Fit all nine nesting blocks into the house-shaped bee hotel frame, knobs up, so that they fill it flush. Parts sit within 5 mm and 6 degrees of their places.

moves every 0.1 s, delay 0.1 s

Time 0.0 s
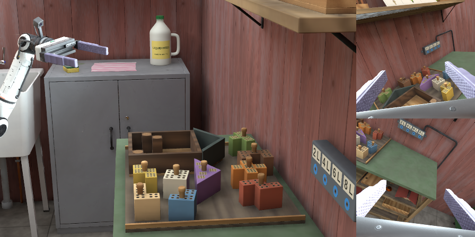C516 R396569463587550504521471406128e287590447 L435571656584507446446511417128e344632680

hold
R500497500 L500497500
R500491500e500491500 L500491500e500491500
R500484500e499483501 L500484500e499483499
R500482500e498481502 L500482500e499481498
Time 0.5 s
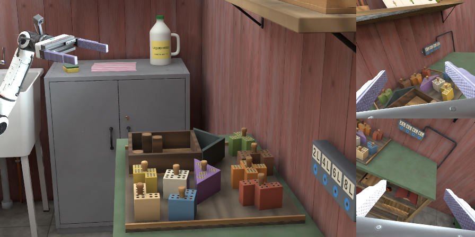C516 R396566463587550504521471407128e287588446 L435568656584507446446511417128e344630680

R500486500e499485501 L500486500e500486499
R500493500 L500493500e500493499
hold
L500500500
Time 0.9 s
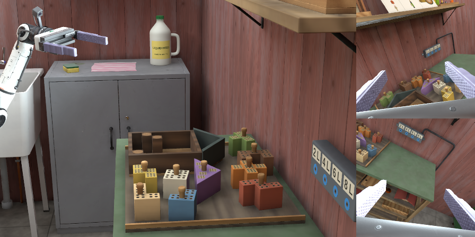C516 R395561463587550504521471406128e287582447 L435563656584507446446511417128e344624680

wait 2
B503500500
B512500500
B526500500
B540500500
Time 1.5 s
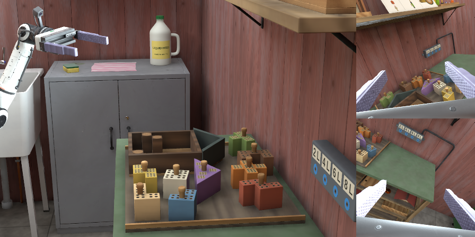C516 R397561463587549504521471407128e289582447 L436563656584507446446511417128e346624680

B550500500
B556500500
B558500500
B557500500
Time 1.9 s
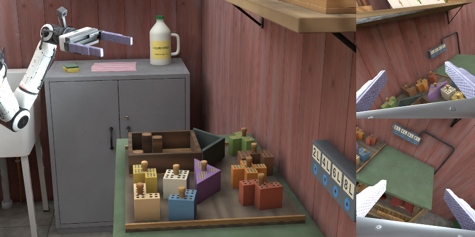C516 R418561461587550504521471407128e309582445 L458563654584507446446511417128e367624678

B551500500
B541500500
B529500500
B515500500
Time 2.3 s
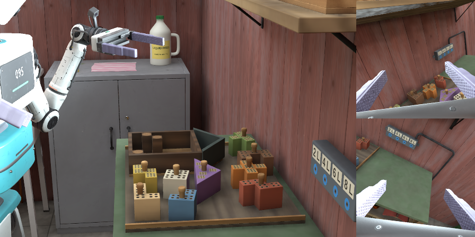C516 R442561459587550504521471407128e332582443 L481564652584507446445511417128e390624676

hold
hold
hold
hold
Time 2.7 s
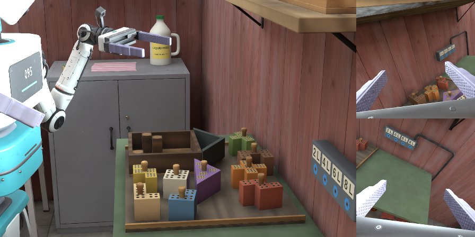C516 R445561459587550504521471407128e336582443 L484563652584507446446511417128e393624676

hold
hold
hold
hold
L501500498500501500500
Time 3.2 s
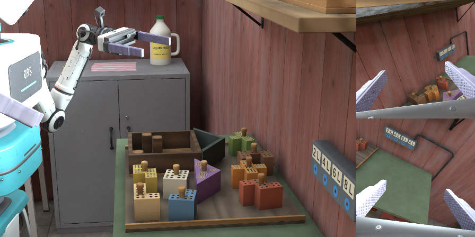C516 R445561459587550504521471407128e336582443 L484563652584507446446511417128e393624676

L502499495500502500500
L503498492499503499500
L504498488499504499500e509502498
L505498484499505499500e512502497
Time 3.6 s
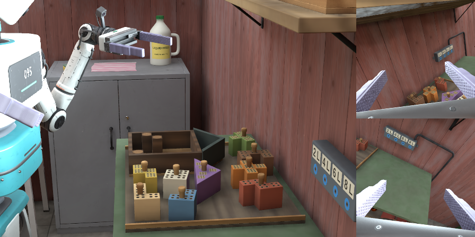C516 R445561459587550504521471407128e336582443 L485563650582506444443511418128e394624676

L506497481498507499500e513501498
L507497477498508499500e515500498
L507496473499509499500e517499499
L506495470499510499500e519498498
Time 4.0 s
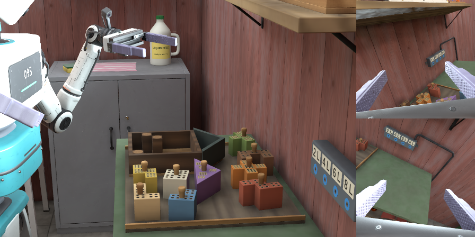C516 R445561459587550504521471407128e336582443 L488562641576504435435510424128e400624675

L506494467499511499500e521498497
L505494464499512499500e522497497
L504494461499513499500e523496497
L502493458500514498500e525495497
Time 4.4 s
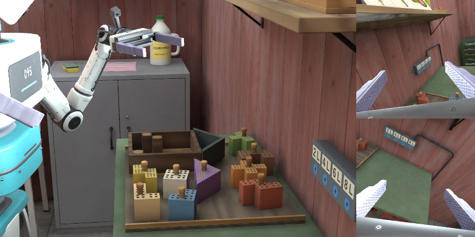C516 R445561459587550504521471407128e336582443 L490559627564502423424510436128e409623674

L500493456501514498500e526493496
L498494454501515499500
L495495453502515499500
L492497452503515499500
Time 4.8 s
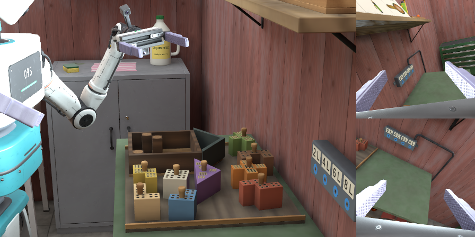C516 R445561459587550504521471407128e336582443 L491556607545501411412512455128e421620673

L490499452504515499500
L489501452505515500500e526484496
L487503453506514500500e525480498
L485506455507513500500e524480497
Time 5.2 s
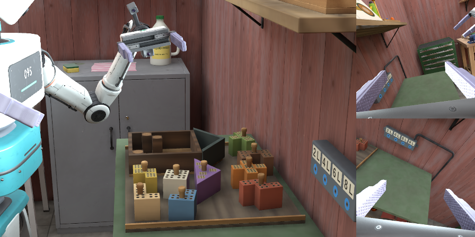C516 R445561459587550504521471407128e336582443 L487556585523507403404515478128e433613670

L484510458508513500500e523479497
L484513461509512500500e521477497
L484516464510511500500e519476498
L484520468510510500500e518475497
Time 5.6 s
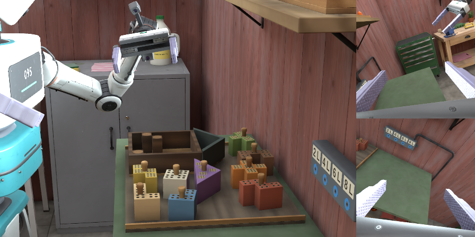C516 R445561459587550504521471406128e336582443 L480560566504519402401516499128e444604669

L486523472511509501500e516475498
L488525476511508501500e515472497
L490527481512507500500e512474499
L493528486512505500500e511473498
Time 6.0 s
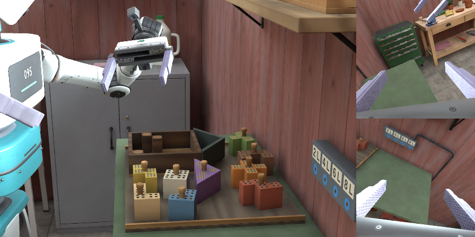C516 R445561459587550504521471407128e336582443 L473570553489536407402514517128e452592667

L495529489512503500500e509473499
L497530494512502501500e507475499
L500529498512502501500e506475499
L502528501511501500500e504474500
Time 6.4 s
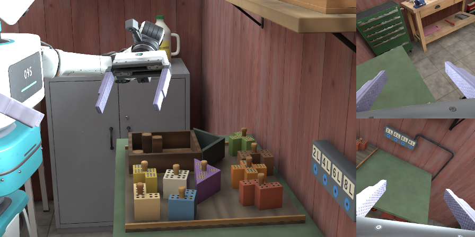C516 R445561459587550504521471407128e336582443 L471583548484552416404509525128e456581667

L504527504511500500500e503476500
L505526507511499500500e502478500
L506524509510499500500e501480501
L508521510509499500500e499480502
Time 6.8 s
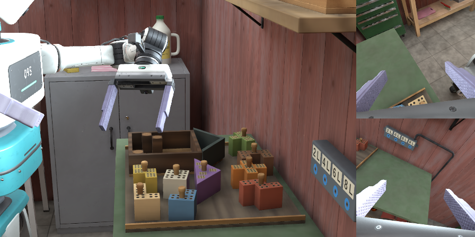C516 R445561459587550504521471407128e336582443 L473595549483565426404504527128e457570666

L508518511508498499500e499483501
L507516511507498499500e498484502
L507515511507498500500e499486500
L508512511506498500500e499488500
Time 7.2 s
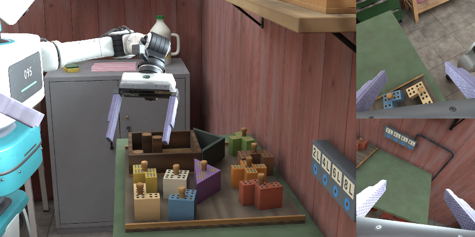C516 R445561459587550504521471407128e336582443 L476604554485574434403502525128e457562667

L506510509505498500500e499491500
L505507508504498500500e499492500
L504506506503499499500e499493500
L503504504e499495500
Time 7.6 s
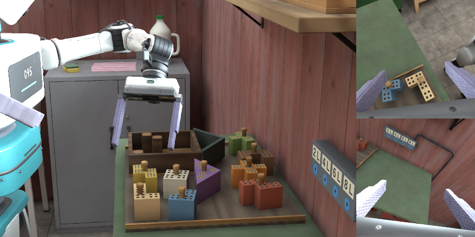C516 R445561459587550504521471407128e336582443 L479609558486579440402500522128e456558667

L501502502501500500500
hold
hold
hold
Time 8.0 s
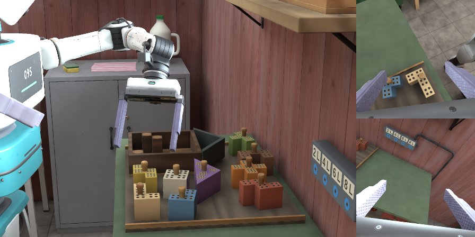C516 R445561459587550504521471407128e336582443 L479610559487580441402500521128e456557667

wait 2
L499499500
hold
L500500500
hold
L500501500500500500460
L499505500500500500460
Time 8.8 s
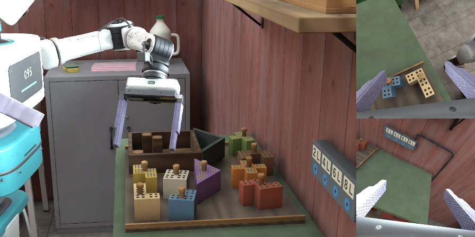C516 R445561459587550504521471407128e336582443 L479610559487580441402500521128e456557667

L498511500500500500460
L497519499
L496526499500500500460
L496527499500500500460
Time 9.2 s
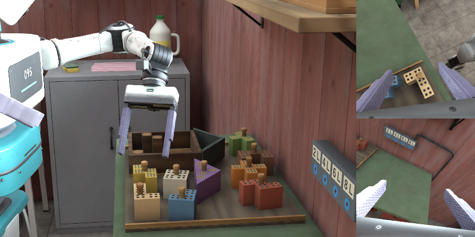C516 R445561459587550504521471407128e336582443 L478616559487580441402500521089e456559667

L495524500500500500460
L496516500500500500479
L498508499
L499504500
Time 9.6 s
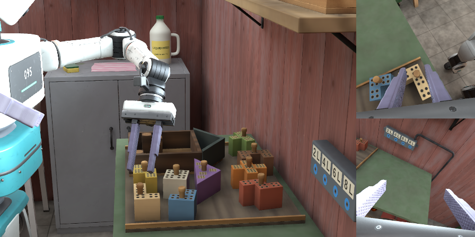C516 R445561459587550504521471407128e336582443 L476625559487580441402500521040e457563667

L499501500
hold
hold
L499507498
L499515497
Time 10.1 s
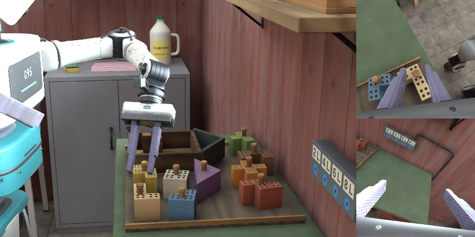C516 R445561459587550504521471407128e336582443 L476625559487580441402500521040e457564667

L500520497
L500521497
L499516497499499500500e502504497
L499509497
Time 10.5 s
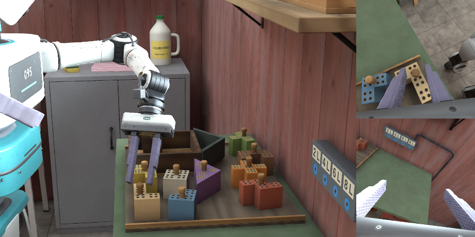C516 R445561459587550504521471407128e336582443 L476633557487580441402500522040e458567666

hold
L500501500
hold
L500500500500500500460
hold
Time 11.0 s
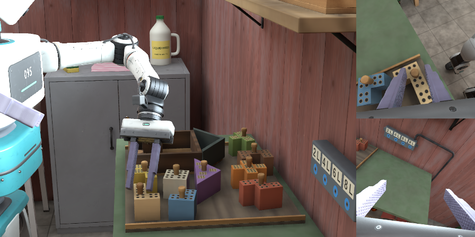C516 R445561459587550504521471407128e336582443 L476636557487579441402500521040e458568666

hold
hold
hold
hold
hold
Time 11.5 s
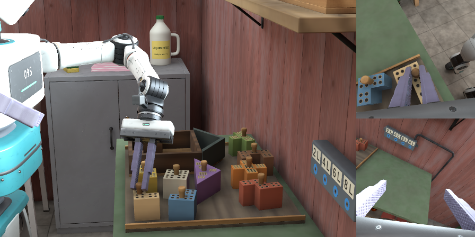C516 R445561459587550504521471407128e336582443 L476636556487579441402500521016e458568666

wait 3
L500496500
L501489501500499500500
L503475506500495500500
L505462512500489500500
L508456520500482500500
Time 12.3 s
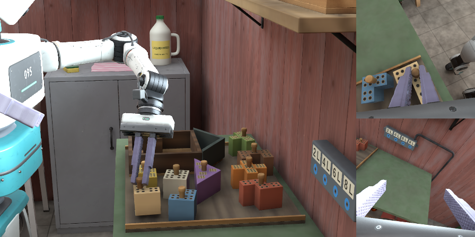C516 R445561459587550504521471407128e336582443 L476630558489579440402500517016e457565667

L512457527500476500500
L514468532500473500500
L514481533500472500500
L513491533500471501500e474491520
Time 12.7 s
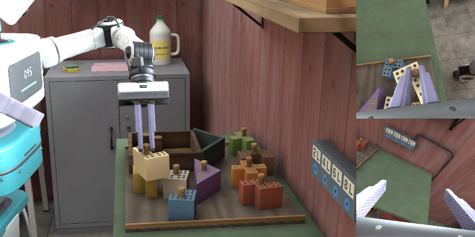C516 R445561459587550504521471407128e336582443 L481613569511579440401500483016e446556679

L513497534500470501500
L513500535500471500500
L513501536501471500500
L513500536500470501500
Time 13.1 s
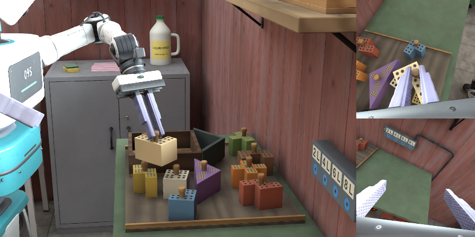C516 R445561459587550504521471407128e336582443 L487610584536579450419500442016e435554687

L513500536500470501500
L512500537500471500500
L511500537500471500500e497497500
L511500537500471500500e500496499
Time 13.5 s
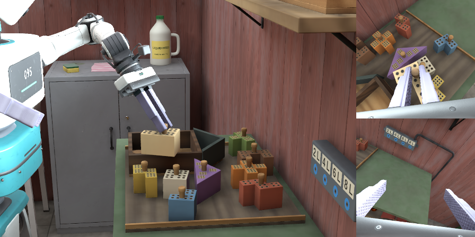C516 R445561459587550504521471407128e336582443 L493610601553579471452500412016e430555691

L511500537501471500500e504495497
L509500538500470500500
L509499538500470500500
L508500537500471501500
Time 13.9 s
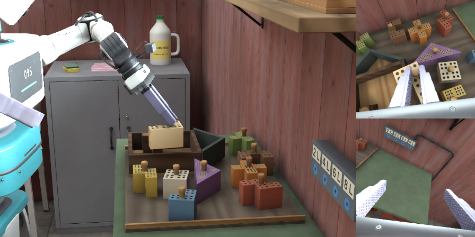C516 R445561459587550504521471407128e336582443 L497610617561579497496500400016e430554690

L508500537500471500500
L507500537501471500500
L507500537501471500500e511494492
L506500537500470500500e510494492
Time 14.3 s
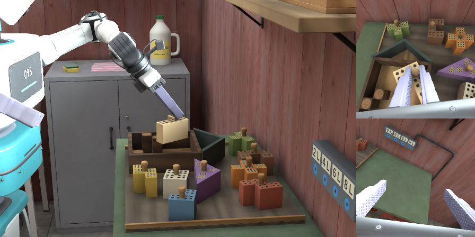C516 R445561459587550504521471407128e336582443 L501610634556580524540500408016e434553687

L505499537500471500500e509496492
L505500536501471500500
L505500535501471500500
L504500534500472500500
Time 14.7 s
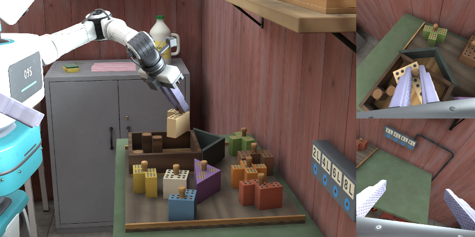C516 R445561459587550504521471407128e336582443 L503610651539580546576500435016e438551684

L504500533500473499500
L503503527501477499500
L502506520501483500500
L502508511500491500500
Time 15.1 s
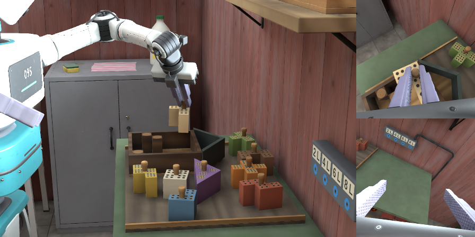C516 R445561459587550504521471407128e336582443 L505611665517580558596500471016e442552681

L501508504500496500500
L500506501
L500504500
hold
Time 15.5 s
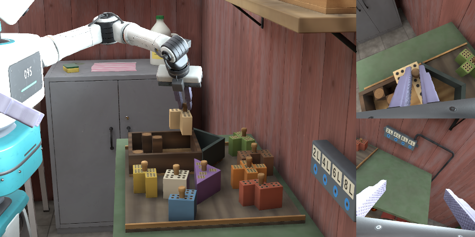C516 R445561459587550504521471407128e336582443 L505615668512580559598500480016e444553680

hold
hold
L501499499
L502500498500501500500
L502503498
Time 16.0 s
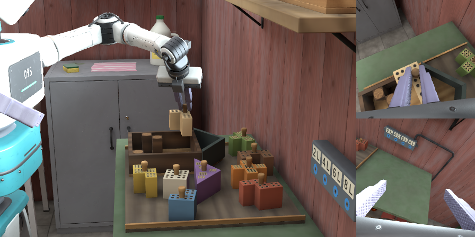C516 R445561459587550504521471407128e336582443 L506615668512580559598500480016e444554680

L501506499
L500510500e501500499
L500514500
L500518500
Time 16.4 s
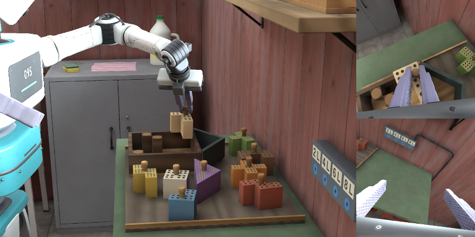C516 R445561459587550504521471407128e336582443 L506618668512580559598500479016e445554680

L500522501
L501524501
L501524501500500499500
L501519501
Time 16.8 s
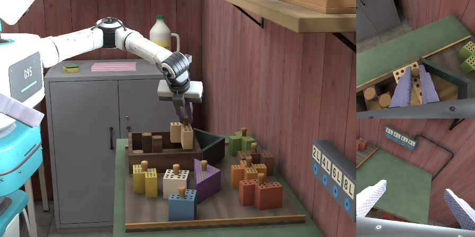C516 R445561459587550504521471407128e336582443 L506627668512580559598500479016e446557679

L500512500
L500506500
L500503500500500500514
L500501500
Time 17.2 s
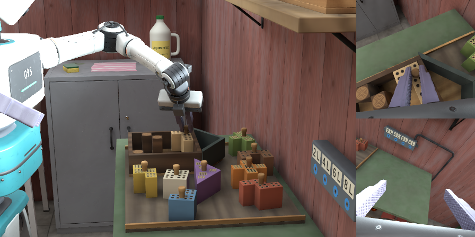C516 R445561459587550504521471407128e336582443 L507633668513579560598500479016e446560679

hold
hold
hold
hold
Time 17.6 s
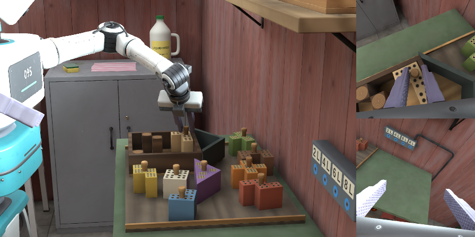C516 R445561459587550504521471407128e336582443 L507634668513579560598500480030e447560679

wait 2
L500495500
L500489500500500500509
L500482500
L501479499500501500500
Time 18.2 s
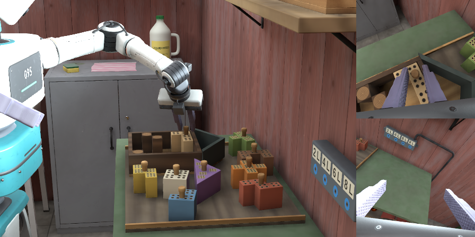C516 R445561459587550504521471407128e336582443 L507631668513579560598499479030e446559679

L505485494500505500500
L509495487500510500500e503494496
L517499477501517500500
L523500468501523500500
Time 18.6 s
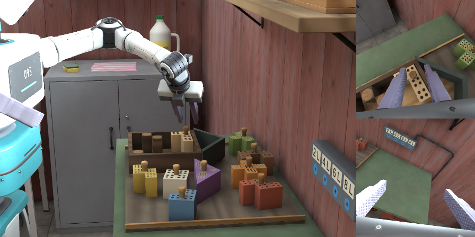C516 R445561459587550504521471407128e336582443 L509625665518579558596499472039e446556679

L526500463501526500500
L527500460500528500500
L527500459500529499500
L527500459500529499500e504497495
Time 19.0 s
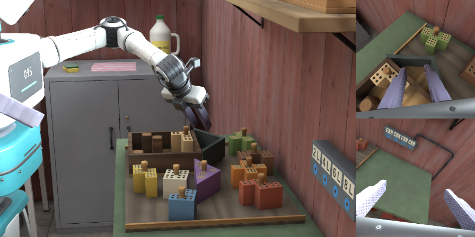C516 R445561459587550504521471407128e336582443 L520625649538579548578500438039e450556675

L527500459500529499500e504498495
L527499458500529499500e504499495
L525500458500528499500e504499495
L525500458500528499500
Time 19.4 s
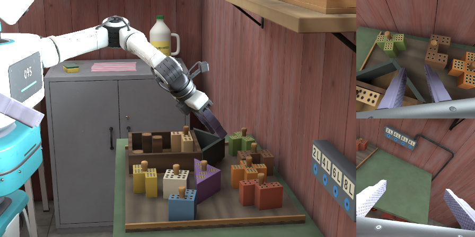C516 R445561459587550504521471407128e336582443 L532625631556578527543500410039e452555672

L525500458499529499500
L524500459499528499500
L520499464499525499500
L516500470500521499500
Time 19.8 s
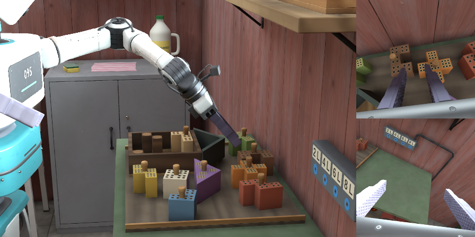C516 R445561459587550504521471407128e336582443 L543625612564577501501500400039e455556669

L511499481500513499500
L505500491499506500500
L501500497499503500500
hold
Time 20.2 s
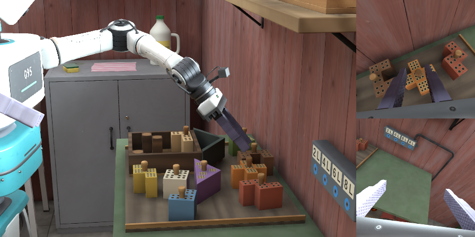C516 R445561459587550504521471407128e336582443 L548625603563577487480500402039e457557666

L500500500
hold
L500502500
L501508500
L503514499e504503495
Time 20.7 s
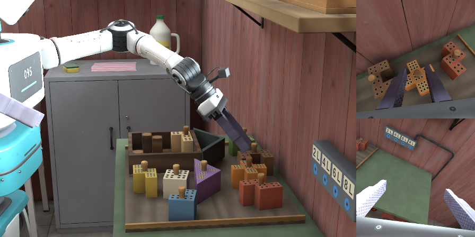C516 R445561459587550504521471407128e336582443 L548625603563577486479500402039e457557667

L505520498
L505522497
L504518498
L504509498
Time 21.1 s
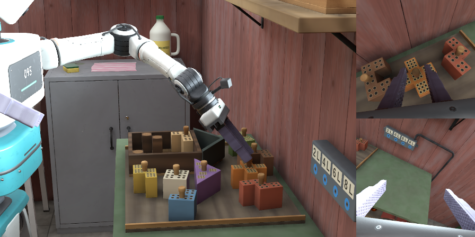C516 R445561459587550504521471407128e336582443 L550633602563577486479500402039e459560664

hold
hold
L500500500500500500461
hold
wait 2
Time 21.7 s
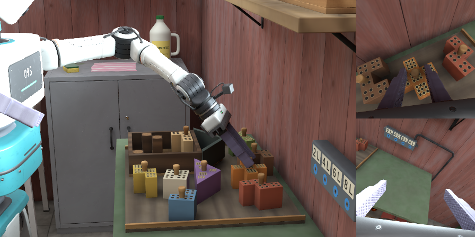C516 R445561459587550504521471407128e336582443 L551636601563577486479500402039e459562663

hold
hold
hold
hold
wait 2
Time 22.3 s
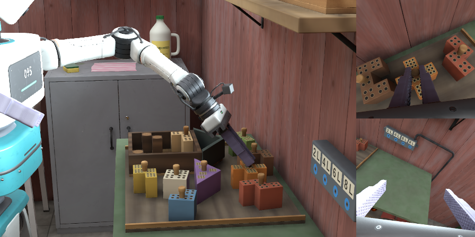C516 R445561459587550504521471407128e336582443 L551636601563577486479500402016e459562663

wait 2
L500496500
L500490500
L499476501
L497464502
L491459507e490478510
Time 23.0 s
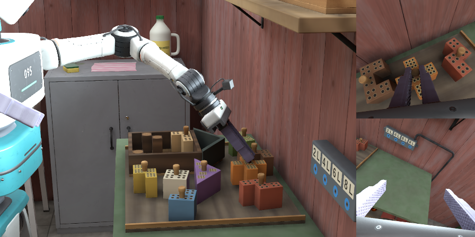C516 R445561459587550504521471407128e336582443 L550631601563577486479500402016e459560664

L484462514
L475473523
L468485529
L465494532
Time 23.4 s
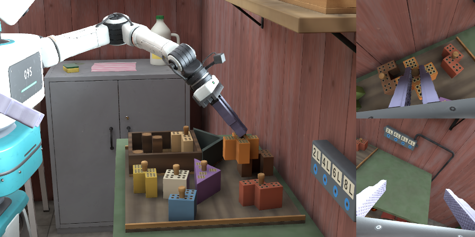C516 R445561459587550504521471406128e336582443 L543615608563577486479500402016e451552672

L464498533
L463501533
L463501533
L463501533
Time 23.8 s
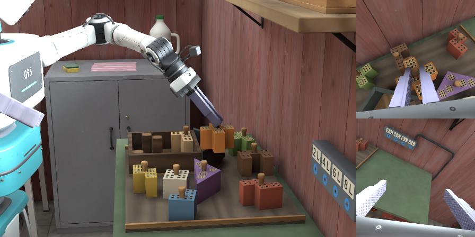C516 R445561459587550504521471407128e336582443 L527613622563576486479500402016e435555687

L463500533
L463500532
L465501531
L472503525
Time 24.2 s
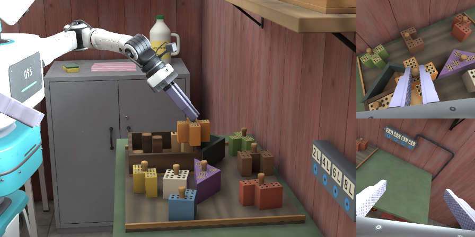C516 R445561459587550504521471407128e336582443 L511613636563576486479500402016e414563698

L481505518
L490508510
L496509504
L498506501
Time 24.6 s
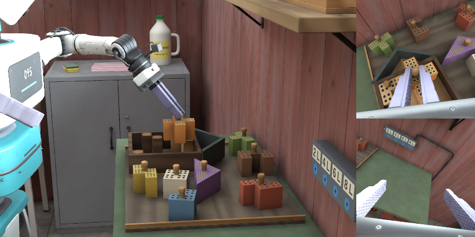C516 R445561459587550504521471407128e336582443 L502615645563577486479500402016e400568701

L500503500
L500501500
hold
hold
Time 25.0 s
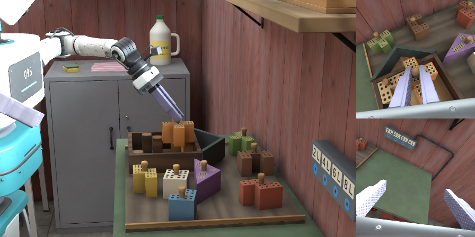C516 R445561459587550504521471407128e336582443 L501618645563577486479500402016e400569701

L500500500
L500502500
L500505500
L499509500
L500515500
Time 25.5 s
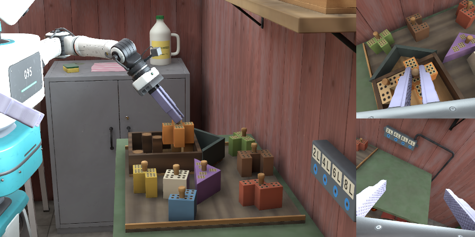C516 R445561459587550504521471407128e336582443 L501619645563577486479500402016e400569701

L500521500
L501524501
L501524501
L501518501
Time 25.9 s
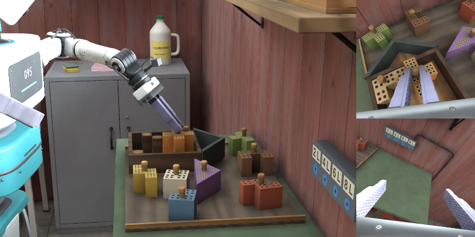C516 R445561459587550504521471407128e336582443 L501627645563577486479500402016e400569701

L500512501
L500507500
L500504500500500500514
hold
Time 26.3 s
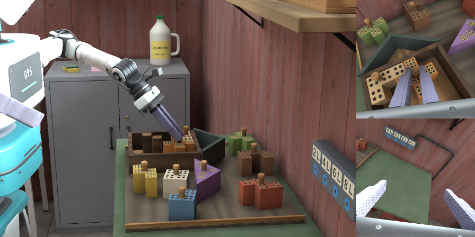C516 R445561459587550504521471407128e336582443 L502634645563577486479500402016e401569700

L500500500
hold
hold
hold
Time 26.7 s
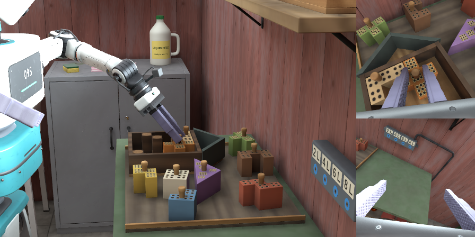C516 R445561459587550504521471407128e336582443 L502634645563577486479500402030e401569700

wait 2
L500495500
L500489500500500500509
L500482499
L500479497500501500500
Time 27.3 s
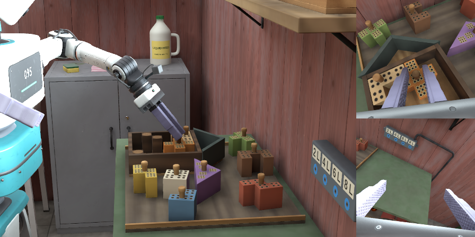C516 R445561459587550504521471407128e336582443 L502630645563577486479500402032e401569700

L500485490500504501500
L499494482500507501500
L499498471500511501500
L498500463501515501500
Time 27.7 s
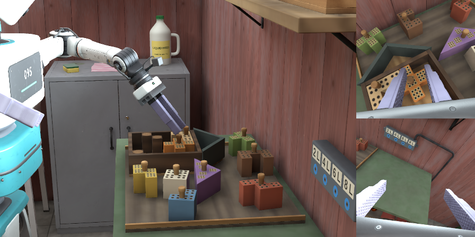C516 R445561459587550504521471407128e336582443 L502625639561577481471500404039e402568700

Re500499500 L498500459501516500500e524490495
L498500457500517500500
L497500458500517501500
L496501458500517502500
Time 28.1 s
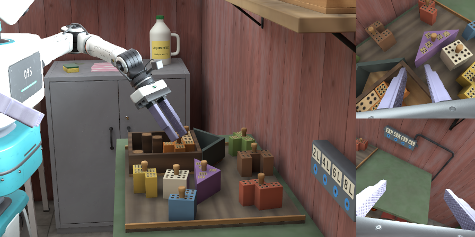C516 R445561459587550504521471407128e336582443 L501625621553578468448500415039e413564698

L497500458500517501500
L497500458501517501500e531488486
L497500459501517500500e531486483
L497500461500516500500e528490483
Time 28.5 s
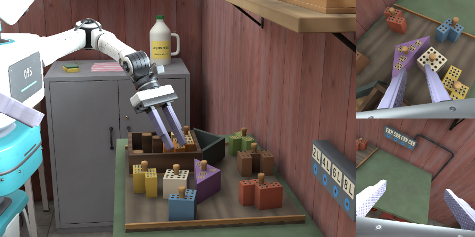C516 R445561459587550504521471407128e336582443 L499625602542580456427500431039e426559693

L498500468500513501500
L498500477500509501500
L499500487500505500500
L500499495
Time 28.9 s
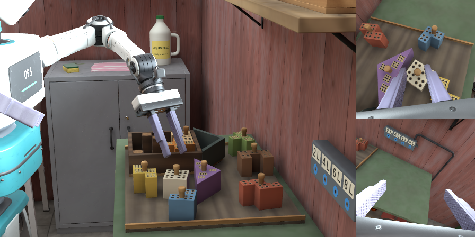C516 R445561459587550504521471407128e336582443 L498625589533580450417500445039e437556686

L499500499500501500500
hold
hold
hold
L501507499
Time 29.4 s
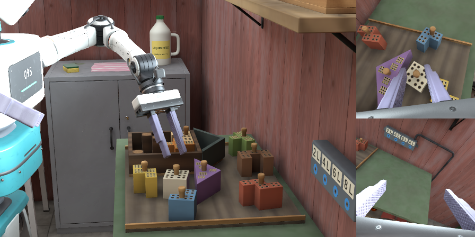C516 R445561459587550504521471407128e336582443 L498625589532580450416500446039e438556685

L501515498
L502520497
L502521497
L502516498
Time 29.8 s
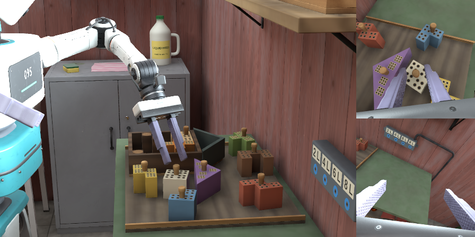C516 R445561459587550504521471407128e336582443 L499631588532580450416500446039e440558684

L502509498
L501504499
hold
L500500500
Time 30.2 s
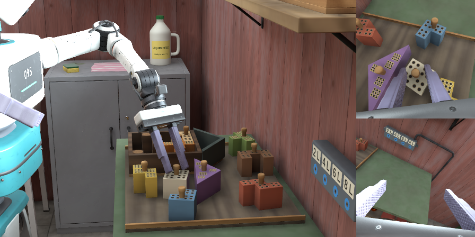C516 R445561459587550504521471407128e336582443 L499636587532580450416500446039e442559683

L500500500499500500460
hold
hold
hold
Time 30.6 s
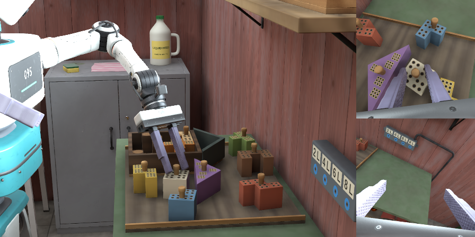C516 R445561459587550504521471407128e336582443 L499636587532580449416500446039e441560683

hold
hold
hold
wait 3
L500496500
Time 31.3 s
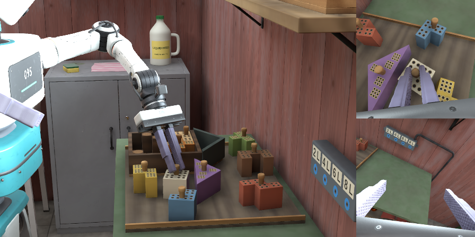C516 R445561459587550504521471407128e336582443 L499636587532580449416499446016e441560683

L500490500
L499478503500499499500e493490504
L496467509500498500500
L492462520500497500500
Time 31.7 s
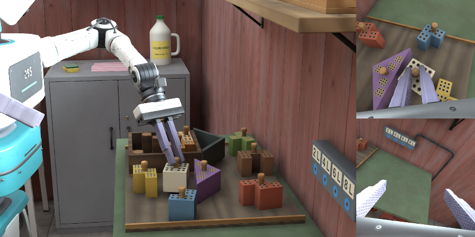C516 R445561459587550504521471407128e336582443 L499629588533580449416500445016e440558684

L488464530500496500500
L485475538500494500500
L484487543500494500500
L483495545500494500500
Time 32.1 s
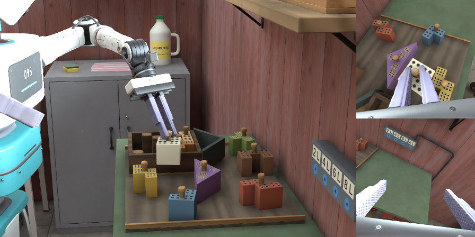C516 R445561459587550504521471407128e336582443 L493616603537580452421500439016e425557693

L483499545500493501500
L484501544500493501500
L485501541500494500500
L488501533501495500500
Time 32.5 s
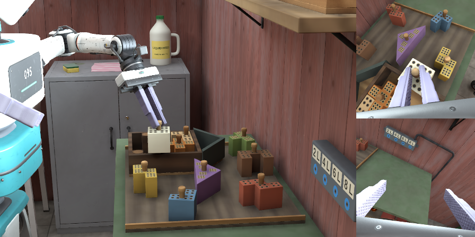C516 R445561459587550504521471407128e336582443 L486615622542579456427500431016e403567700

L491502523501496501500
L495504512
L499506504
L500505501
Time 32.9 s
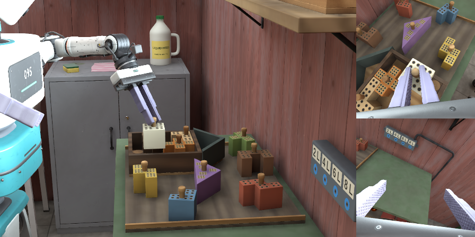C516 R445561459587550504521471407128e336582443 L483616631543580458431500428016e392572701

L500503501
hold
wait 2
L500500499
L500501499
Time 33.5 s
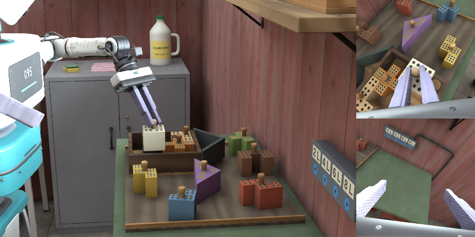C516 R445561459587550504521471407128e336582443 L483617631543580458431500428016e391572701

L500502500
L500504500
L500505500e498505500
L500504500
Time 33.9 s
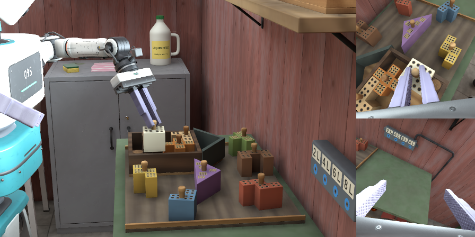C516 R445561459587550504521471407128e336582443 L483619631543580458431500428016e392572701

L500503500
L500504500
L500503500
hold
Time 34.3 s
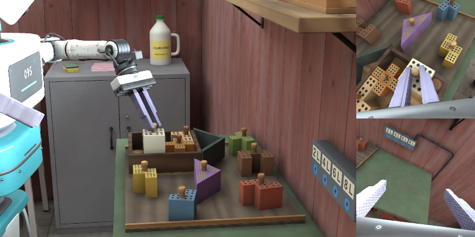C516 R445561459587550504521471407128e336582443 L483620631543580458431500428016e391573701

hold
L500500500
hold
L500503500
L500507500
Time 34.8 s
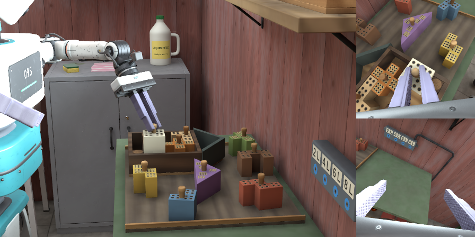C516 R445561459587550504521471407128e336582443 L483621631543580458431500428016e391573701

L500513500
L500518500
L500520500
L499519500
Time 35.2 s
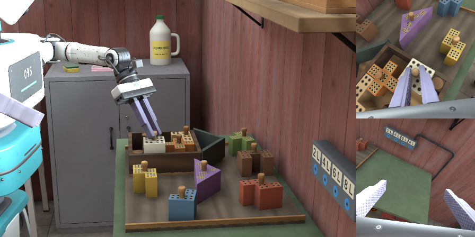C516 R445561459587550504521471407128e336582443 L483628631543580458431500428016e391573701

L500515500
L500509500
L500505500
L500503500
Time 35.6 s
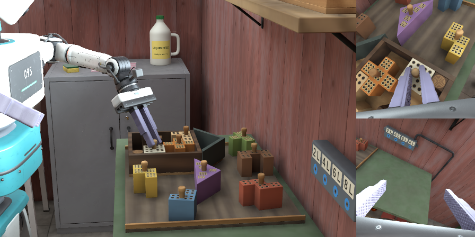C516 R445561459587550504521471407128e336582443 L483634631543580458431500428016e391573701

L500501500500500500514
hold
hold
hold
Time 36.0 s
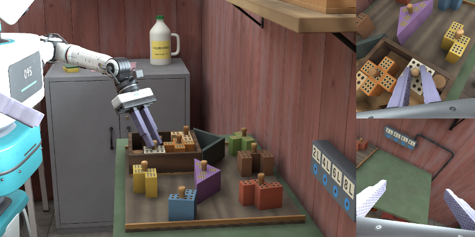C516 R445561459587550504521471407128e336582443 L483634631543580458431500428030e392572701

hold
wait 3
L500495500
L500488500500500500509
L500482500
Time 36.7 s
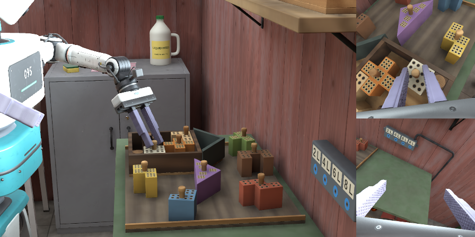C516 R445561459587550504521471407128e336582443 L483632631543580458431500428030e392573701

L501479498
L506485493499498500500
L513494486499497499500
L523499477500495499500
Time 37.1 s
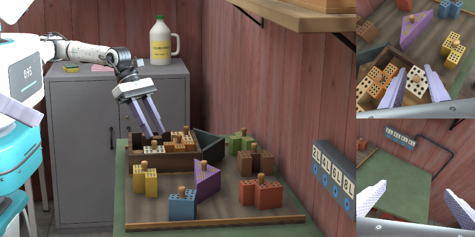C516 R445561459587550504521471407128e336582443 L485625629544579458432499427039e393572701

L531500469500492499500
L534500465499491499500
L535500463499491498500e559476481
L536499463499491498500
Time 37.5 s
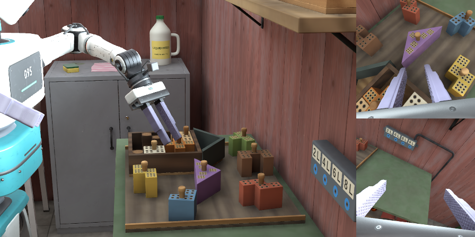C516 R445561459587550504521471407128e336582443 L498625615550579463441500419039e414564698

L536499464499491498500
L531499466499492498500
L526499472499493498500
L517499483499495499500
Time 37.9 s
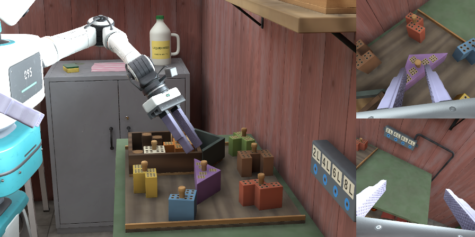C516 R445561459587550504521471407128e336582443 L513625599556577469451500413039e438556685

L509500492
L504500498500499499500
hold
L499500500
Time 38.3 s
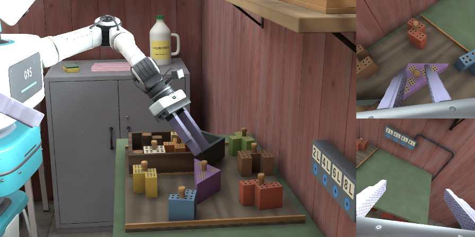C516 R445561459587550504521471407128e336582443 L516625596557577471455500411039e444555680

hold
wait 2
L500500501
hold
hold
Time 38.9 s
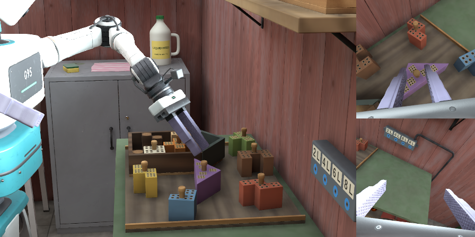C516 R445561459587550504521471407128e336582443 L516625596557577471455500411039e444555680

hold
L502508499
L503515499
L504521498e507506495
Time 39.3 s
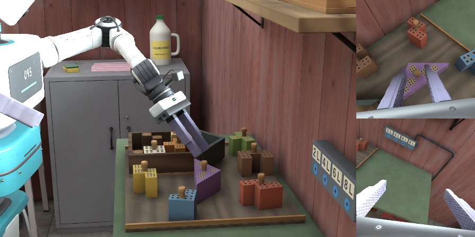C516 R445561459587550504521471407128e336582443 L517628596557577471455500411039e445556680

L504522497
L504516497500501500500
L503509498
hold
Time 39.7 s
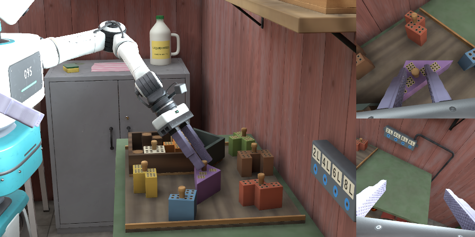C516 R445561459587550504521471407128e336582443 L519635595557577471454500411039e447559678

hold
L500500500500500500460
hold
hold
hold
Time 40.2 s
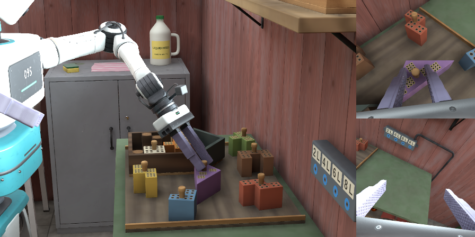C516 R445561459587550504521471407128e336582443 L519636595557577471454500411039e448560678

hold
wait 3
L500500500500500500523
hold
hold
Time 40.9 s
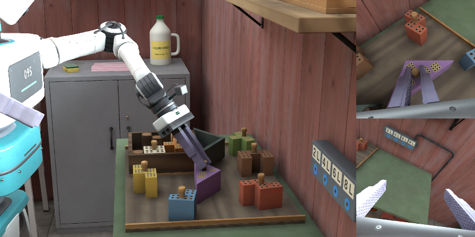C516 R445561459587550504521471407128e336582443 L519636595557577471454500411017e448560678

hold
hold
hold
L500497500
L500492500
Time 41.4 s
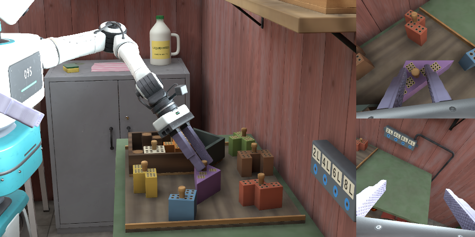C516 R445561459587550504521471407128e336582443 L519636595557577471454500411040e448560678

L500486500
L500481500
L500480500
L500484500e497490501
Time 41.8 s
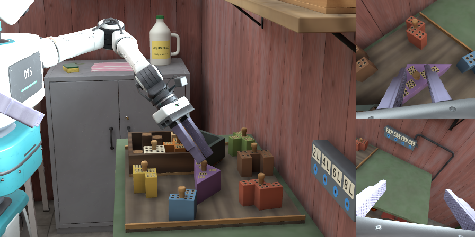C516 R445561459587550504521471407128e336582443 L519629594557577470454500411040e447557678

L500490500
hold
hold
hold
L501507500
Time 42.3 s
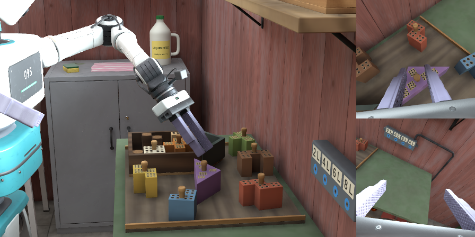C516 R445561459587550504521471407128e336582443 L519625594557577471454500411040e446554678

L501515501
L500520501
L500521500
L500516500
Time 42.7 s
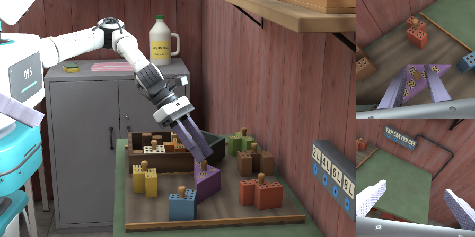C516 R445561459587550504521471407128e336582443 L519631595557577471454500411040e447557678

L500509501500499500500
L500503500
L500501500
hold
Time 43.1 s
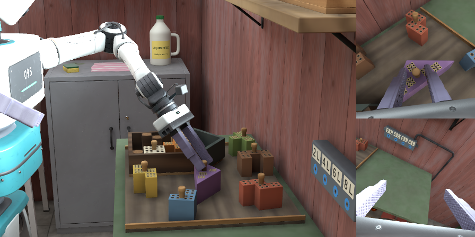C516 R445561459587550504521471407128e336582443 L519636595557577471455500411040e448560678

L500500500500500500460
hold
hold
hold
hold
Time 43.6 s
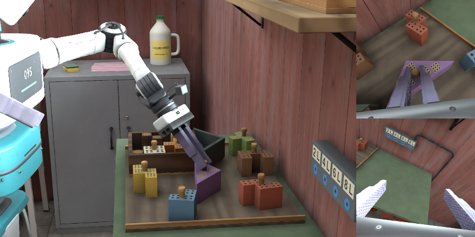C516 R445561459587550504521471407128e336582443 L519636595557577471455500411017e448560678

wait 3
L500496500
L500489500e498491501
L500474500e495484503
L500463502e492483505
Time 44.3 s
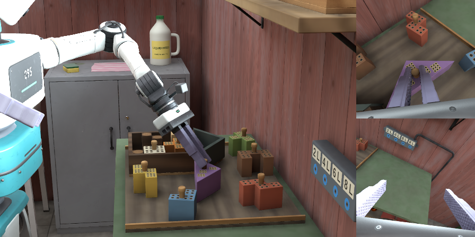C516 R445561459587550504521471407128e336582443 L519634595557577471455500411017e447558678

L501459509e487484509
L501462518e481487514
L502474531499499500500e475496519
L503487543500497500500e471505523
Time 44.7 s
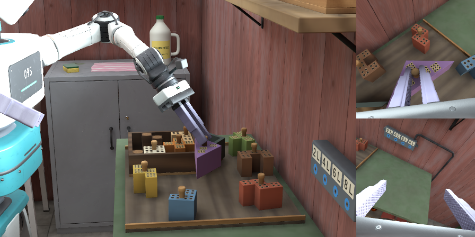C516 R445561459587550504521471407128e336582443 L519617599557577471455500411017e442551682

L503495550500497499500e469509522
L503499551500497499500
L502500551500497500500
L503500552
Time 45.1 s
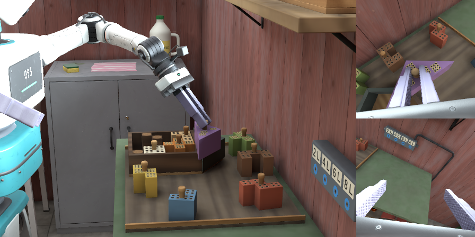C516 R445561459587550504521471407128e336582443 L520614620559576473458500409017e428555691

L503500551501498500500
L502500549501497500500
L502500541
L502501530500498500500
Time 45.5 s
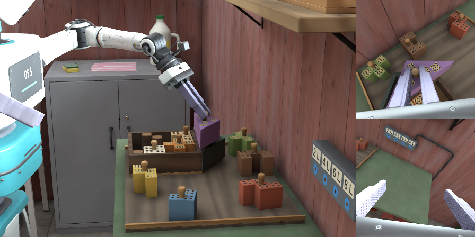C516 R445561459587550504521471407128e336582443 L521614642559577475461500408017e416561697

L501503517
L500505507
L500505502
L500503500
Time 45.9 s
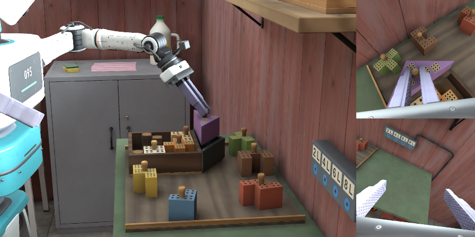C516 R445561459587550504521471407128e336582443 L522615651560577476463500407017e413563698

hold
hold
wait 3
L500499499
hold
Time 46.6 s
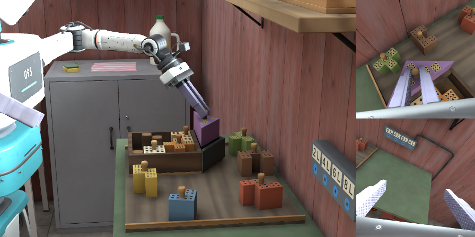C516 R445561459587550504521471407128e336582443 L522616651560577476463500407017e413563698

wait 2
L500500500
L500501501
L500503501
L500504501
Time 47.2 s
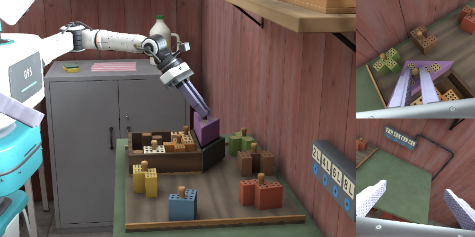C516 R445561459587550504521471407128e336582443 L522616651560577476463500407017e413563698

L501504500
L502502500
L502502500
L501503500
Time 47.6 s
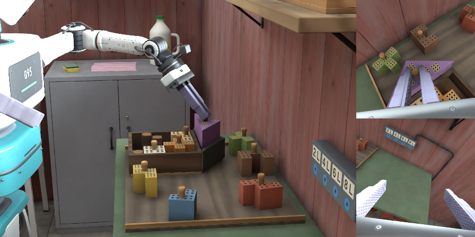C516 R445561459587550504521471407128e336582443 L522618651560577476463500407017e413563698

L500504500
L500504500
L499504500
hold
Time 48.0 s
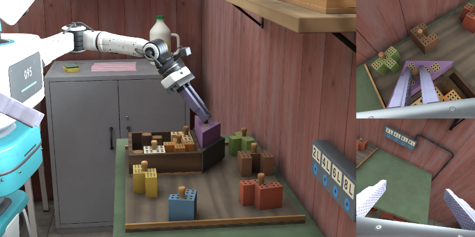C516 R445561459587550504521471407128e336582443 L523620651560577476463500407017e414563698

hold
L500499500
hold
L500502500
L500507500
L500514500
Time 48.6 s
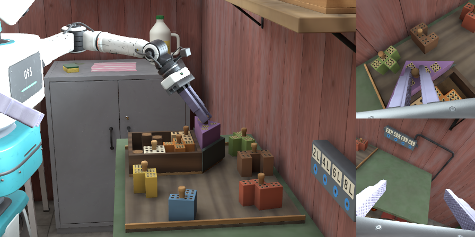C516 R445561459587550504521471407128e336582443 L522621651560577476463500407017e414564698

L500519500
L500520500
L499518500500500499500e502499498
L499515500
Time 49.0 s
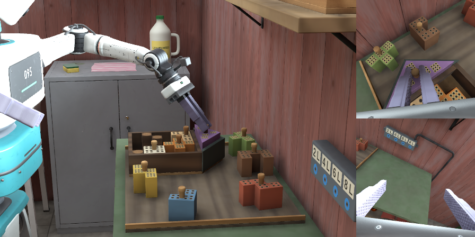C516 R445561459587550504521471407128e336582443 L522628651560577476463500407017e415564698

L500509500
L499506500
L500502500
L500501500500500500514
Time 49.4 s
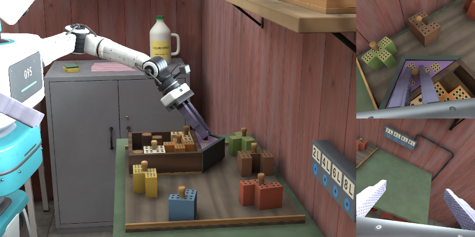C516 R445561459587550504521471407128e336582443 L522633651560576476463500407017e415564698

hold
hold
hold
hold
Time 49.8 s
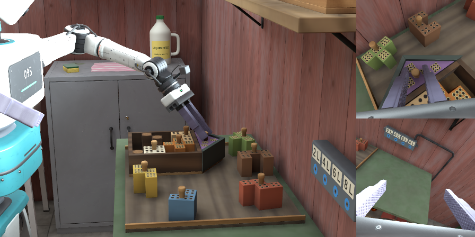C516 R445561459587550504521471407128e336582443 L522634651560576476463500407031e415564698

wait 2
L500494500
L500488500500500500509
L501482500500499500500
L503480501500497500500
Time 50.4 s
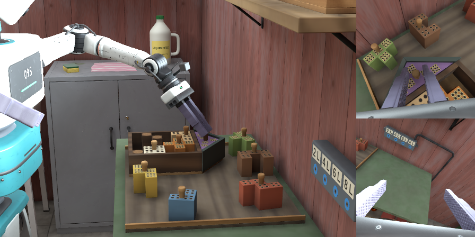C516 R445561459587550504521471407128e336582443 L522630651560576476463500407031e415564698

L509487504500492499500
L517495508500486498500
L525500512500479498500
L531500515499474497500
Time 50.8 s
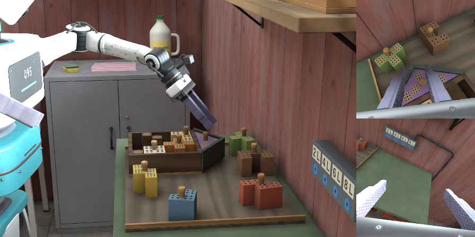C516 R445561459587550504521471407128e336582443 L528625654565575487479501402040e417563697

L533499516499471497500
L532499517500470497500e539490479
L531499517501471497500e541489474
L529499516501472497500
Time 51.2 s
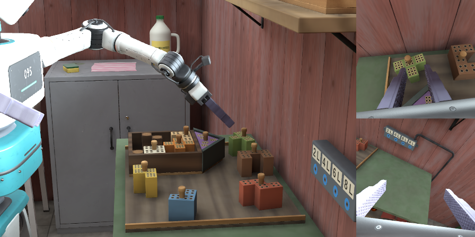C516 R445561459587550504521471407128e336582443 L542625661567572515522500402040e432559690

L524500514501476497500
L518500510501482498500
L510500506501489499500
L504499502500495499500
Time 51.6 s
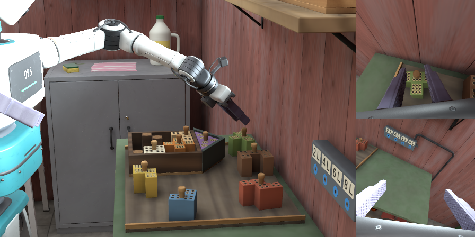C516 R445561459587550504521471407128e336582443 L552625667561570537552500415040e447558678

hold
hold
hold
L501507501
L502515502
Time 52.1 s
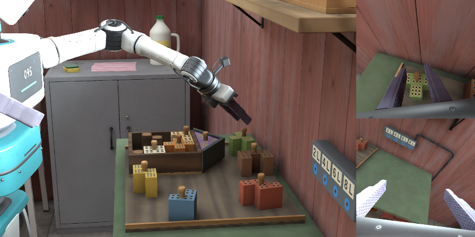C516 R445561459587550504521471407128e336582443 L552625667561569539554500416040e449558676

L503521502
L504522502
L503516502
L503508502
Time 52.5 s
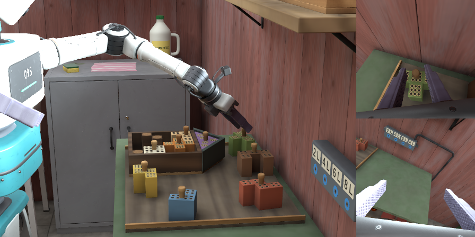C516 R445561459587550504521471407128e336582443 L554633668560570539554500416040e450561675

L501503501
L500501500
L500500500501500500460
hold
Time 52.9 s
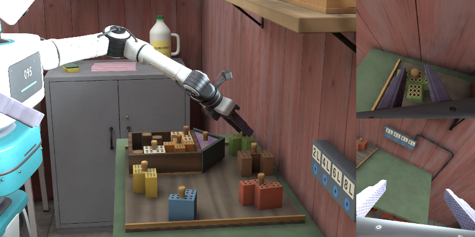C516 R445561459587550504521471407128e336582443 L554635668561569539554500416040e451563675

hold
hold
hold
L500500500
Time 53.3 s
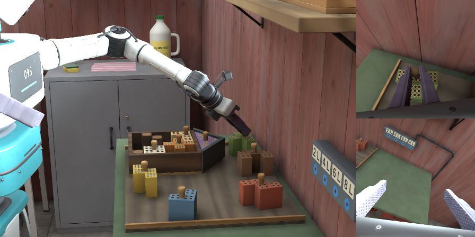C516 R445561459587550504521471407128e336582443 L554635668561569539554500416017e451563674

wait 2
L500496500
L500490500
L499476497499503500500
L497464491499507500500e489484510
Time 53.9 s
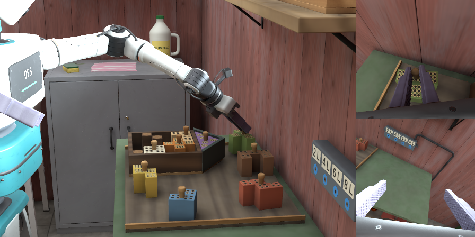C516 R445561459587550504521471407128e336582443 L554632668561569539554500416016e451562675

L495459482500513500500e484481513
L493462474501520500500e480485516
L491474468500525500500
L489486465500527500500
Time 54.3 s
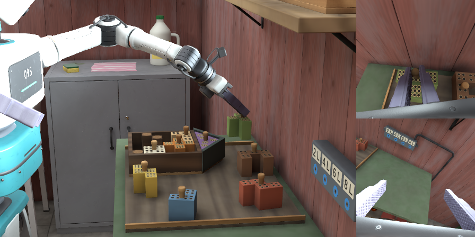C516 R445561459587550504521471407128e336582443 L552616659568569523531500405016e444555681

L488495464500528500500
L487498463500528500500
L486499462500529500500
L486500463500529500500e491500506
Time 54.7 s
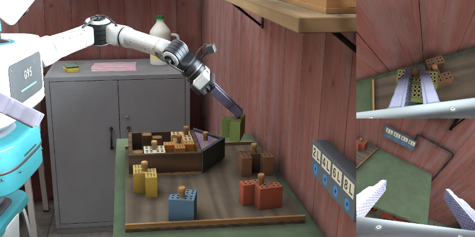C516 R445561459587550504521471407128e336582443 L546613643572569493489501401016e436556687

L486501464500528500500
L485500464500528500500
L484503464500529500500
L483506464500529500500
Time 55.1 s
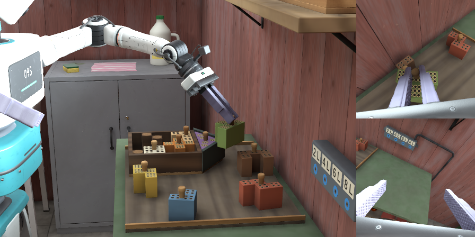C516 R445561459587550504521471407128e336582443 L539614626562569463448500415016e433557689

L483512464500529500500
L483518465500528500500
L484523471500524500500
L487524477500519499500
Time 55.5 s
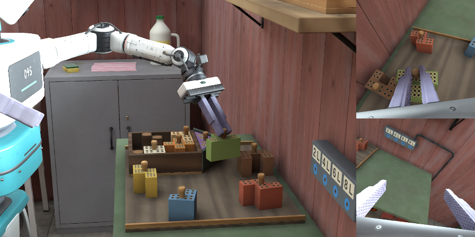C516 R445561459587550504521471407128e336582443 L532620611541569441417500444016e438562686

L492525486500512499500
L496525494500506500500
L499522498
L500518500
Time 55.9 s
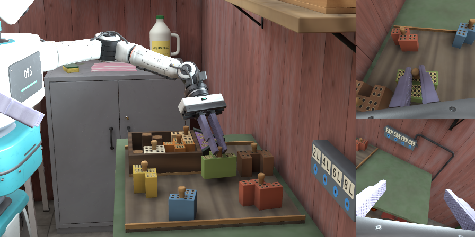C516 R445561459587550504521471407128e336582443 L529631606531569435409500458016e442568683

L500512501
L500505500500500500523
L500502500
hold
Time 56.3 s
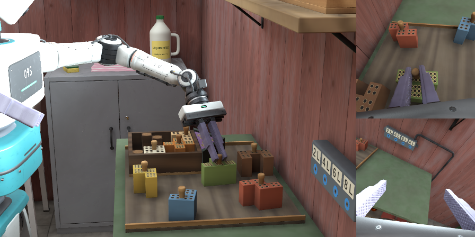C516 R445561459587550504521471407128e336582443 L529635606531569434409500457016e443571682

hold
hold
hold
L500500500500498500500
L500500500501496500500
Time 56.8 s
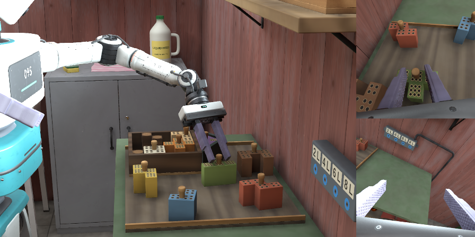C516 R445561459587550504521471407128e336582443 L529636606531569435409500458039e443571682

L501500500501490501500
Re500499500 L503500500501484501500e497483503
L503500501502482501500
L503500501502482501500e503474496
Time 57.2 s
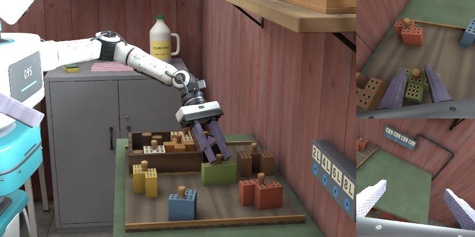C516 R445561459587550504521471407128e336582443 L530636606540570441417500445039e442567683

L502500500501482501500
L501500501500483501500e504481494
L501500501500484502500e503496497
L502500501501483502500e503508499
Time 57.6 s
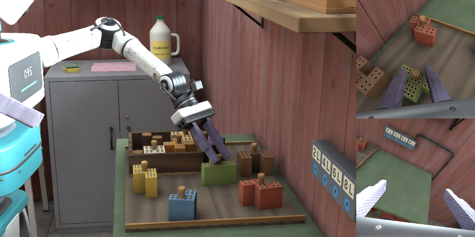C516 R445561459587550504521471406128e336581443 L531636606553572454434501425039e443556681

L502501501501480502500
L502500502501476502500e509513493
L502499502501473501500
L502499503501472501500
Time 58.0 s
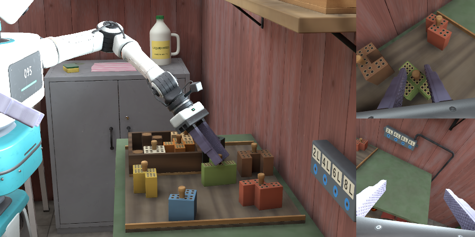C516 R445561459587550504521471407128e336581443 L531636606561574473460500408039e446560680

L501499503500472502500
L500501503500472503500e523498472
L499501503500472503500
L498500502500472502500
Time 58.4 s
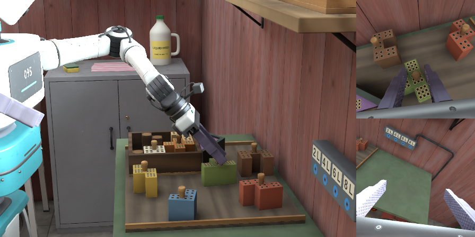C516 R445561459587550504521471407128e336581443 L532636607565576501501500400039e454562670

L497500502500472502500
L497501502499472502500
L497500501499474502500e514500470
L497500500499478502500
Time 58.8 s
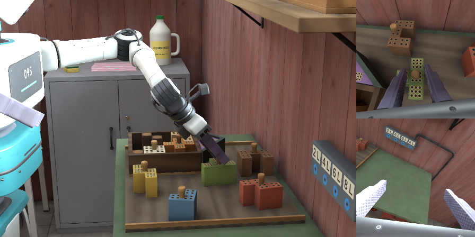C516 R445561459587550504521471407128e336581443 L531636608556578527543500410039e463563656

L498500500499485501500
L499501500500492501500
L500500501500496500500
L500500500
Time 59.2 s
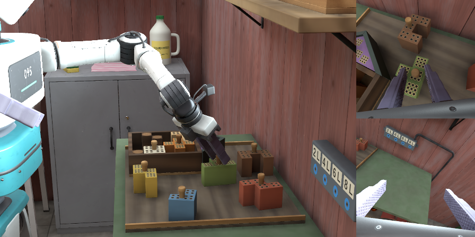C516 R445561459587550504521471407128e336581443 L530636608546580539564500423039e466564648

L500500500500500500500
hold
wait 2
L500500500500501500460
hold
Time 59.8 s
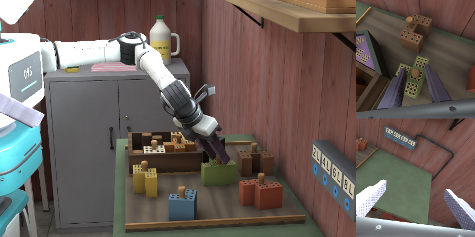C516 R445561459587550504521471407128e336581443 L530636608546580539565500424039e467564647

L500500500500500500500
hold
hold
hold
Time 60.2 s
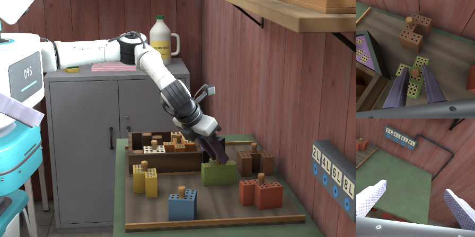C516 R445561459587550504521471407128e336581443 L530636608546580539564500424018e467564648

hold
hold
L500495500
L500488500
L500474500500501500500
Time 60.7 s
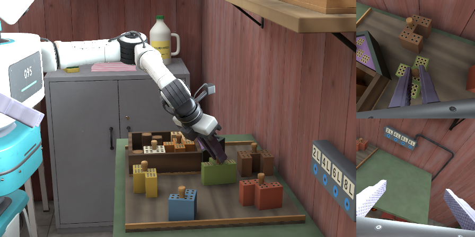C516 R445561459587550504521471407128e336581443 L530634608546580539564500424016e466563648

L497461502500503500500
L490454506500508500500
L482454511500515500500
L475465517500522500500
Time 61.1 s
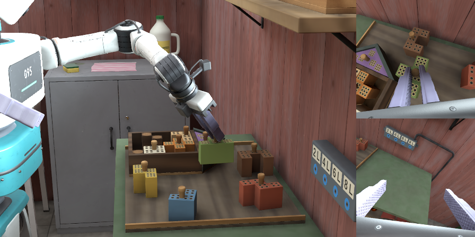C516 R445561459587550504521471407128e336581443 L527617610550580534557500418016e464556653

L469477520500527500500e460491557
L466489520501530501500e452499558
L464498520501530501500
L464501520500530501500
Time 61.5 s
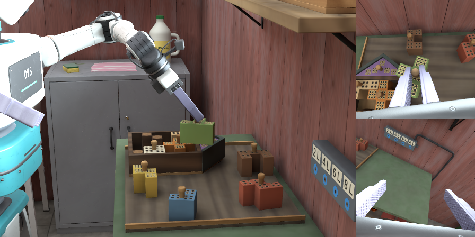C516 R445561459587550504521471407128e336582443 L513608618559580511518500402016e447552677

L464501520500530501500
L463501520500530501500
L462500519500530500500
L462500520500530500500
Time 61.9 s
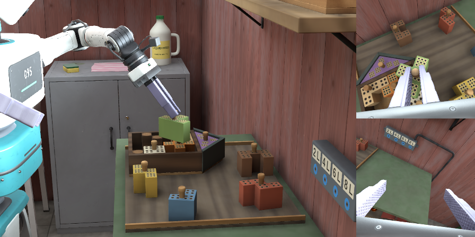C516 R445561459587550504521471407128e336582443 L496609627558580483472500404016e417562697

L462500521501530500500
L462500521501530500500
L462502520500530501500e459519497
L467507517500526501500e471516496
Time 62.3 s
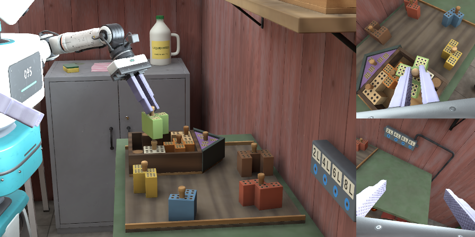C516 R445561459587550504521471407128e336582443 L479609636545580460433501426016e388571701

L475512514500520500500e480511496
L485517509501512500500
L493519504501505501500
L498514501
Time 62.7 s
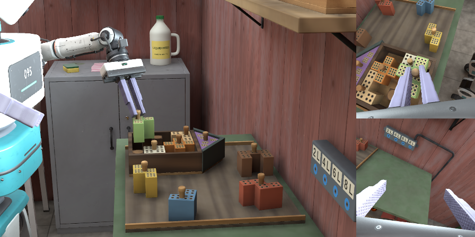C516 R445561459587550504521471407128e336581443 L470614641533579449416500445016e378577699

L500508501
hold
hold
hold
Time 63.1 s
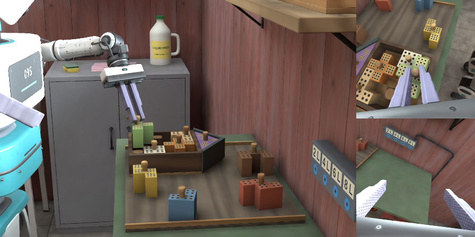C516 R445561459587550504521471407128e336581443 L469618642533580450416500446016e377577699

L500500500
L500501500
L500502500
L500503500
L500504500
L500504500
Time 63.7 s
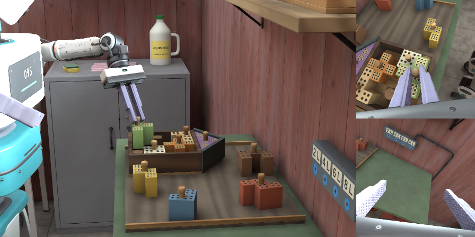C516 R445561459587550504521471407128e336581443 L469618642533580450416500446016e377576699

L499504500
L499504500
L500503500
hold
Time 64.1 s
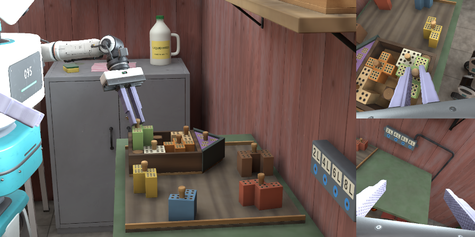C516 R445561459587550504521471407128e336581443 L469620641533580450416500446016e376576699

hold
hold
L500505500
L500511500
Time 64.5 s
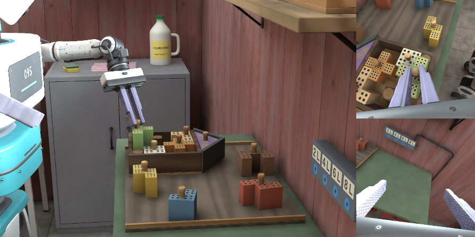C516 R445561459587550504521471407128e336581443 L469621641533580450416500446016e376576699

L499516500
L499519500e497503499
L499520500
L500517500500500499500
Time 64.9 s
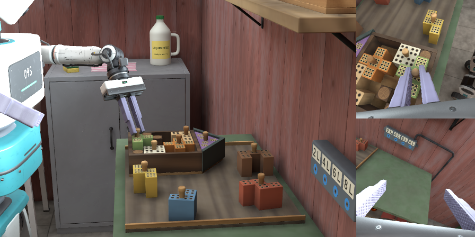C516 R445561459587550504521471407128e336581443 L469629641533580449416500446016e376577698

L499512500
L499507500
L500504500
L500502500500500500514
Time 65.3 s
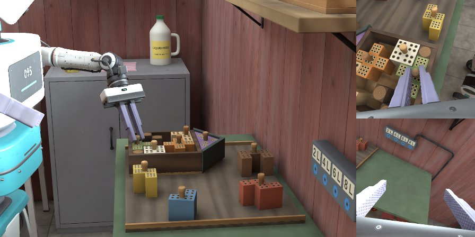C516 R445561459587550504521471407128e336581443 L469634641533580449416501446016e375576698

L500500500
hold
hold
hold
hold
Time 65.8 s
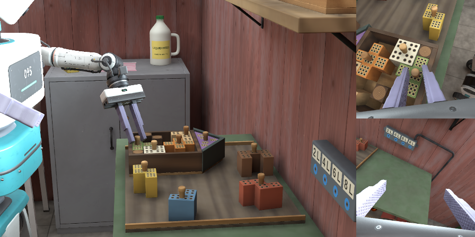C516 R445561459587550504521471407128e336581443 L469634641533580449416501446030e375576698

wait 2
L500495500
L500489500500500500509
L500482499
L500478497
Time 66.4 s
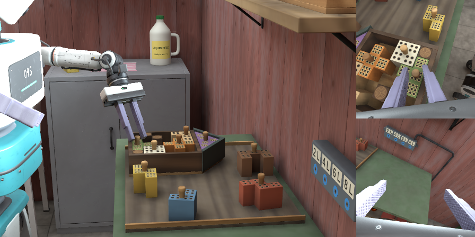C516 R445561459587550504521471407128e336581443 L469632641533580450416501446030e375576698

L502485488500499501500
L504494478501498502500e517497504
L506499467502498502500e528494505
L507500458503497502500
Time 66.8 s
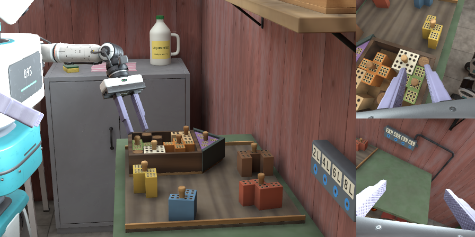C516 R445561459587550504521471407128e336581443 L470625636533581451417500444039e379575699

L507501453503496502500
L508501452503496502500
L508500452502496502500
L507500453502496502500
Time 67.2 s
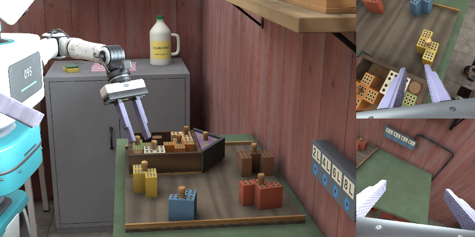C516 R445561459587550504521471407128e336581443 L473625616533584457420500440039e400568701

L506500459502496502500
L505500466501497501500e546483481
L503500478500498501500
L502500490
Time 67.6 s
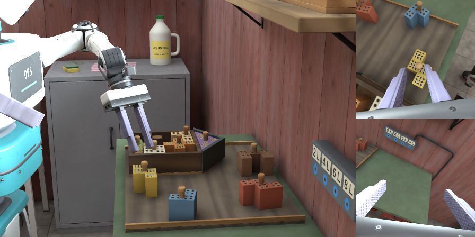C516 R445561459587550504521471406128e336581443 L476626598532586461423500436039e426560693

L501500497500499500500
hold
hold
hold
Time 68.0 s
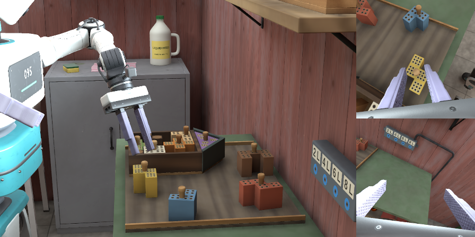C516 R445561459587550504521471407128e336581443 L477626595533587462424500435039e430559691

L500507500
L501515499
L502520498
L502522497
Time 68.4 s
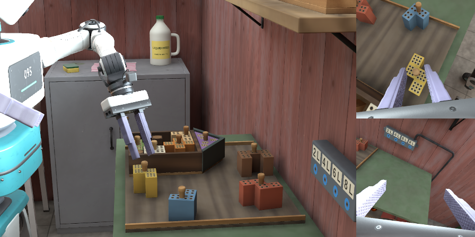C516 R445561459587550504521471407128e336581443 L477630595533587462424500435039e430560691

L501516497
L501509499
L501504499
hold
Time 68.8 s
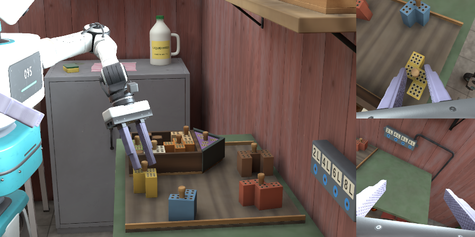C516 R445561459587550504521471407128e336581443 L477636594533587462424500435039e433562690

hold
L500499501500500500460
hold
L500500500
hold
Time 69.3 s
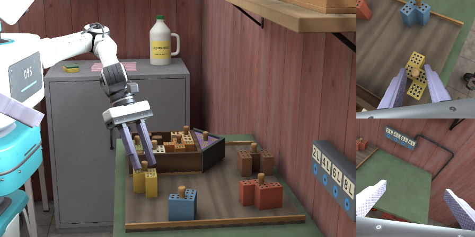C516 R445561459587550504521471407128e336581443 L478636594533587462424500435039e433562690

hold
hold
hold
hold
L500498500
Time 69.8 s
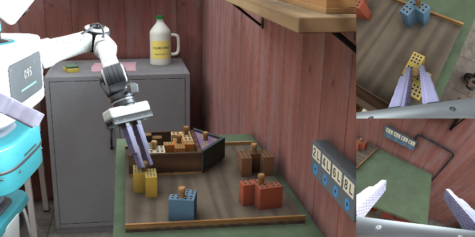C516 R445561459587550504521471407128e336581443 L478636594533586462424500435016e433562690

L500493501
L500483504
L499475509
L498468518
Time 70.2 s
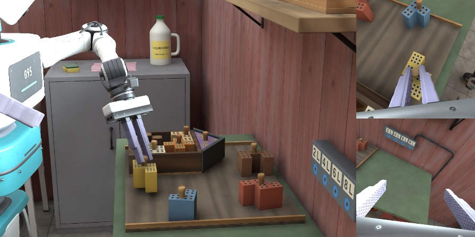C516 R445561459587550504521471407128e336581443 L478631595532587462424500435016e432561690

L497464527
L497463535
L497466539
L496474541
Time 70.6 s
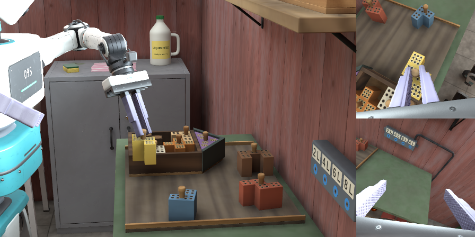C516 R445561459587550504521471407128e336582443 L476615608533586462424500435016e417561697

L496483542
L497492542
L497498542
L496500542e470517500
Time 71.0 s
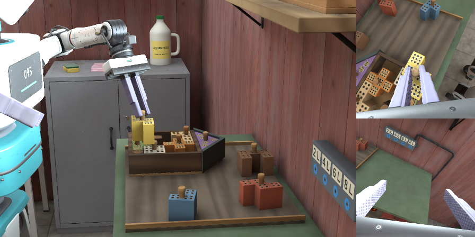C516 R445561459587550504521471407128e336582443 L474609626533586461424500435016e400567701

L496500541e474517499
L497500541e478514498
L497502541e482511497
L497504537
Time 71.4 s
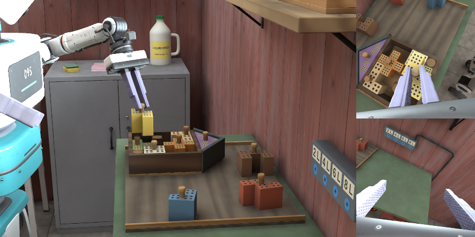C516 R445561459587550504521471407128e336581443 L473609645532586461424500435016e387574700

L497506531
L498511522
L499515513
L499515506
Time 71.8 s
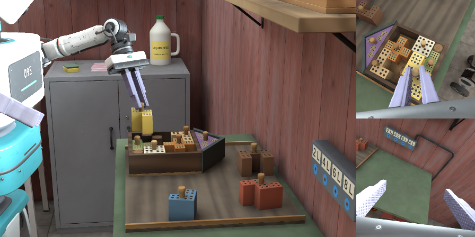C516 R445561459587550504521471407128e336581443 L472613657532586461424500435016e381578699

L500513502
L500509500
L500504500
hold
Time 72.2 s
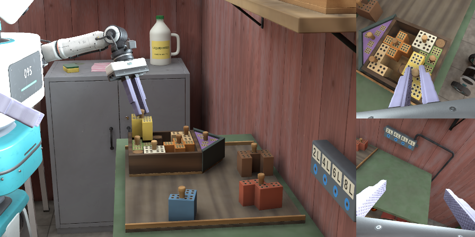C516 R445561459587550504521471407128e336581443 L472618658532587462424500435016e379578699

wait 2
L500500500
L500501500
L500503500
L500503500
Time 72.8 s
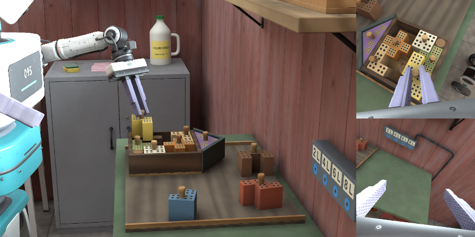C516 R445561459587550504521471407128e336581443 L472618658532587462424500435016e378578699

L500504500
L500504499
L500504500
L500504500
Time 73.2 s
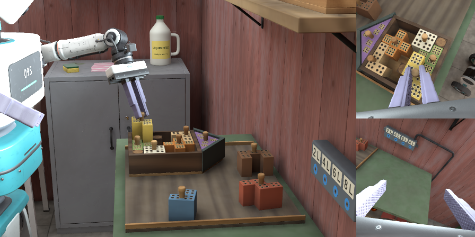C516 R445561459587550504521471407128e336581443 L472620658532587462424500435016e378578699

hold
hold
hold
L500505500e498504500
L500511500e499505499
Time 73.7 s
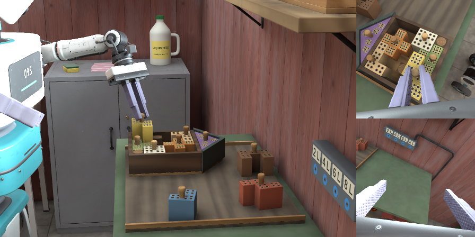C516 R445561459587550504521471407128e336581443 L472621658532587462424500435016e378578699

L499516500
L500519501
L499520501
L499517500
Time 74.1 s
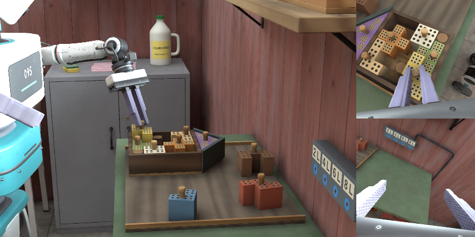C516 R445561459587550504521471407128e336581443 L472628658533586462424500435016e377579698

L499512500
L500507500
L500504500
L500502500500500500514
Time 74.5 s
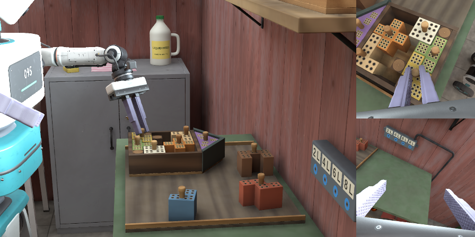C516 R445561459587550504521471407128e336581443 L471634658533586462424500435016e376579698

hold
hold
hold
hold
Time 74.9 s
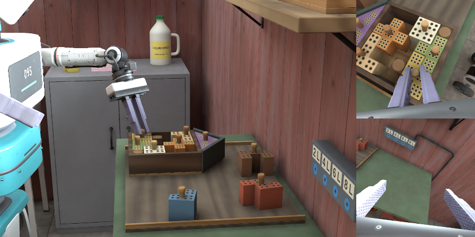C516 R445561459587550504521471407128e336581443 L471634658533586462424500435029e376579698

hold
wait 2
L500495500
L500488500500500500509
L501483500
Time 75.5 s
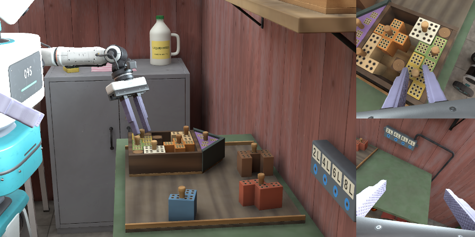C516 R445561459587550504521471407128e336581443 L471632658533586462424500435030e376579698

L502482499500499500500
L510488496499495499500e508502501
L519495493498490499500
L534498489498483498500
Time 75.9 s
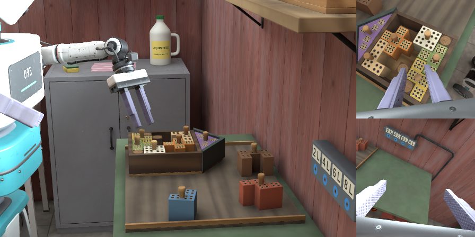C516 R445561459587550504521471407128e336581443 L475626657535586463428500431039e377579698

L546500484498477497500
L552500482498474496500
L554499482498472495500
L555499482498471494500
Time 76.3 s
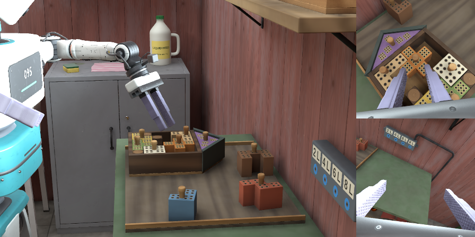C516 R445561459587550504521471407128e336581443 L495626650550583476456500410039e391572701

L554499482498471494500
L554499482499471494500e570475480
L554498483500471494500e573475470
L554497484501471494500
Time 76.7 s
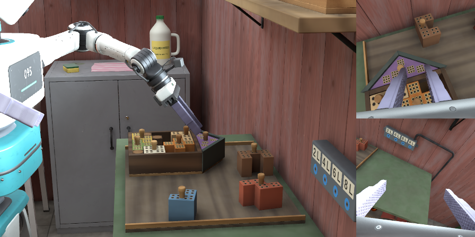C516 R445561459587550504521471407128e336581443 L519626642562579499498500400039e420562696

L553499484501471494500
L552499484502471494500
L550499484503472495500e556498436
L544498485503475495500e545503436
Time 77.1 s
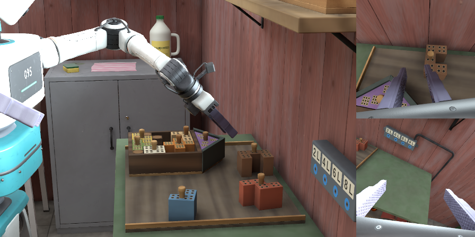C516 R445561459587550504521471407128e336582443 L542625635562573528541500409039e450557675

L535498488502479496500e533507442
L522499493501486498500e519506460
L511500496501493499500
hold
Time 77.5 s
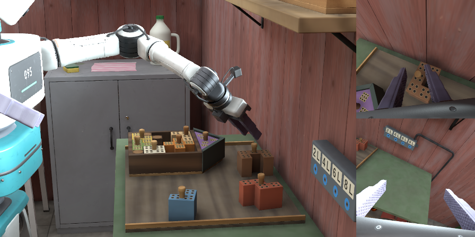C516 R445561459587550504521471406128e336582443 L555625630555570546564500423039e465558651

hold
L500500501500500499500
hold
hold
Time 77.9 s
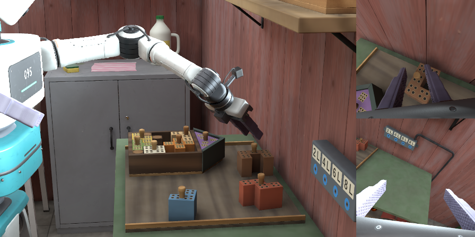C516 R445561459587550504521471407128e336582443 L555625630555569547565500424039e466559649

hold
hold
hold
L501500501
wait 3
L501507500
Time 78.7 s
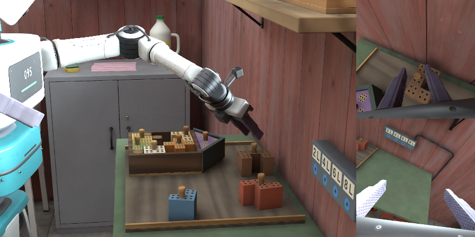C516 R445561459587550504521471407128e336582443 L556625630555569547565500424039e466559649

L502515501
L503520502
L504521502
L503516502
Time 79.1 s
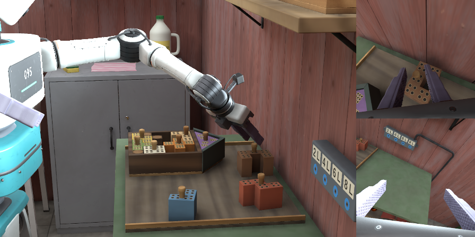C516 R445561459587550504521471407128e336582443 L557630631555569547565500424039e466562648

L502509502
L501504501
hold
hold
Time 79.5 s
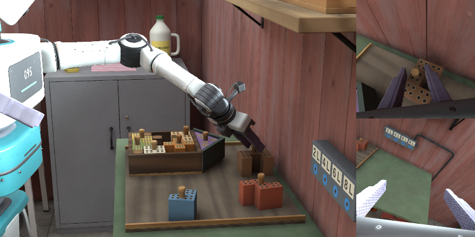C516 R445561459587550504521471407128e336582443 L558635632555569547565500424039e467565647

L500500500500500500461
hold
hold
hold
hold
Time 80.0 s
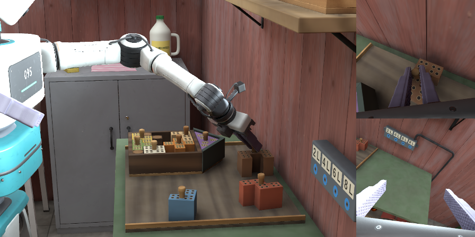C516 R445561459587550504521471407128e336582443 L558635632555569547565500424017e467565647

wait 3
L500495500500502500500
L500490499500505500500
L499490497500510500500
L498494495500516500500
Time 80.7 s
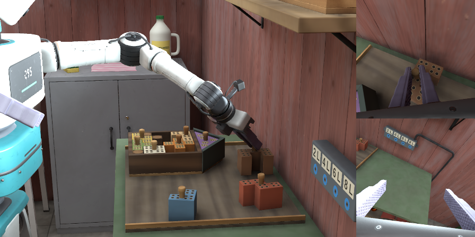C516 R445561459587550504521471407128e336582443 L558633631557569545562500422016e466564649

L499497494500522500500
L498499492500526500500
L497500491500528500500e481494532
L496499491500528500500
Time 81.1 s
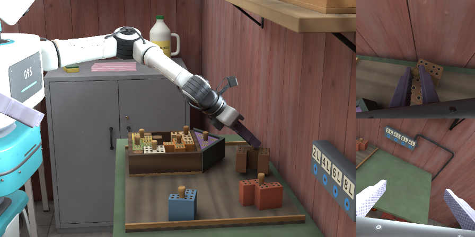C516 R445561459587550504521471407128e336582443 L557632629568569525534500406016e460561662

L495499491500528500500
L495500491500528500500
L494501490500528501500
L493500491500528501500e489492511
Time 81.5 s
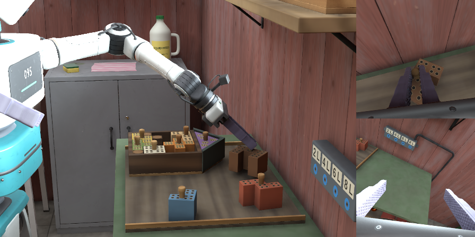C516 R445561459587550504521471407128e336582443 L555632625572569494491500400016e452560674

L495499493500524500500
L496498494500520499500
L495500494500519500500
L494500493500521500500e496524507
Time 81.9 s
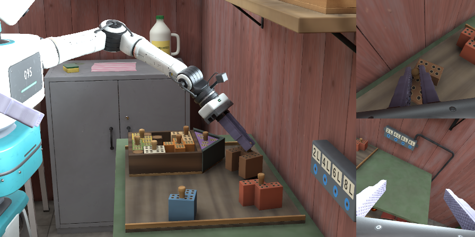C516 R445561459587550504521471406128e336582443 L552632621564570468456500410016e448559677

Re499499501 L493500493500522499500e496531505
L493500495500520499500e499525501
Re501502499 L494500495500517499500
L496502496500512499500
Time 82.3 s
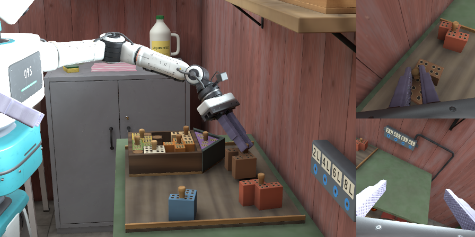C516 R445561459587550504521471407128e336581443 L550632619552570450431500428016e446569679

L498507497
L500508499
L500507500500500500523
L500504500
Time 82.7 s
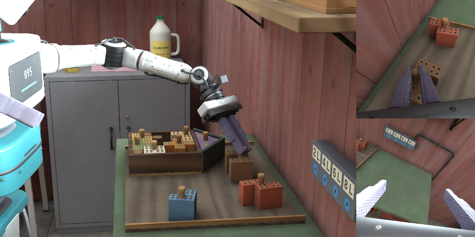C516 R445561459587550504521471407128e336582443 L549635618547569445424500436016e447573678

hold
hold
hold
hold
L500500500500499500500
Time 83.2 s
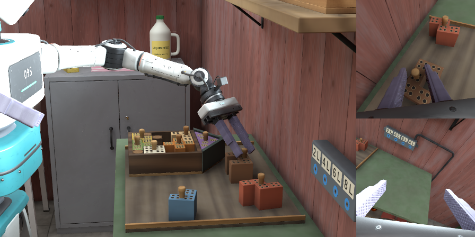C516 R445561459587550504521471407128e336582443 L549636618546569445423500436039e447574678

L501500500501495500500
L502501501501488501500
L503500501501481501500
Re500500500 L502500501501479501500e502471498
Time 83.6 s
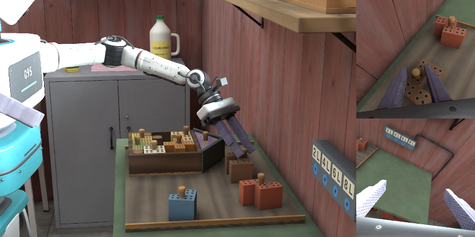C516 R445561459587550504521471407128e336582443 L549636618553570452433500426039e447571679

L501499501500481501500
L501500501500481502500e504486495
L501501501501479502500e504502496
L502500502501476502500e507512494
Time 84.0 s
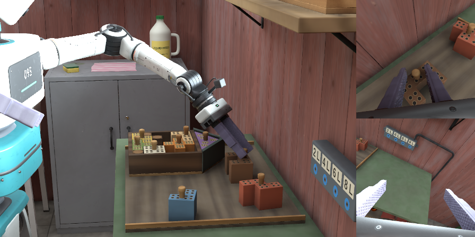C516 R445561459587550504521471407128e336582443 L550636618563572470457500410039e448562678

L503500503500473502500
L503499504500471501500
L501499503500470501500
L500499502500469501500
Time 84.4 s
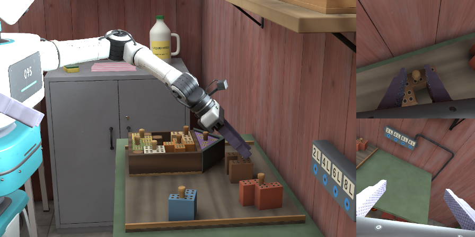C516 R445561459587550504521471407128e336582443 L550636619568574498497500400039e453565673

L499500502500469502500e522498466
L497501502499469502500
L497500502499471502500
L497500502499475502500
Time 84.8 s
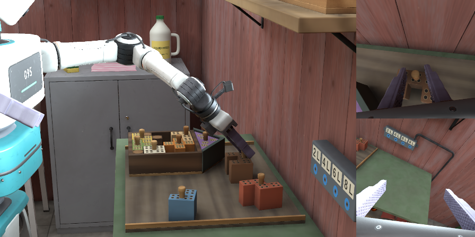C516 R445561459587550504521471407128e336582443 L550636620560575528543500410039e462566659

L497501501500480501500
L498501500500488501500
L499500500500495500500
hold
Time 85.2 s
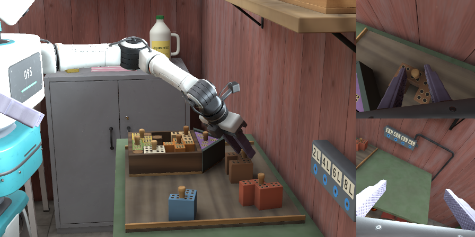C516 R445561459587550504521471407128e336582443 L549636620549577541564500423039e467567647

L500500500500500500500
hold
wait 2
L501500500500500500460
hold
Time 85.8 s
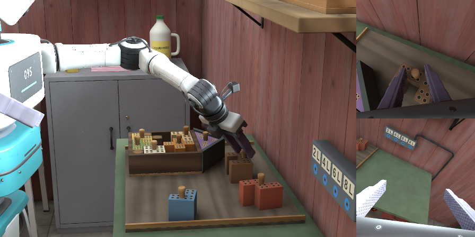C516 R445561459587550504521471407128e336582443 L549636620549576542565500424039e467567647

L500500499
hold
hold
hold
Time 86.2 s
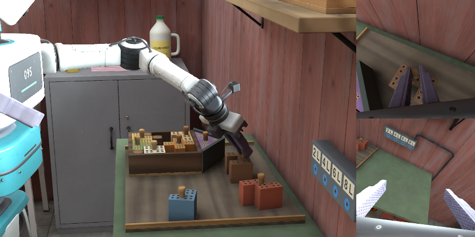C516 R445561459587550504521471407128e336582443 L549636620549576542565500424016e467567647

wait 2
L498496501500502500500
L496489501500505500500
L491476502500510500500
L485465503500516501500
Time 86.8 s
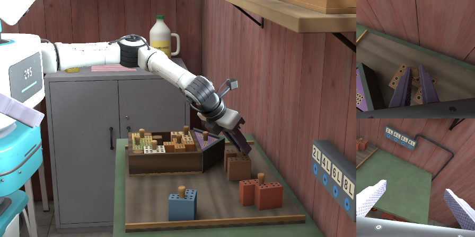C516 R445561459587550504521471407128e336582443 L548632620552576539560500420016e466566649

L480460505500522501500
L476462505500526500500e468479549
L474473505500528500500e462488550
L473485505500528501500e460499546
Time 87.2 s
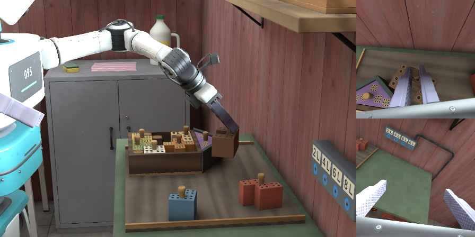C516 R445561459587550504521471407128e336582443 L538616622562576519529500404016e456557668

L473494505500528501500e459504540
L473498504500528500500
L472500504500528500500
L471500504500528500500
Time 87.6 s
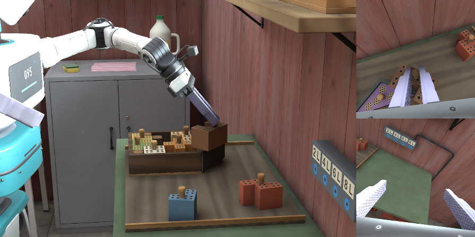C516 R445561459587550504521471407128e336582443 L526614624564576491486500401016e437559686

L471500505500528500500
L471500505500528500500
L470500505500528501500
L471501505501527501500
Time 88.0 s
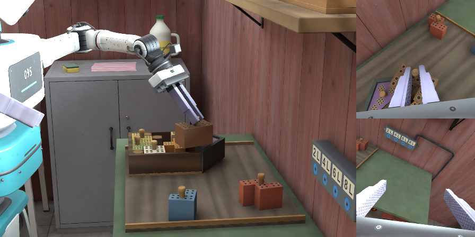C516 R445561459587550504521471407128e336582443 L513614626554576465446500416016e419563696

L477502504501522500500
L484504503500515499500
L491507502500509500500
L496508501
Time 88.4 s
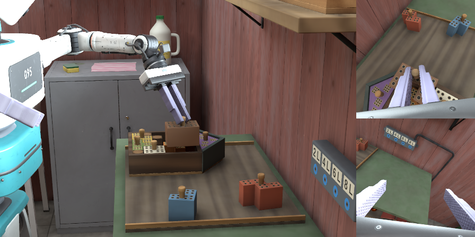C516 R445561459587550504521471407128e336582443 L504615628542576451424500435016e410566699

L498507500
L499504500
L500501500
hold
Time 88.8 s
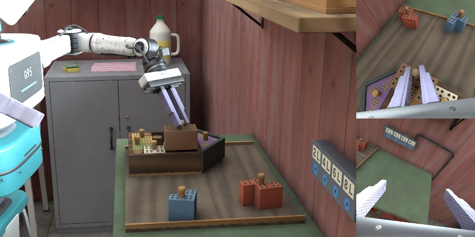C516 R445561459587550504521471407128e336582443 L503617628541577451423500436016e410566699

hold
L500500500
L500501501
L500502501
L500503500
L500504500
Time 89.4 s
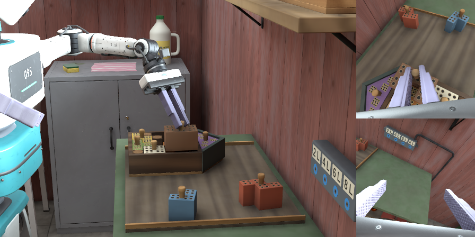C516 R445561459587550504521471407128e336582443 L503618628541577451423500436016e410566699

L500504500
L500504500
L500505500
L500504500
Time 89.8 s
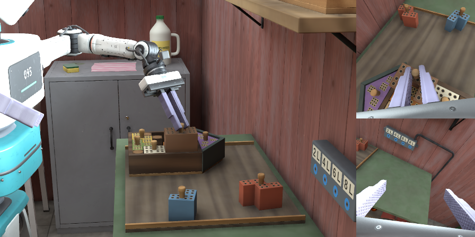C516 R445561459587550504521471407128e336582443 L503620628541577451423500436016e410566699

hold
hold
L500505500
L500510500
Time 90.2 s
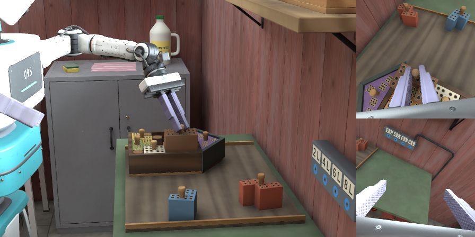C516 R445561459587550504521471407128e336582443 L503621628541577451423500436016e410566699

L500516500
L500520500
L500519500
L500517500
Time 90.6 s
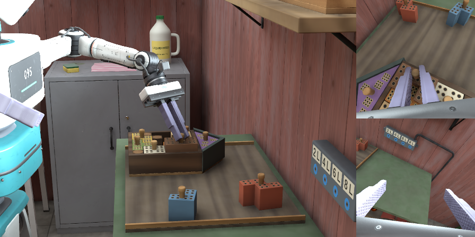C516 R445561459587550504521471407128e336582443 L503629628541577451423500436016e411567699

L500512500
L500507500
L500503500
L500502500500501499514
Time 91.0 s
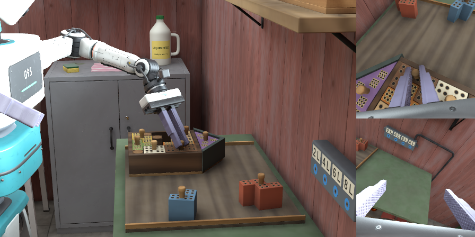C516 R445561459587550504521471407128e336582443 L503633628541577451423500436016e411568699

hold
L500500501500500500500
hold
L500500500
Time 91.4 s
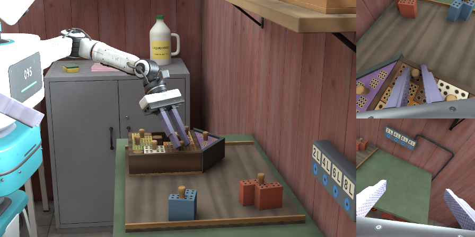C516 R445561459587550504521471407128e336582443 L503634628541576450423500436031e411568699

hold
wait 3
L500495500
L500489500500500500509
L500482499
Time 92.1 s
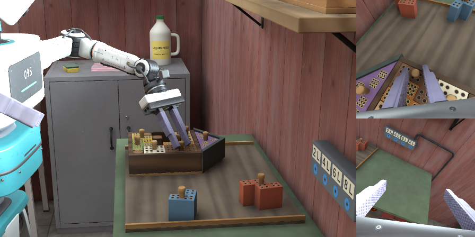C516 R445561459587550504521471407128e336582443 L503633628541576450423500436030e411568699

L500479496500502500500
L500484486500505500500
L500494474501510501500e520494494
Re498499501 L500499460502515501500e534491489
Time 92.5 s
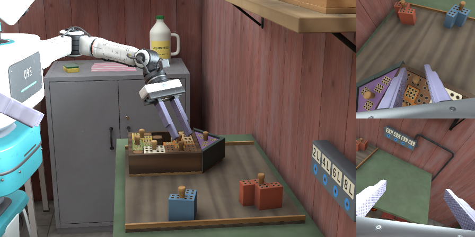C516 R445561459587550504521471407128e336582443 L503625626540576449421500439039e412567698

L500500450502519501500
L500500446502521501500
L499500444502522501500
L499500443502522501500
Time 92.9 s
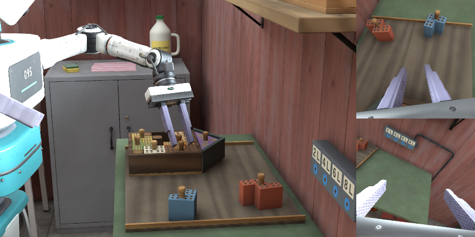C516 R445561459587550504521471406128e336581443 L503625605523579443407500463039e430564691

L499501444502522501500e546498463
L499501444502522500500e544497457
L499500445502522500500e540500454
Re501501500 L499500446502522499500e536502449
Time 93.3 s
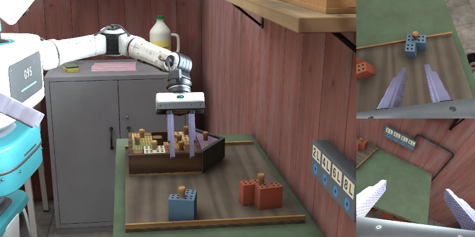C516 R445561459587550504521471407128e336581443 L503625580502581441400500497039e451562674

L500500449501520499500e532502446
L500501458501516500500
L500499469501512499500
L499500483501507499500
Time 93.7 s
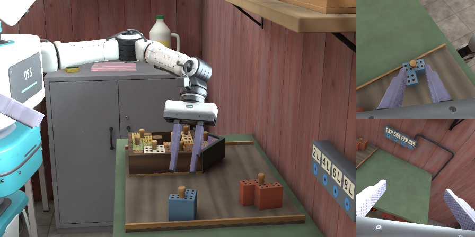C516 R445561459587550504521471406128e336582443 L502625558484582446404499527039e465564652

L500500493500503499500
hold
hold
hold
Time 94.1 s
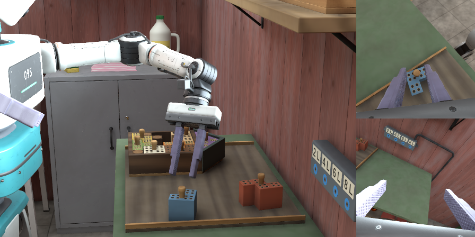C516 R445561459587550504521471407128e336582443 L502625553481583447406500534039e467564646

L500507499
L499515498
L499521497
L499522497
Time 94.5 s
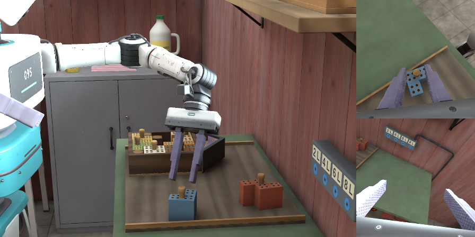C516 R445561459587550504521471407128e336582443 L502630552481583447406500534039e467565646

L499516497
L499509498500499501500
L499504499
L500501500500500500500
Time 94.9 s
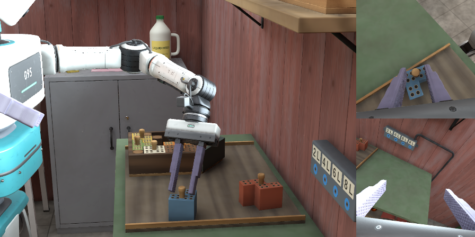C516 R445561459587550504521471407128e336582443 L502636551481583447406499533039e467569645

L500500500
L500500500500500500460
hold
hold
hold
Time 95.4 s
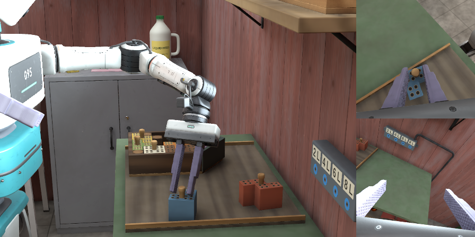C516 R445561459587550504521471407128e336582443 L502636551481583447406500533020e467569645

hold
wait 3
L500495502500498500500
L500487505500495500500
L500473511500488499500
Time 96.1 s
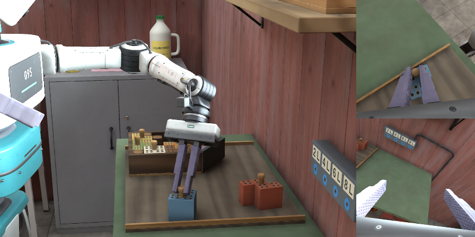C516 R445561459587550504521471407128e336582443 L502635552481583447405499532016e467569645

L500461518500481500500
L500455524500475501500e480465538
L500455527500472501500
L499465529500471500500
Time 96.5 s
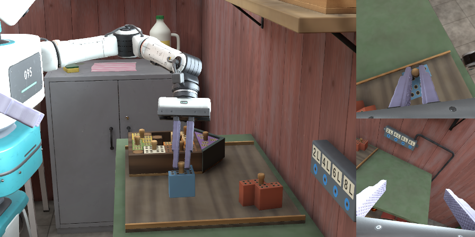C516 R445561459587550504521471407128e336582443 L502620559497583444400500505016e461558659

L499478530500470500500
L500489530500470501500
L500496530500470501500
L499500531500470501500
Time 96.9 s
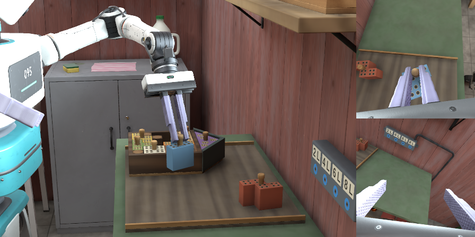C516 R445561459587550504521471407128e336582443 L502609572523583448408500461016e450547672

L499500532500470501500
L499500532500470501500e485490509
L498500533500470501500e488490505
L498500533500469500500
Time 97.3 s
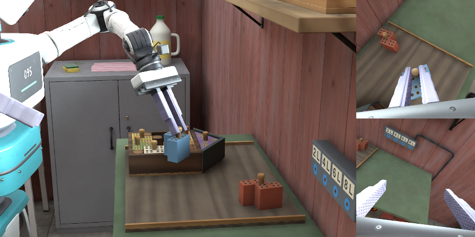C516 R445561459587550504521471407128e336582443 L501609586543583463435500424016e441543679

L497501533500469500500
L497500533500470501500
L496500534500470501500
L495500534501469500500e502491494
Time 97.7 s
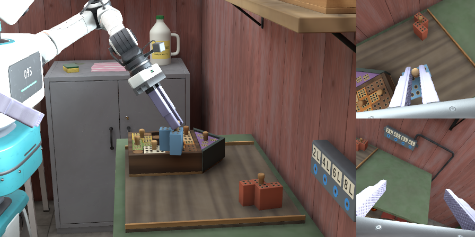C516 R445561459587550504521471407128e336582443 L500609601554583486476499403016e438541681

L495500534501469500500e503489493
L495500533500470501500e503491493
L494500533500470501500
L493500533500470500500
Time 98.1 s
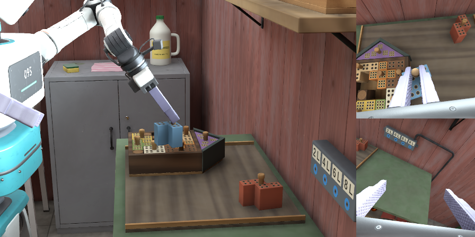C516 R445561459587550504521471406128e336582443 L498609616555583512522499403016e439538679

L492500533501470500500
L492500533501470500500
L492500532500470500500
L492500532500470500500e502497496
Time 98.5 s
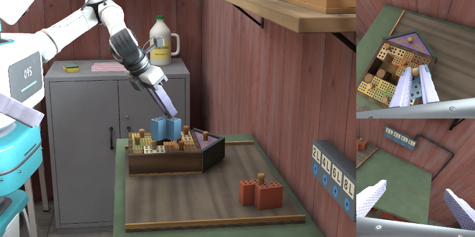C516 R445561459587550504521471407128e336582443 L494609631543583536564500423016e441537677

L491500532501470500500
L491500530501470500500
L491502529500471500500
L492506525500476500500
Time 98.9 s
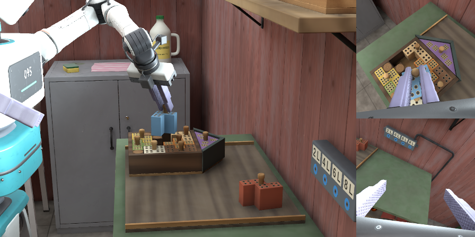C516 R445561459587550504521471406128e336582443 L490609645523583551592500460016e441537676

L493512519500482500500
L496516511500489500500
L499518504
L500514501501499500500
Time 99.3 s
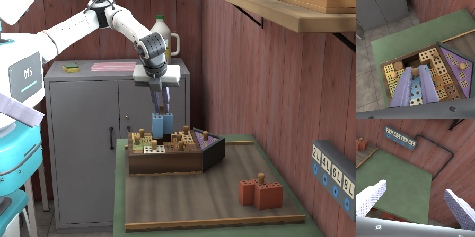C516 R445561459587550504521471407128e336582443 L488614654507583555599500488016e442540677

L500507500
L500503499
Le499497500
hold
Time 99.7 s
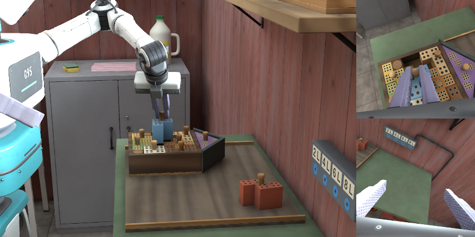C516 R445561459587550504521471407128e336582443 L487618654506582556599500489016e443542677

hold
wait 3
L500501500
L501502500
L501503500
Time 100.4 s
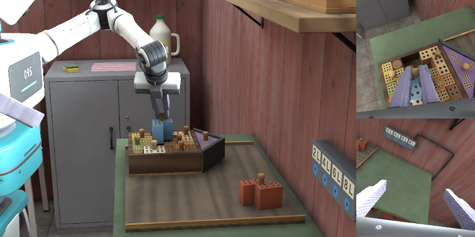C516 R445561459587550504521471407128e336582443 L487618654506583556599500489016e443541676

L500503500
L500504500
L500504500
L500504500
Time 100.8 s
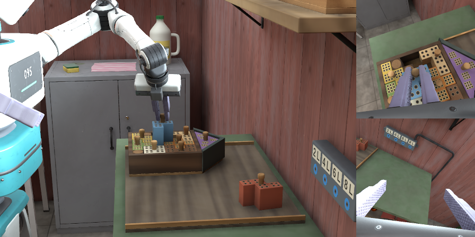C516 R445561459587550504521471407128e336582443 L488620654506583556599500489016e444542676

L500503499
hold
L500500500
hold
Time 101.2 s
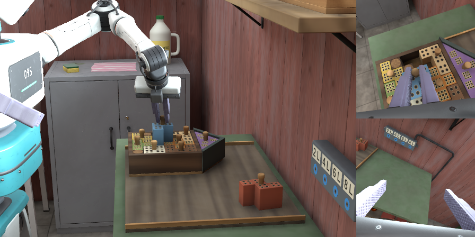C516 R445561459587550504521471407128e336582443 L488621654506583556599500489016e444542676

hold
L500505500
L500511500
L500516500
L500520500
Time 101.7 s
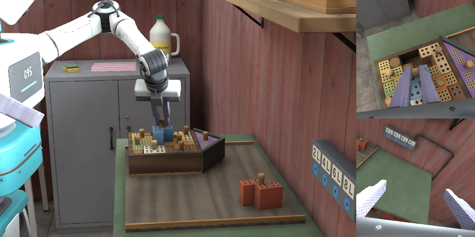C516 R445561459587550504521471407128e336582443 L488624654506583556599500489016e445543676

L500520500
L500517500499500499500
L500512500
L499508500
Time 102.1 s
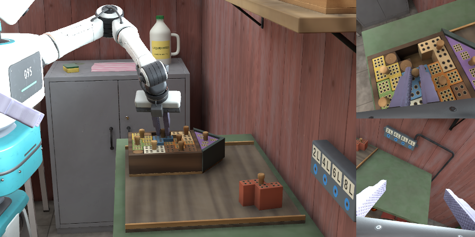C516 R445561459587550504521471407128e336582443 L488632654507583556599499489016e447547675

L500504500e501507501
L500502500500500500515e501508501
Le500504501
hold
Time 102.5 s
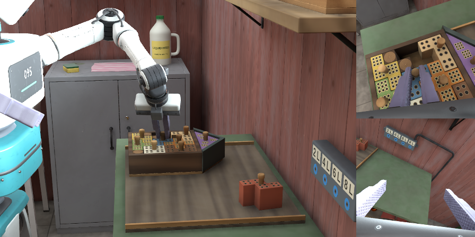C516 R445561459587550504521471407128e336582443 L488634654507583556599499489016e447549676

hold
hold
hold
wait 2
L501494500
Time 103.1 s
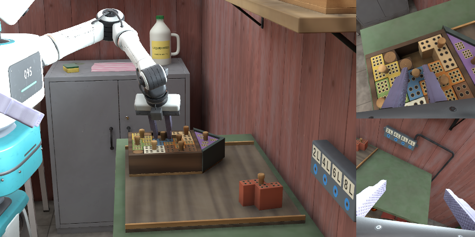C516 R445561459587550504521471407128e336582443 L488634654507583556599499489031e447550676

L501488499500500500508
L502482497500501500500
L505479494501504500500
L514485483501509500500
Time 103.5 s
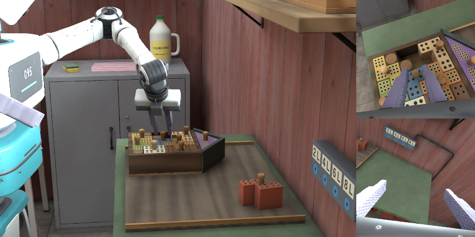C516 R445561459587550504521471407128e336582443 L488629654507583555599499488031e446548676

L524494472501514500500
L532500463502519500500
L537500456502522500500
L539500454501524499500e520496467
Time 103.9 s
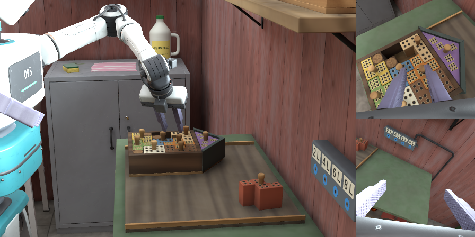C516 R445561459587550504521471407128e336582443 L498625642519582554595500468039e452545668

L539500453501524499500
L539499453501524499500
L539500452501524498500
L539500452500524498500
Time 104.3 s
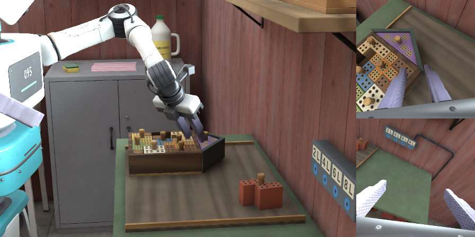C516 R445561459587550504521471407128e336582443 L515625621537580546577501437039e461545654

L539500451500525498500
L538499452500525498500e508502477
L538499451500525498500
L538499451500524498500
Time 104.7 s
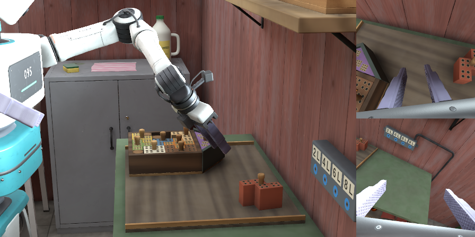C516 R445561459587550504521471407128e336582443 L532625600553579530549500413039e465546642

L537500452500524497500
L533500457500521497500
L526499465500518498500
L517499478499512499500
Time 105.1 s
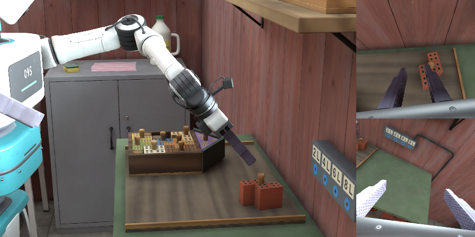C516 R445561459587550504521471407128e336582443 L548625579562577511517501401039e468551632

L509500490499506499500
L504499497
L501499499
hold
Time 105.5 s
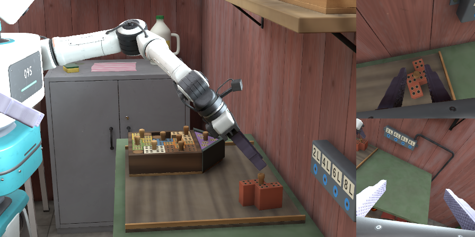C516 R445561459587550504521471407128e336582443 L553625572564577503505500400039e469553630

hold
L502507501
L503515501
L503521501
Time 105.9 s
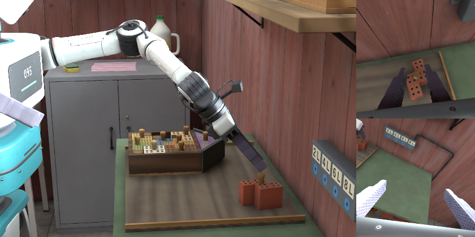C516 R445561459587550504521471407128e336582443 L553627572564577503505500400039e469553630

L503522500
L503516500
L503509501
hold
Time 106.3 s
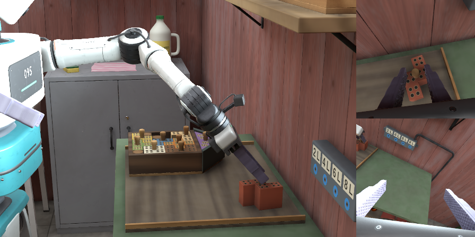C516 R445561459587550504521471407128e336582443 L555635572564577503505500400039e470558628

hold
L500500500500500500461
Le500496497
hold
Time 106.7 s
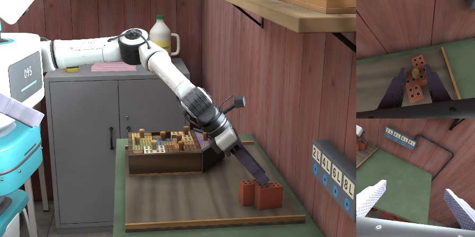C516 R445561459587550504521471407128e336582443 L555636573564577503505500400039e470559628

hold
hold
hold
hold
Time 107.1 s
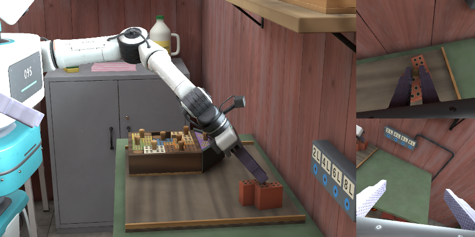C516 R445561459587550504521471407128e336582443 L555636573564577503505500400016e470558627

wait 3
L499497501
L498493504
L494484510
L489475516500501500500
L484468524
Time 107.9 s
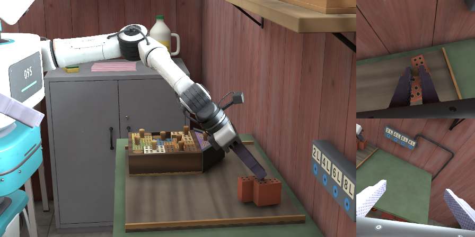C516 R445561459587550504521471407128e336582443 L553632575564576503505500400016e469555631

L480464530500502501500
L478464533
L477466534500501500500
L476473534500502500500
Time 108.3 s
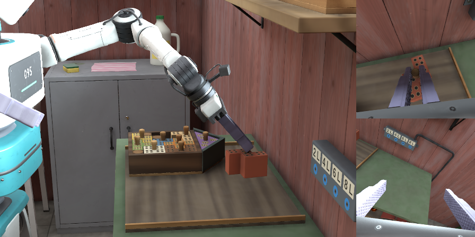C516 R445561459587550504521471407128e336582443 L545617587564577501502500400016e463545648

L477482534e476488537
L477491534501501501500
L477497534501502501500
L477500534
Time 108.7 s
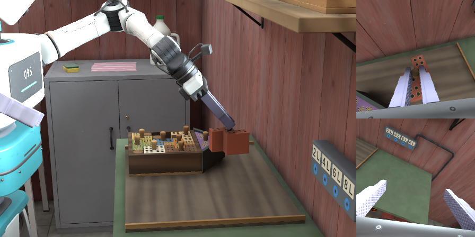C516 R445561459587550504521471407128e336582443 L535608602564576500500500400016e453540665

L477500534500501500500
L477500534500502500500
L478500534e467509531
L478500534500501500500
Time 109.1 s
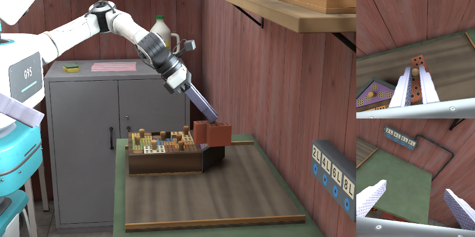C516 R445561459587550504521471407128e336582443 L524608617565576498497500400016e440545681

L477500533500502500500
L477500534
L477500534501501501500
L477500533501502501500
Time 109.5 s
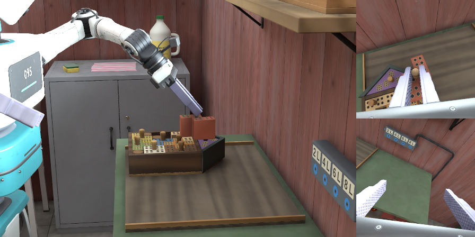C516 R445561459587550504521471407128e336582443 L514608632565576496494499400016e423552693

L477500533
L477500533500501500500
L478500533500502500500
L478501533
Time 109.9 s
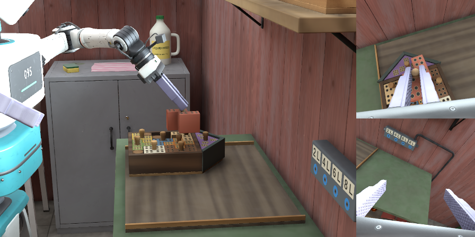C516 R445561459587550504521471407128e336582443 L504608647564576495492500400016e404566700

L479500532500501500500e464533498
L482500527500501500500e471528496
L486501521e481520495
L491504513501501501500
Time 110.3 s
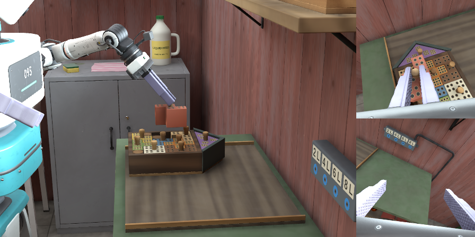C516 R445561459587550504521471407128e336582443 L494608661564576492489499401016e388580700

L496507507
L498511503
L499514501
L500515499
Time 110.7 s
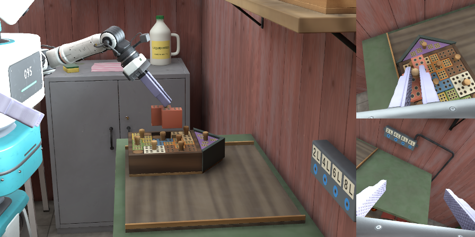C516 R445561459587550504521471407128e336582443 L492611665564577493488500401016e384584698

L500513499
L500508500
L500504501
hold
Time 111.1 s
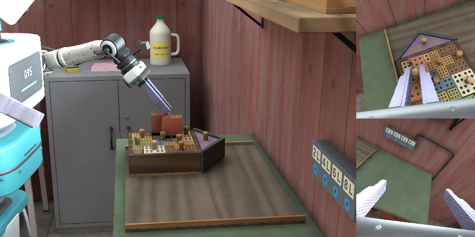C516 R445561459587550504521471407128e336582443 L492617665564577493488500401016e382584698

hold
hold
L500500499
hold
L500502500
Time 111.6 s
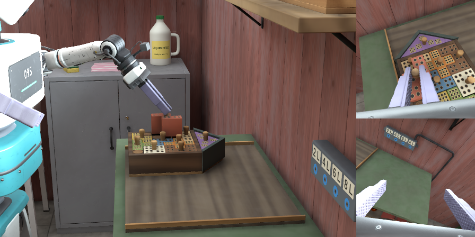C516 R445561459587550504521471407128e336582443 L492617665564577493488500401016e382584698

L500503500
L500504500
L500504500
L500504500
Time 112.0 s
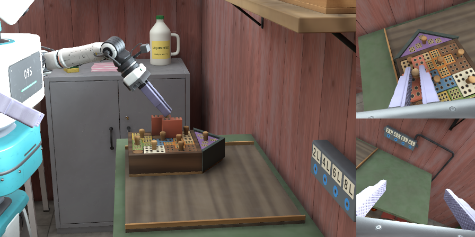C516 R445561459587550504521471407128e336582443 L492619665564577493488500401016e382584698

L500504500
L500503500
hold
hold
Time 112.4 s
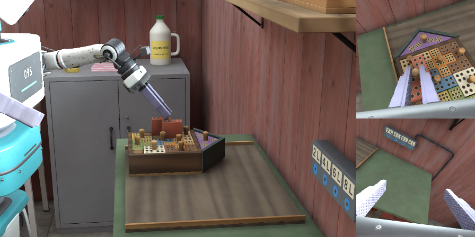C516 R445561459587550504521471407128e336582443 L492621665564577493488500401016e381584698

hold
L500505500e499505499
L500511500
L500516500
L499520500
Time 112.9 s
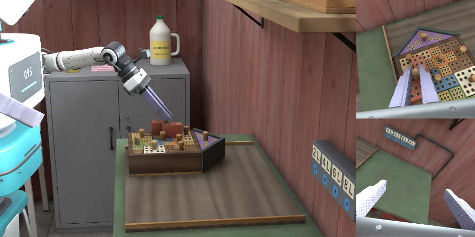C516 R445561459587550504521471407128e336582443 L492624665564577493488500401016e381586698

L499520500500499499500e496493500
L499518500e496488502
L499512500e498490502
L500507500e501494501
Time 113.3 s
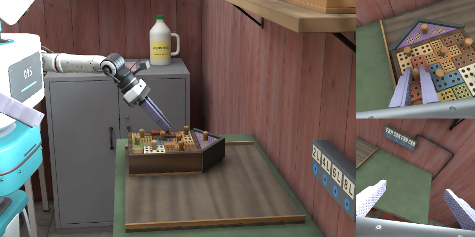C516 R445561459587550504521471407128e336582443 L492632665564576493489500401016e379583698

L500503500
L500501500500500500514
L500501500
hold
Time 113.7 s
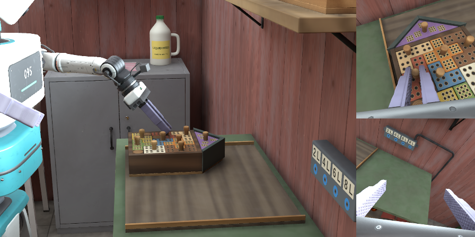C516 R445561459587550504521471407128e336582443 L492634665564576493489500401016e379581698

hold
hold
hold
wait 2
L500496500
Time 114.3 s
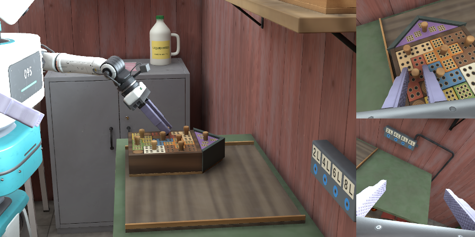C516 R445561459587550504521471407128e336582443 L492634665564576493489500401030e379581698

L500489500500500500540
L499476499500500500540
L497465496500500500540
L493458488500500500540
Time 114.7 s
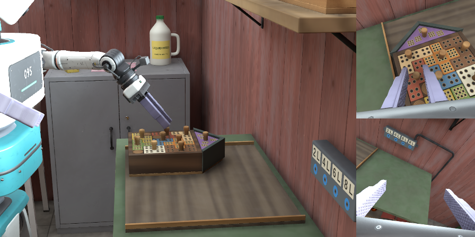C516 R445561459587550504521471407128e336582443 L491626664565576493489500401043e379581698

L489455479500500501540e510499503
L485458474500500501540e513498503
L484464473500500500535e513495503
L488477480
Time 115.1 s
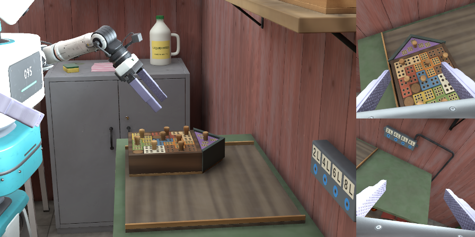C516 R445561459587550504521471407128e336582443 L486607655564576493489500401122e383580699

L494490489
L498497495
hold
hold
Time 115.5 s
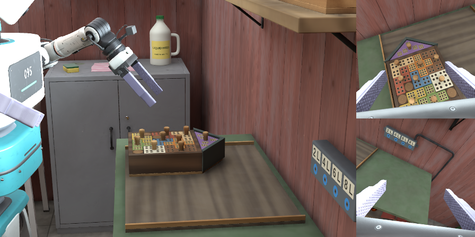C516 R445561459587550504521471407128e336582443 L483603651564576493489500401128e386578700

hold
hold
hold
hold
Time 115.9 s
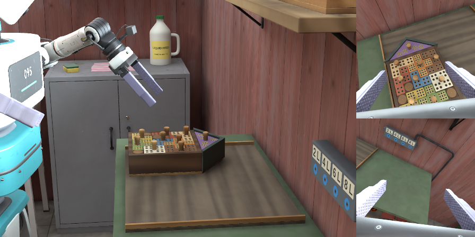C516 R445561459587550504521471407128e336582443 L483603651564576493489500401128e386578700

hold
hold
hold
hold
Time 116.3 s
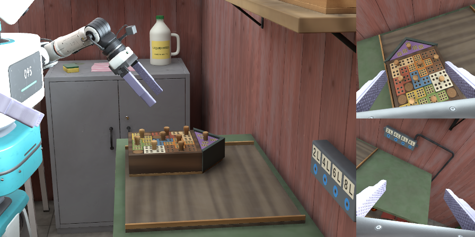C516 R445561459587550504521471407128e336582443 L483603651564576493489500401128e386578700

done
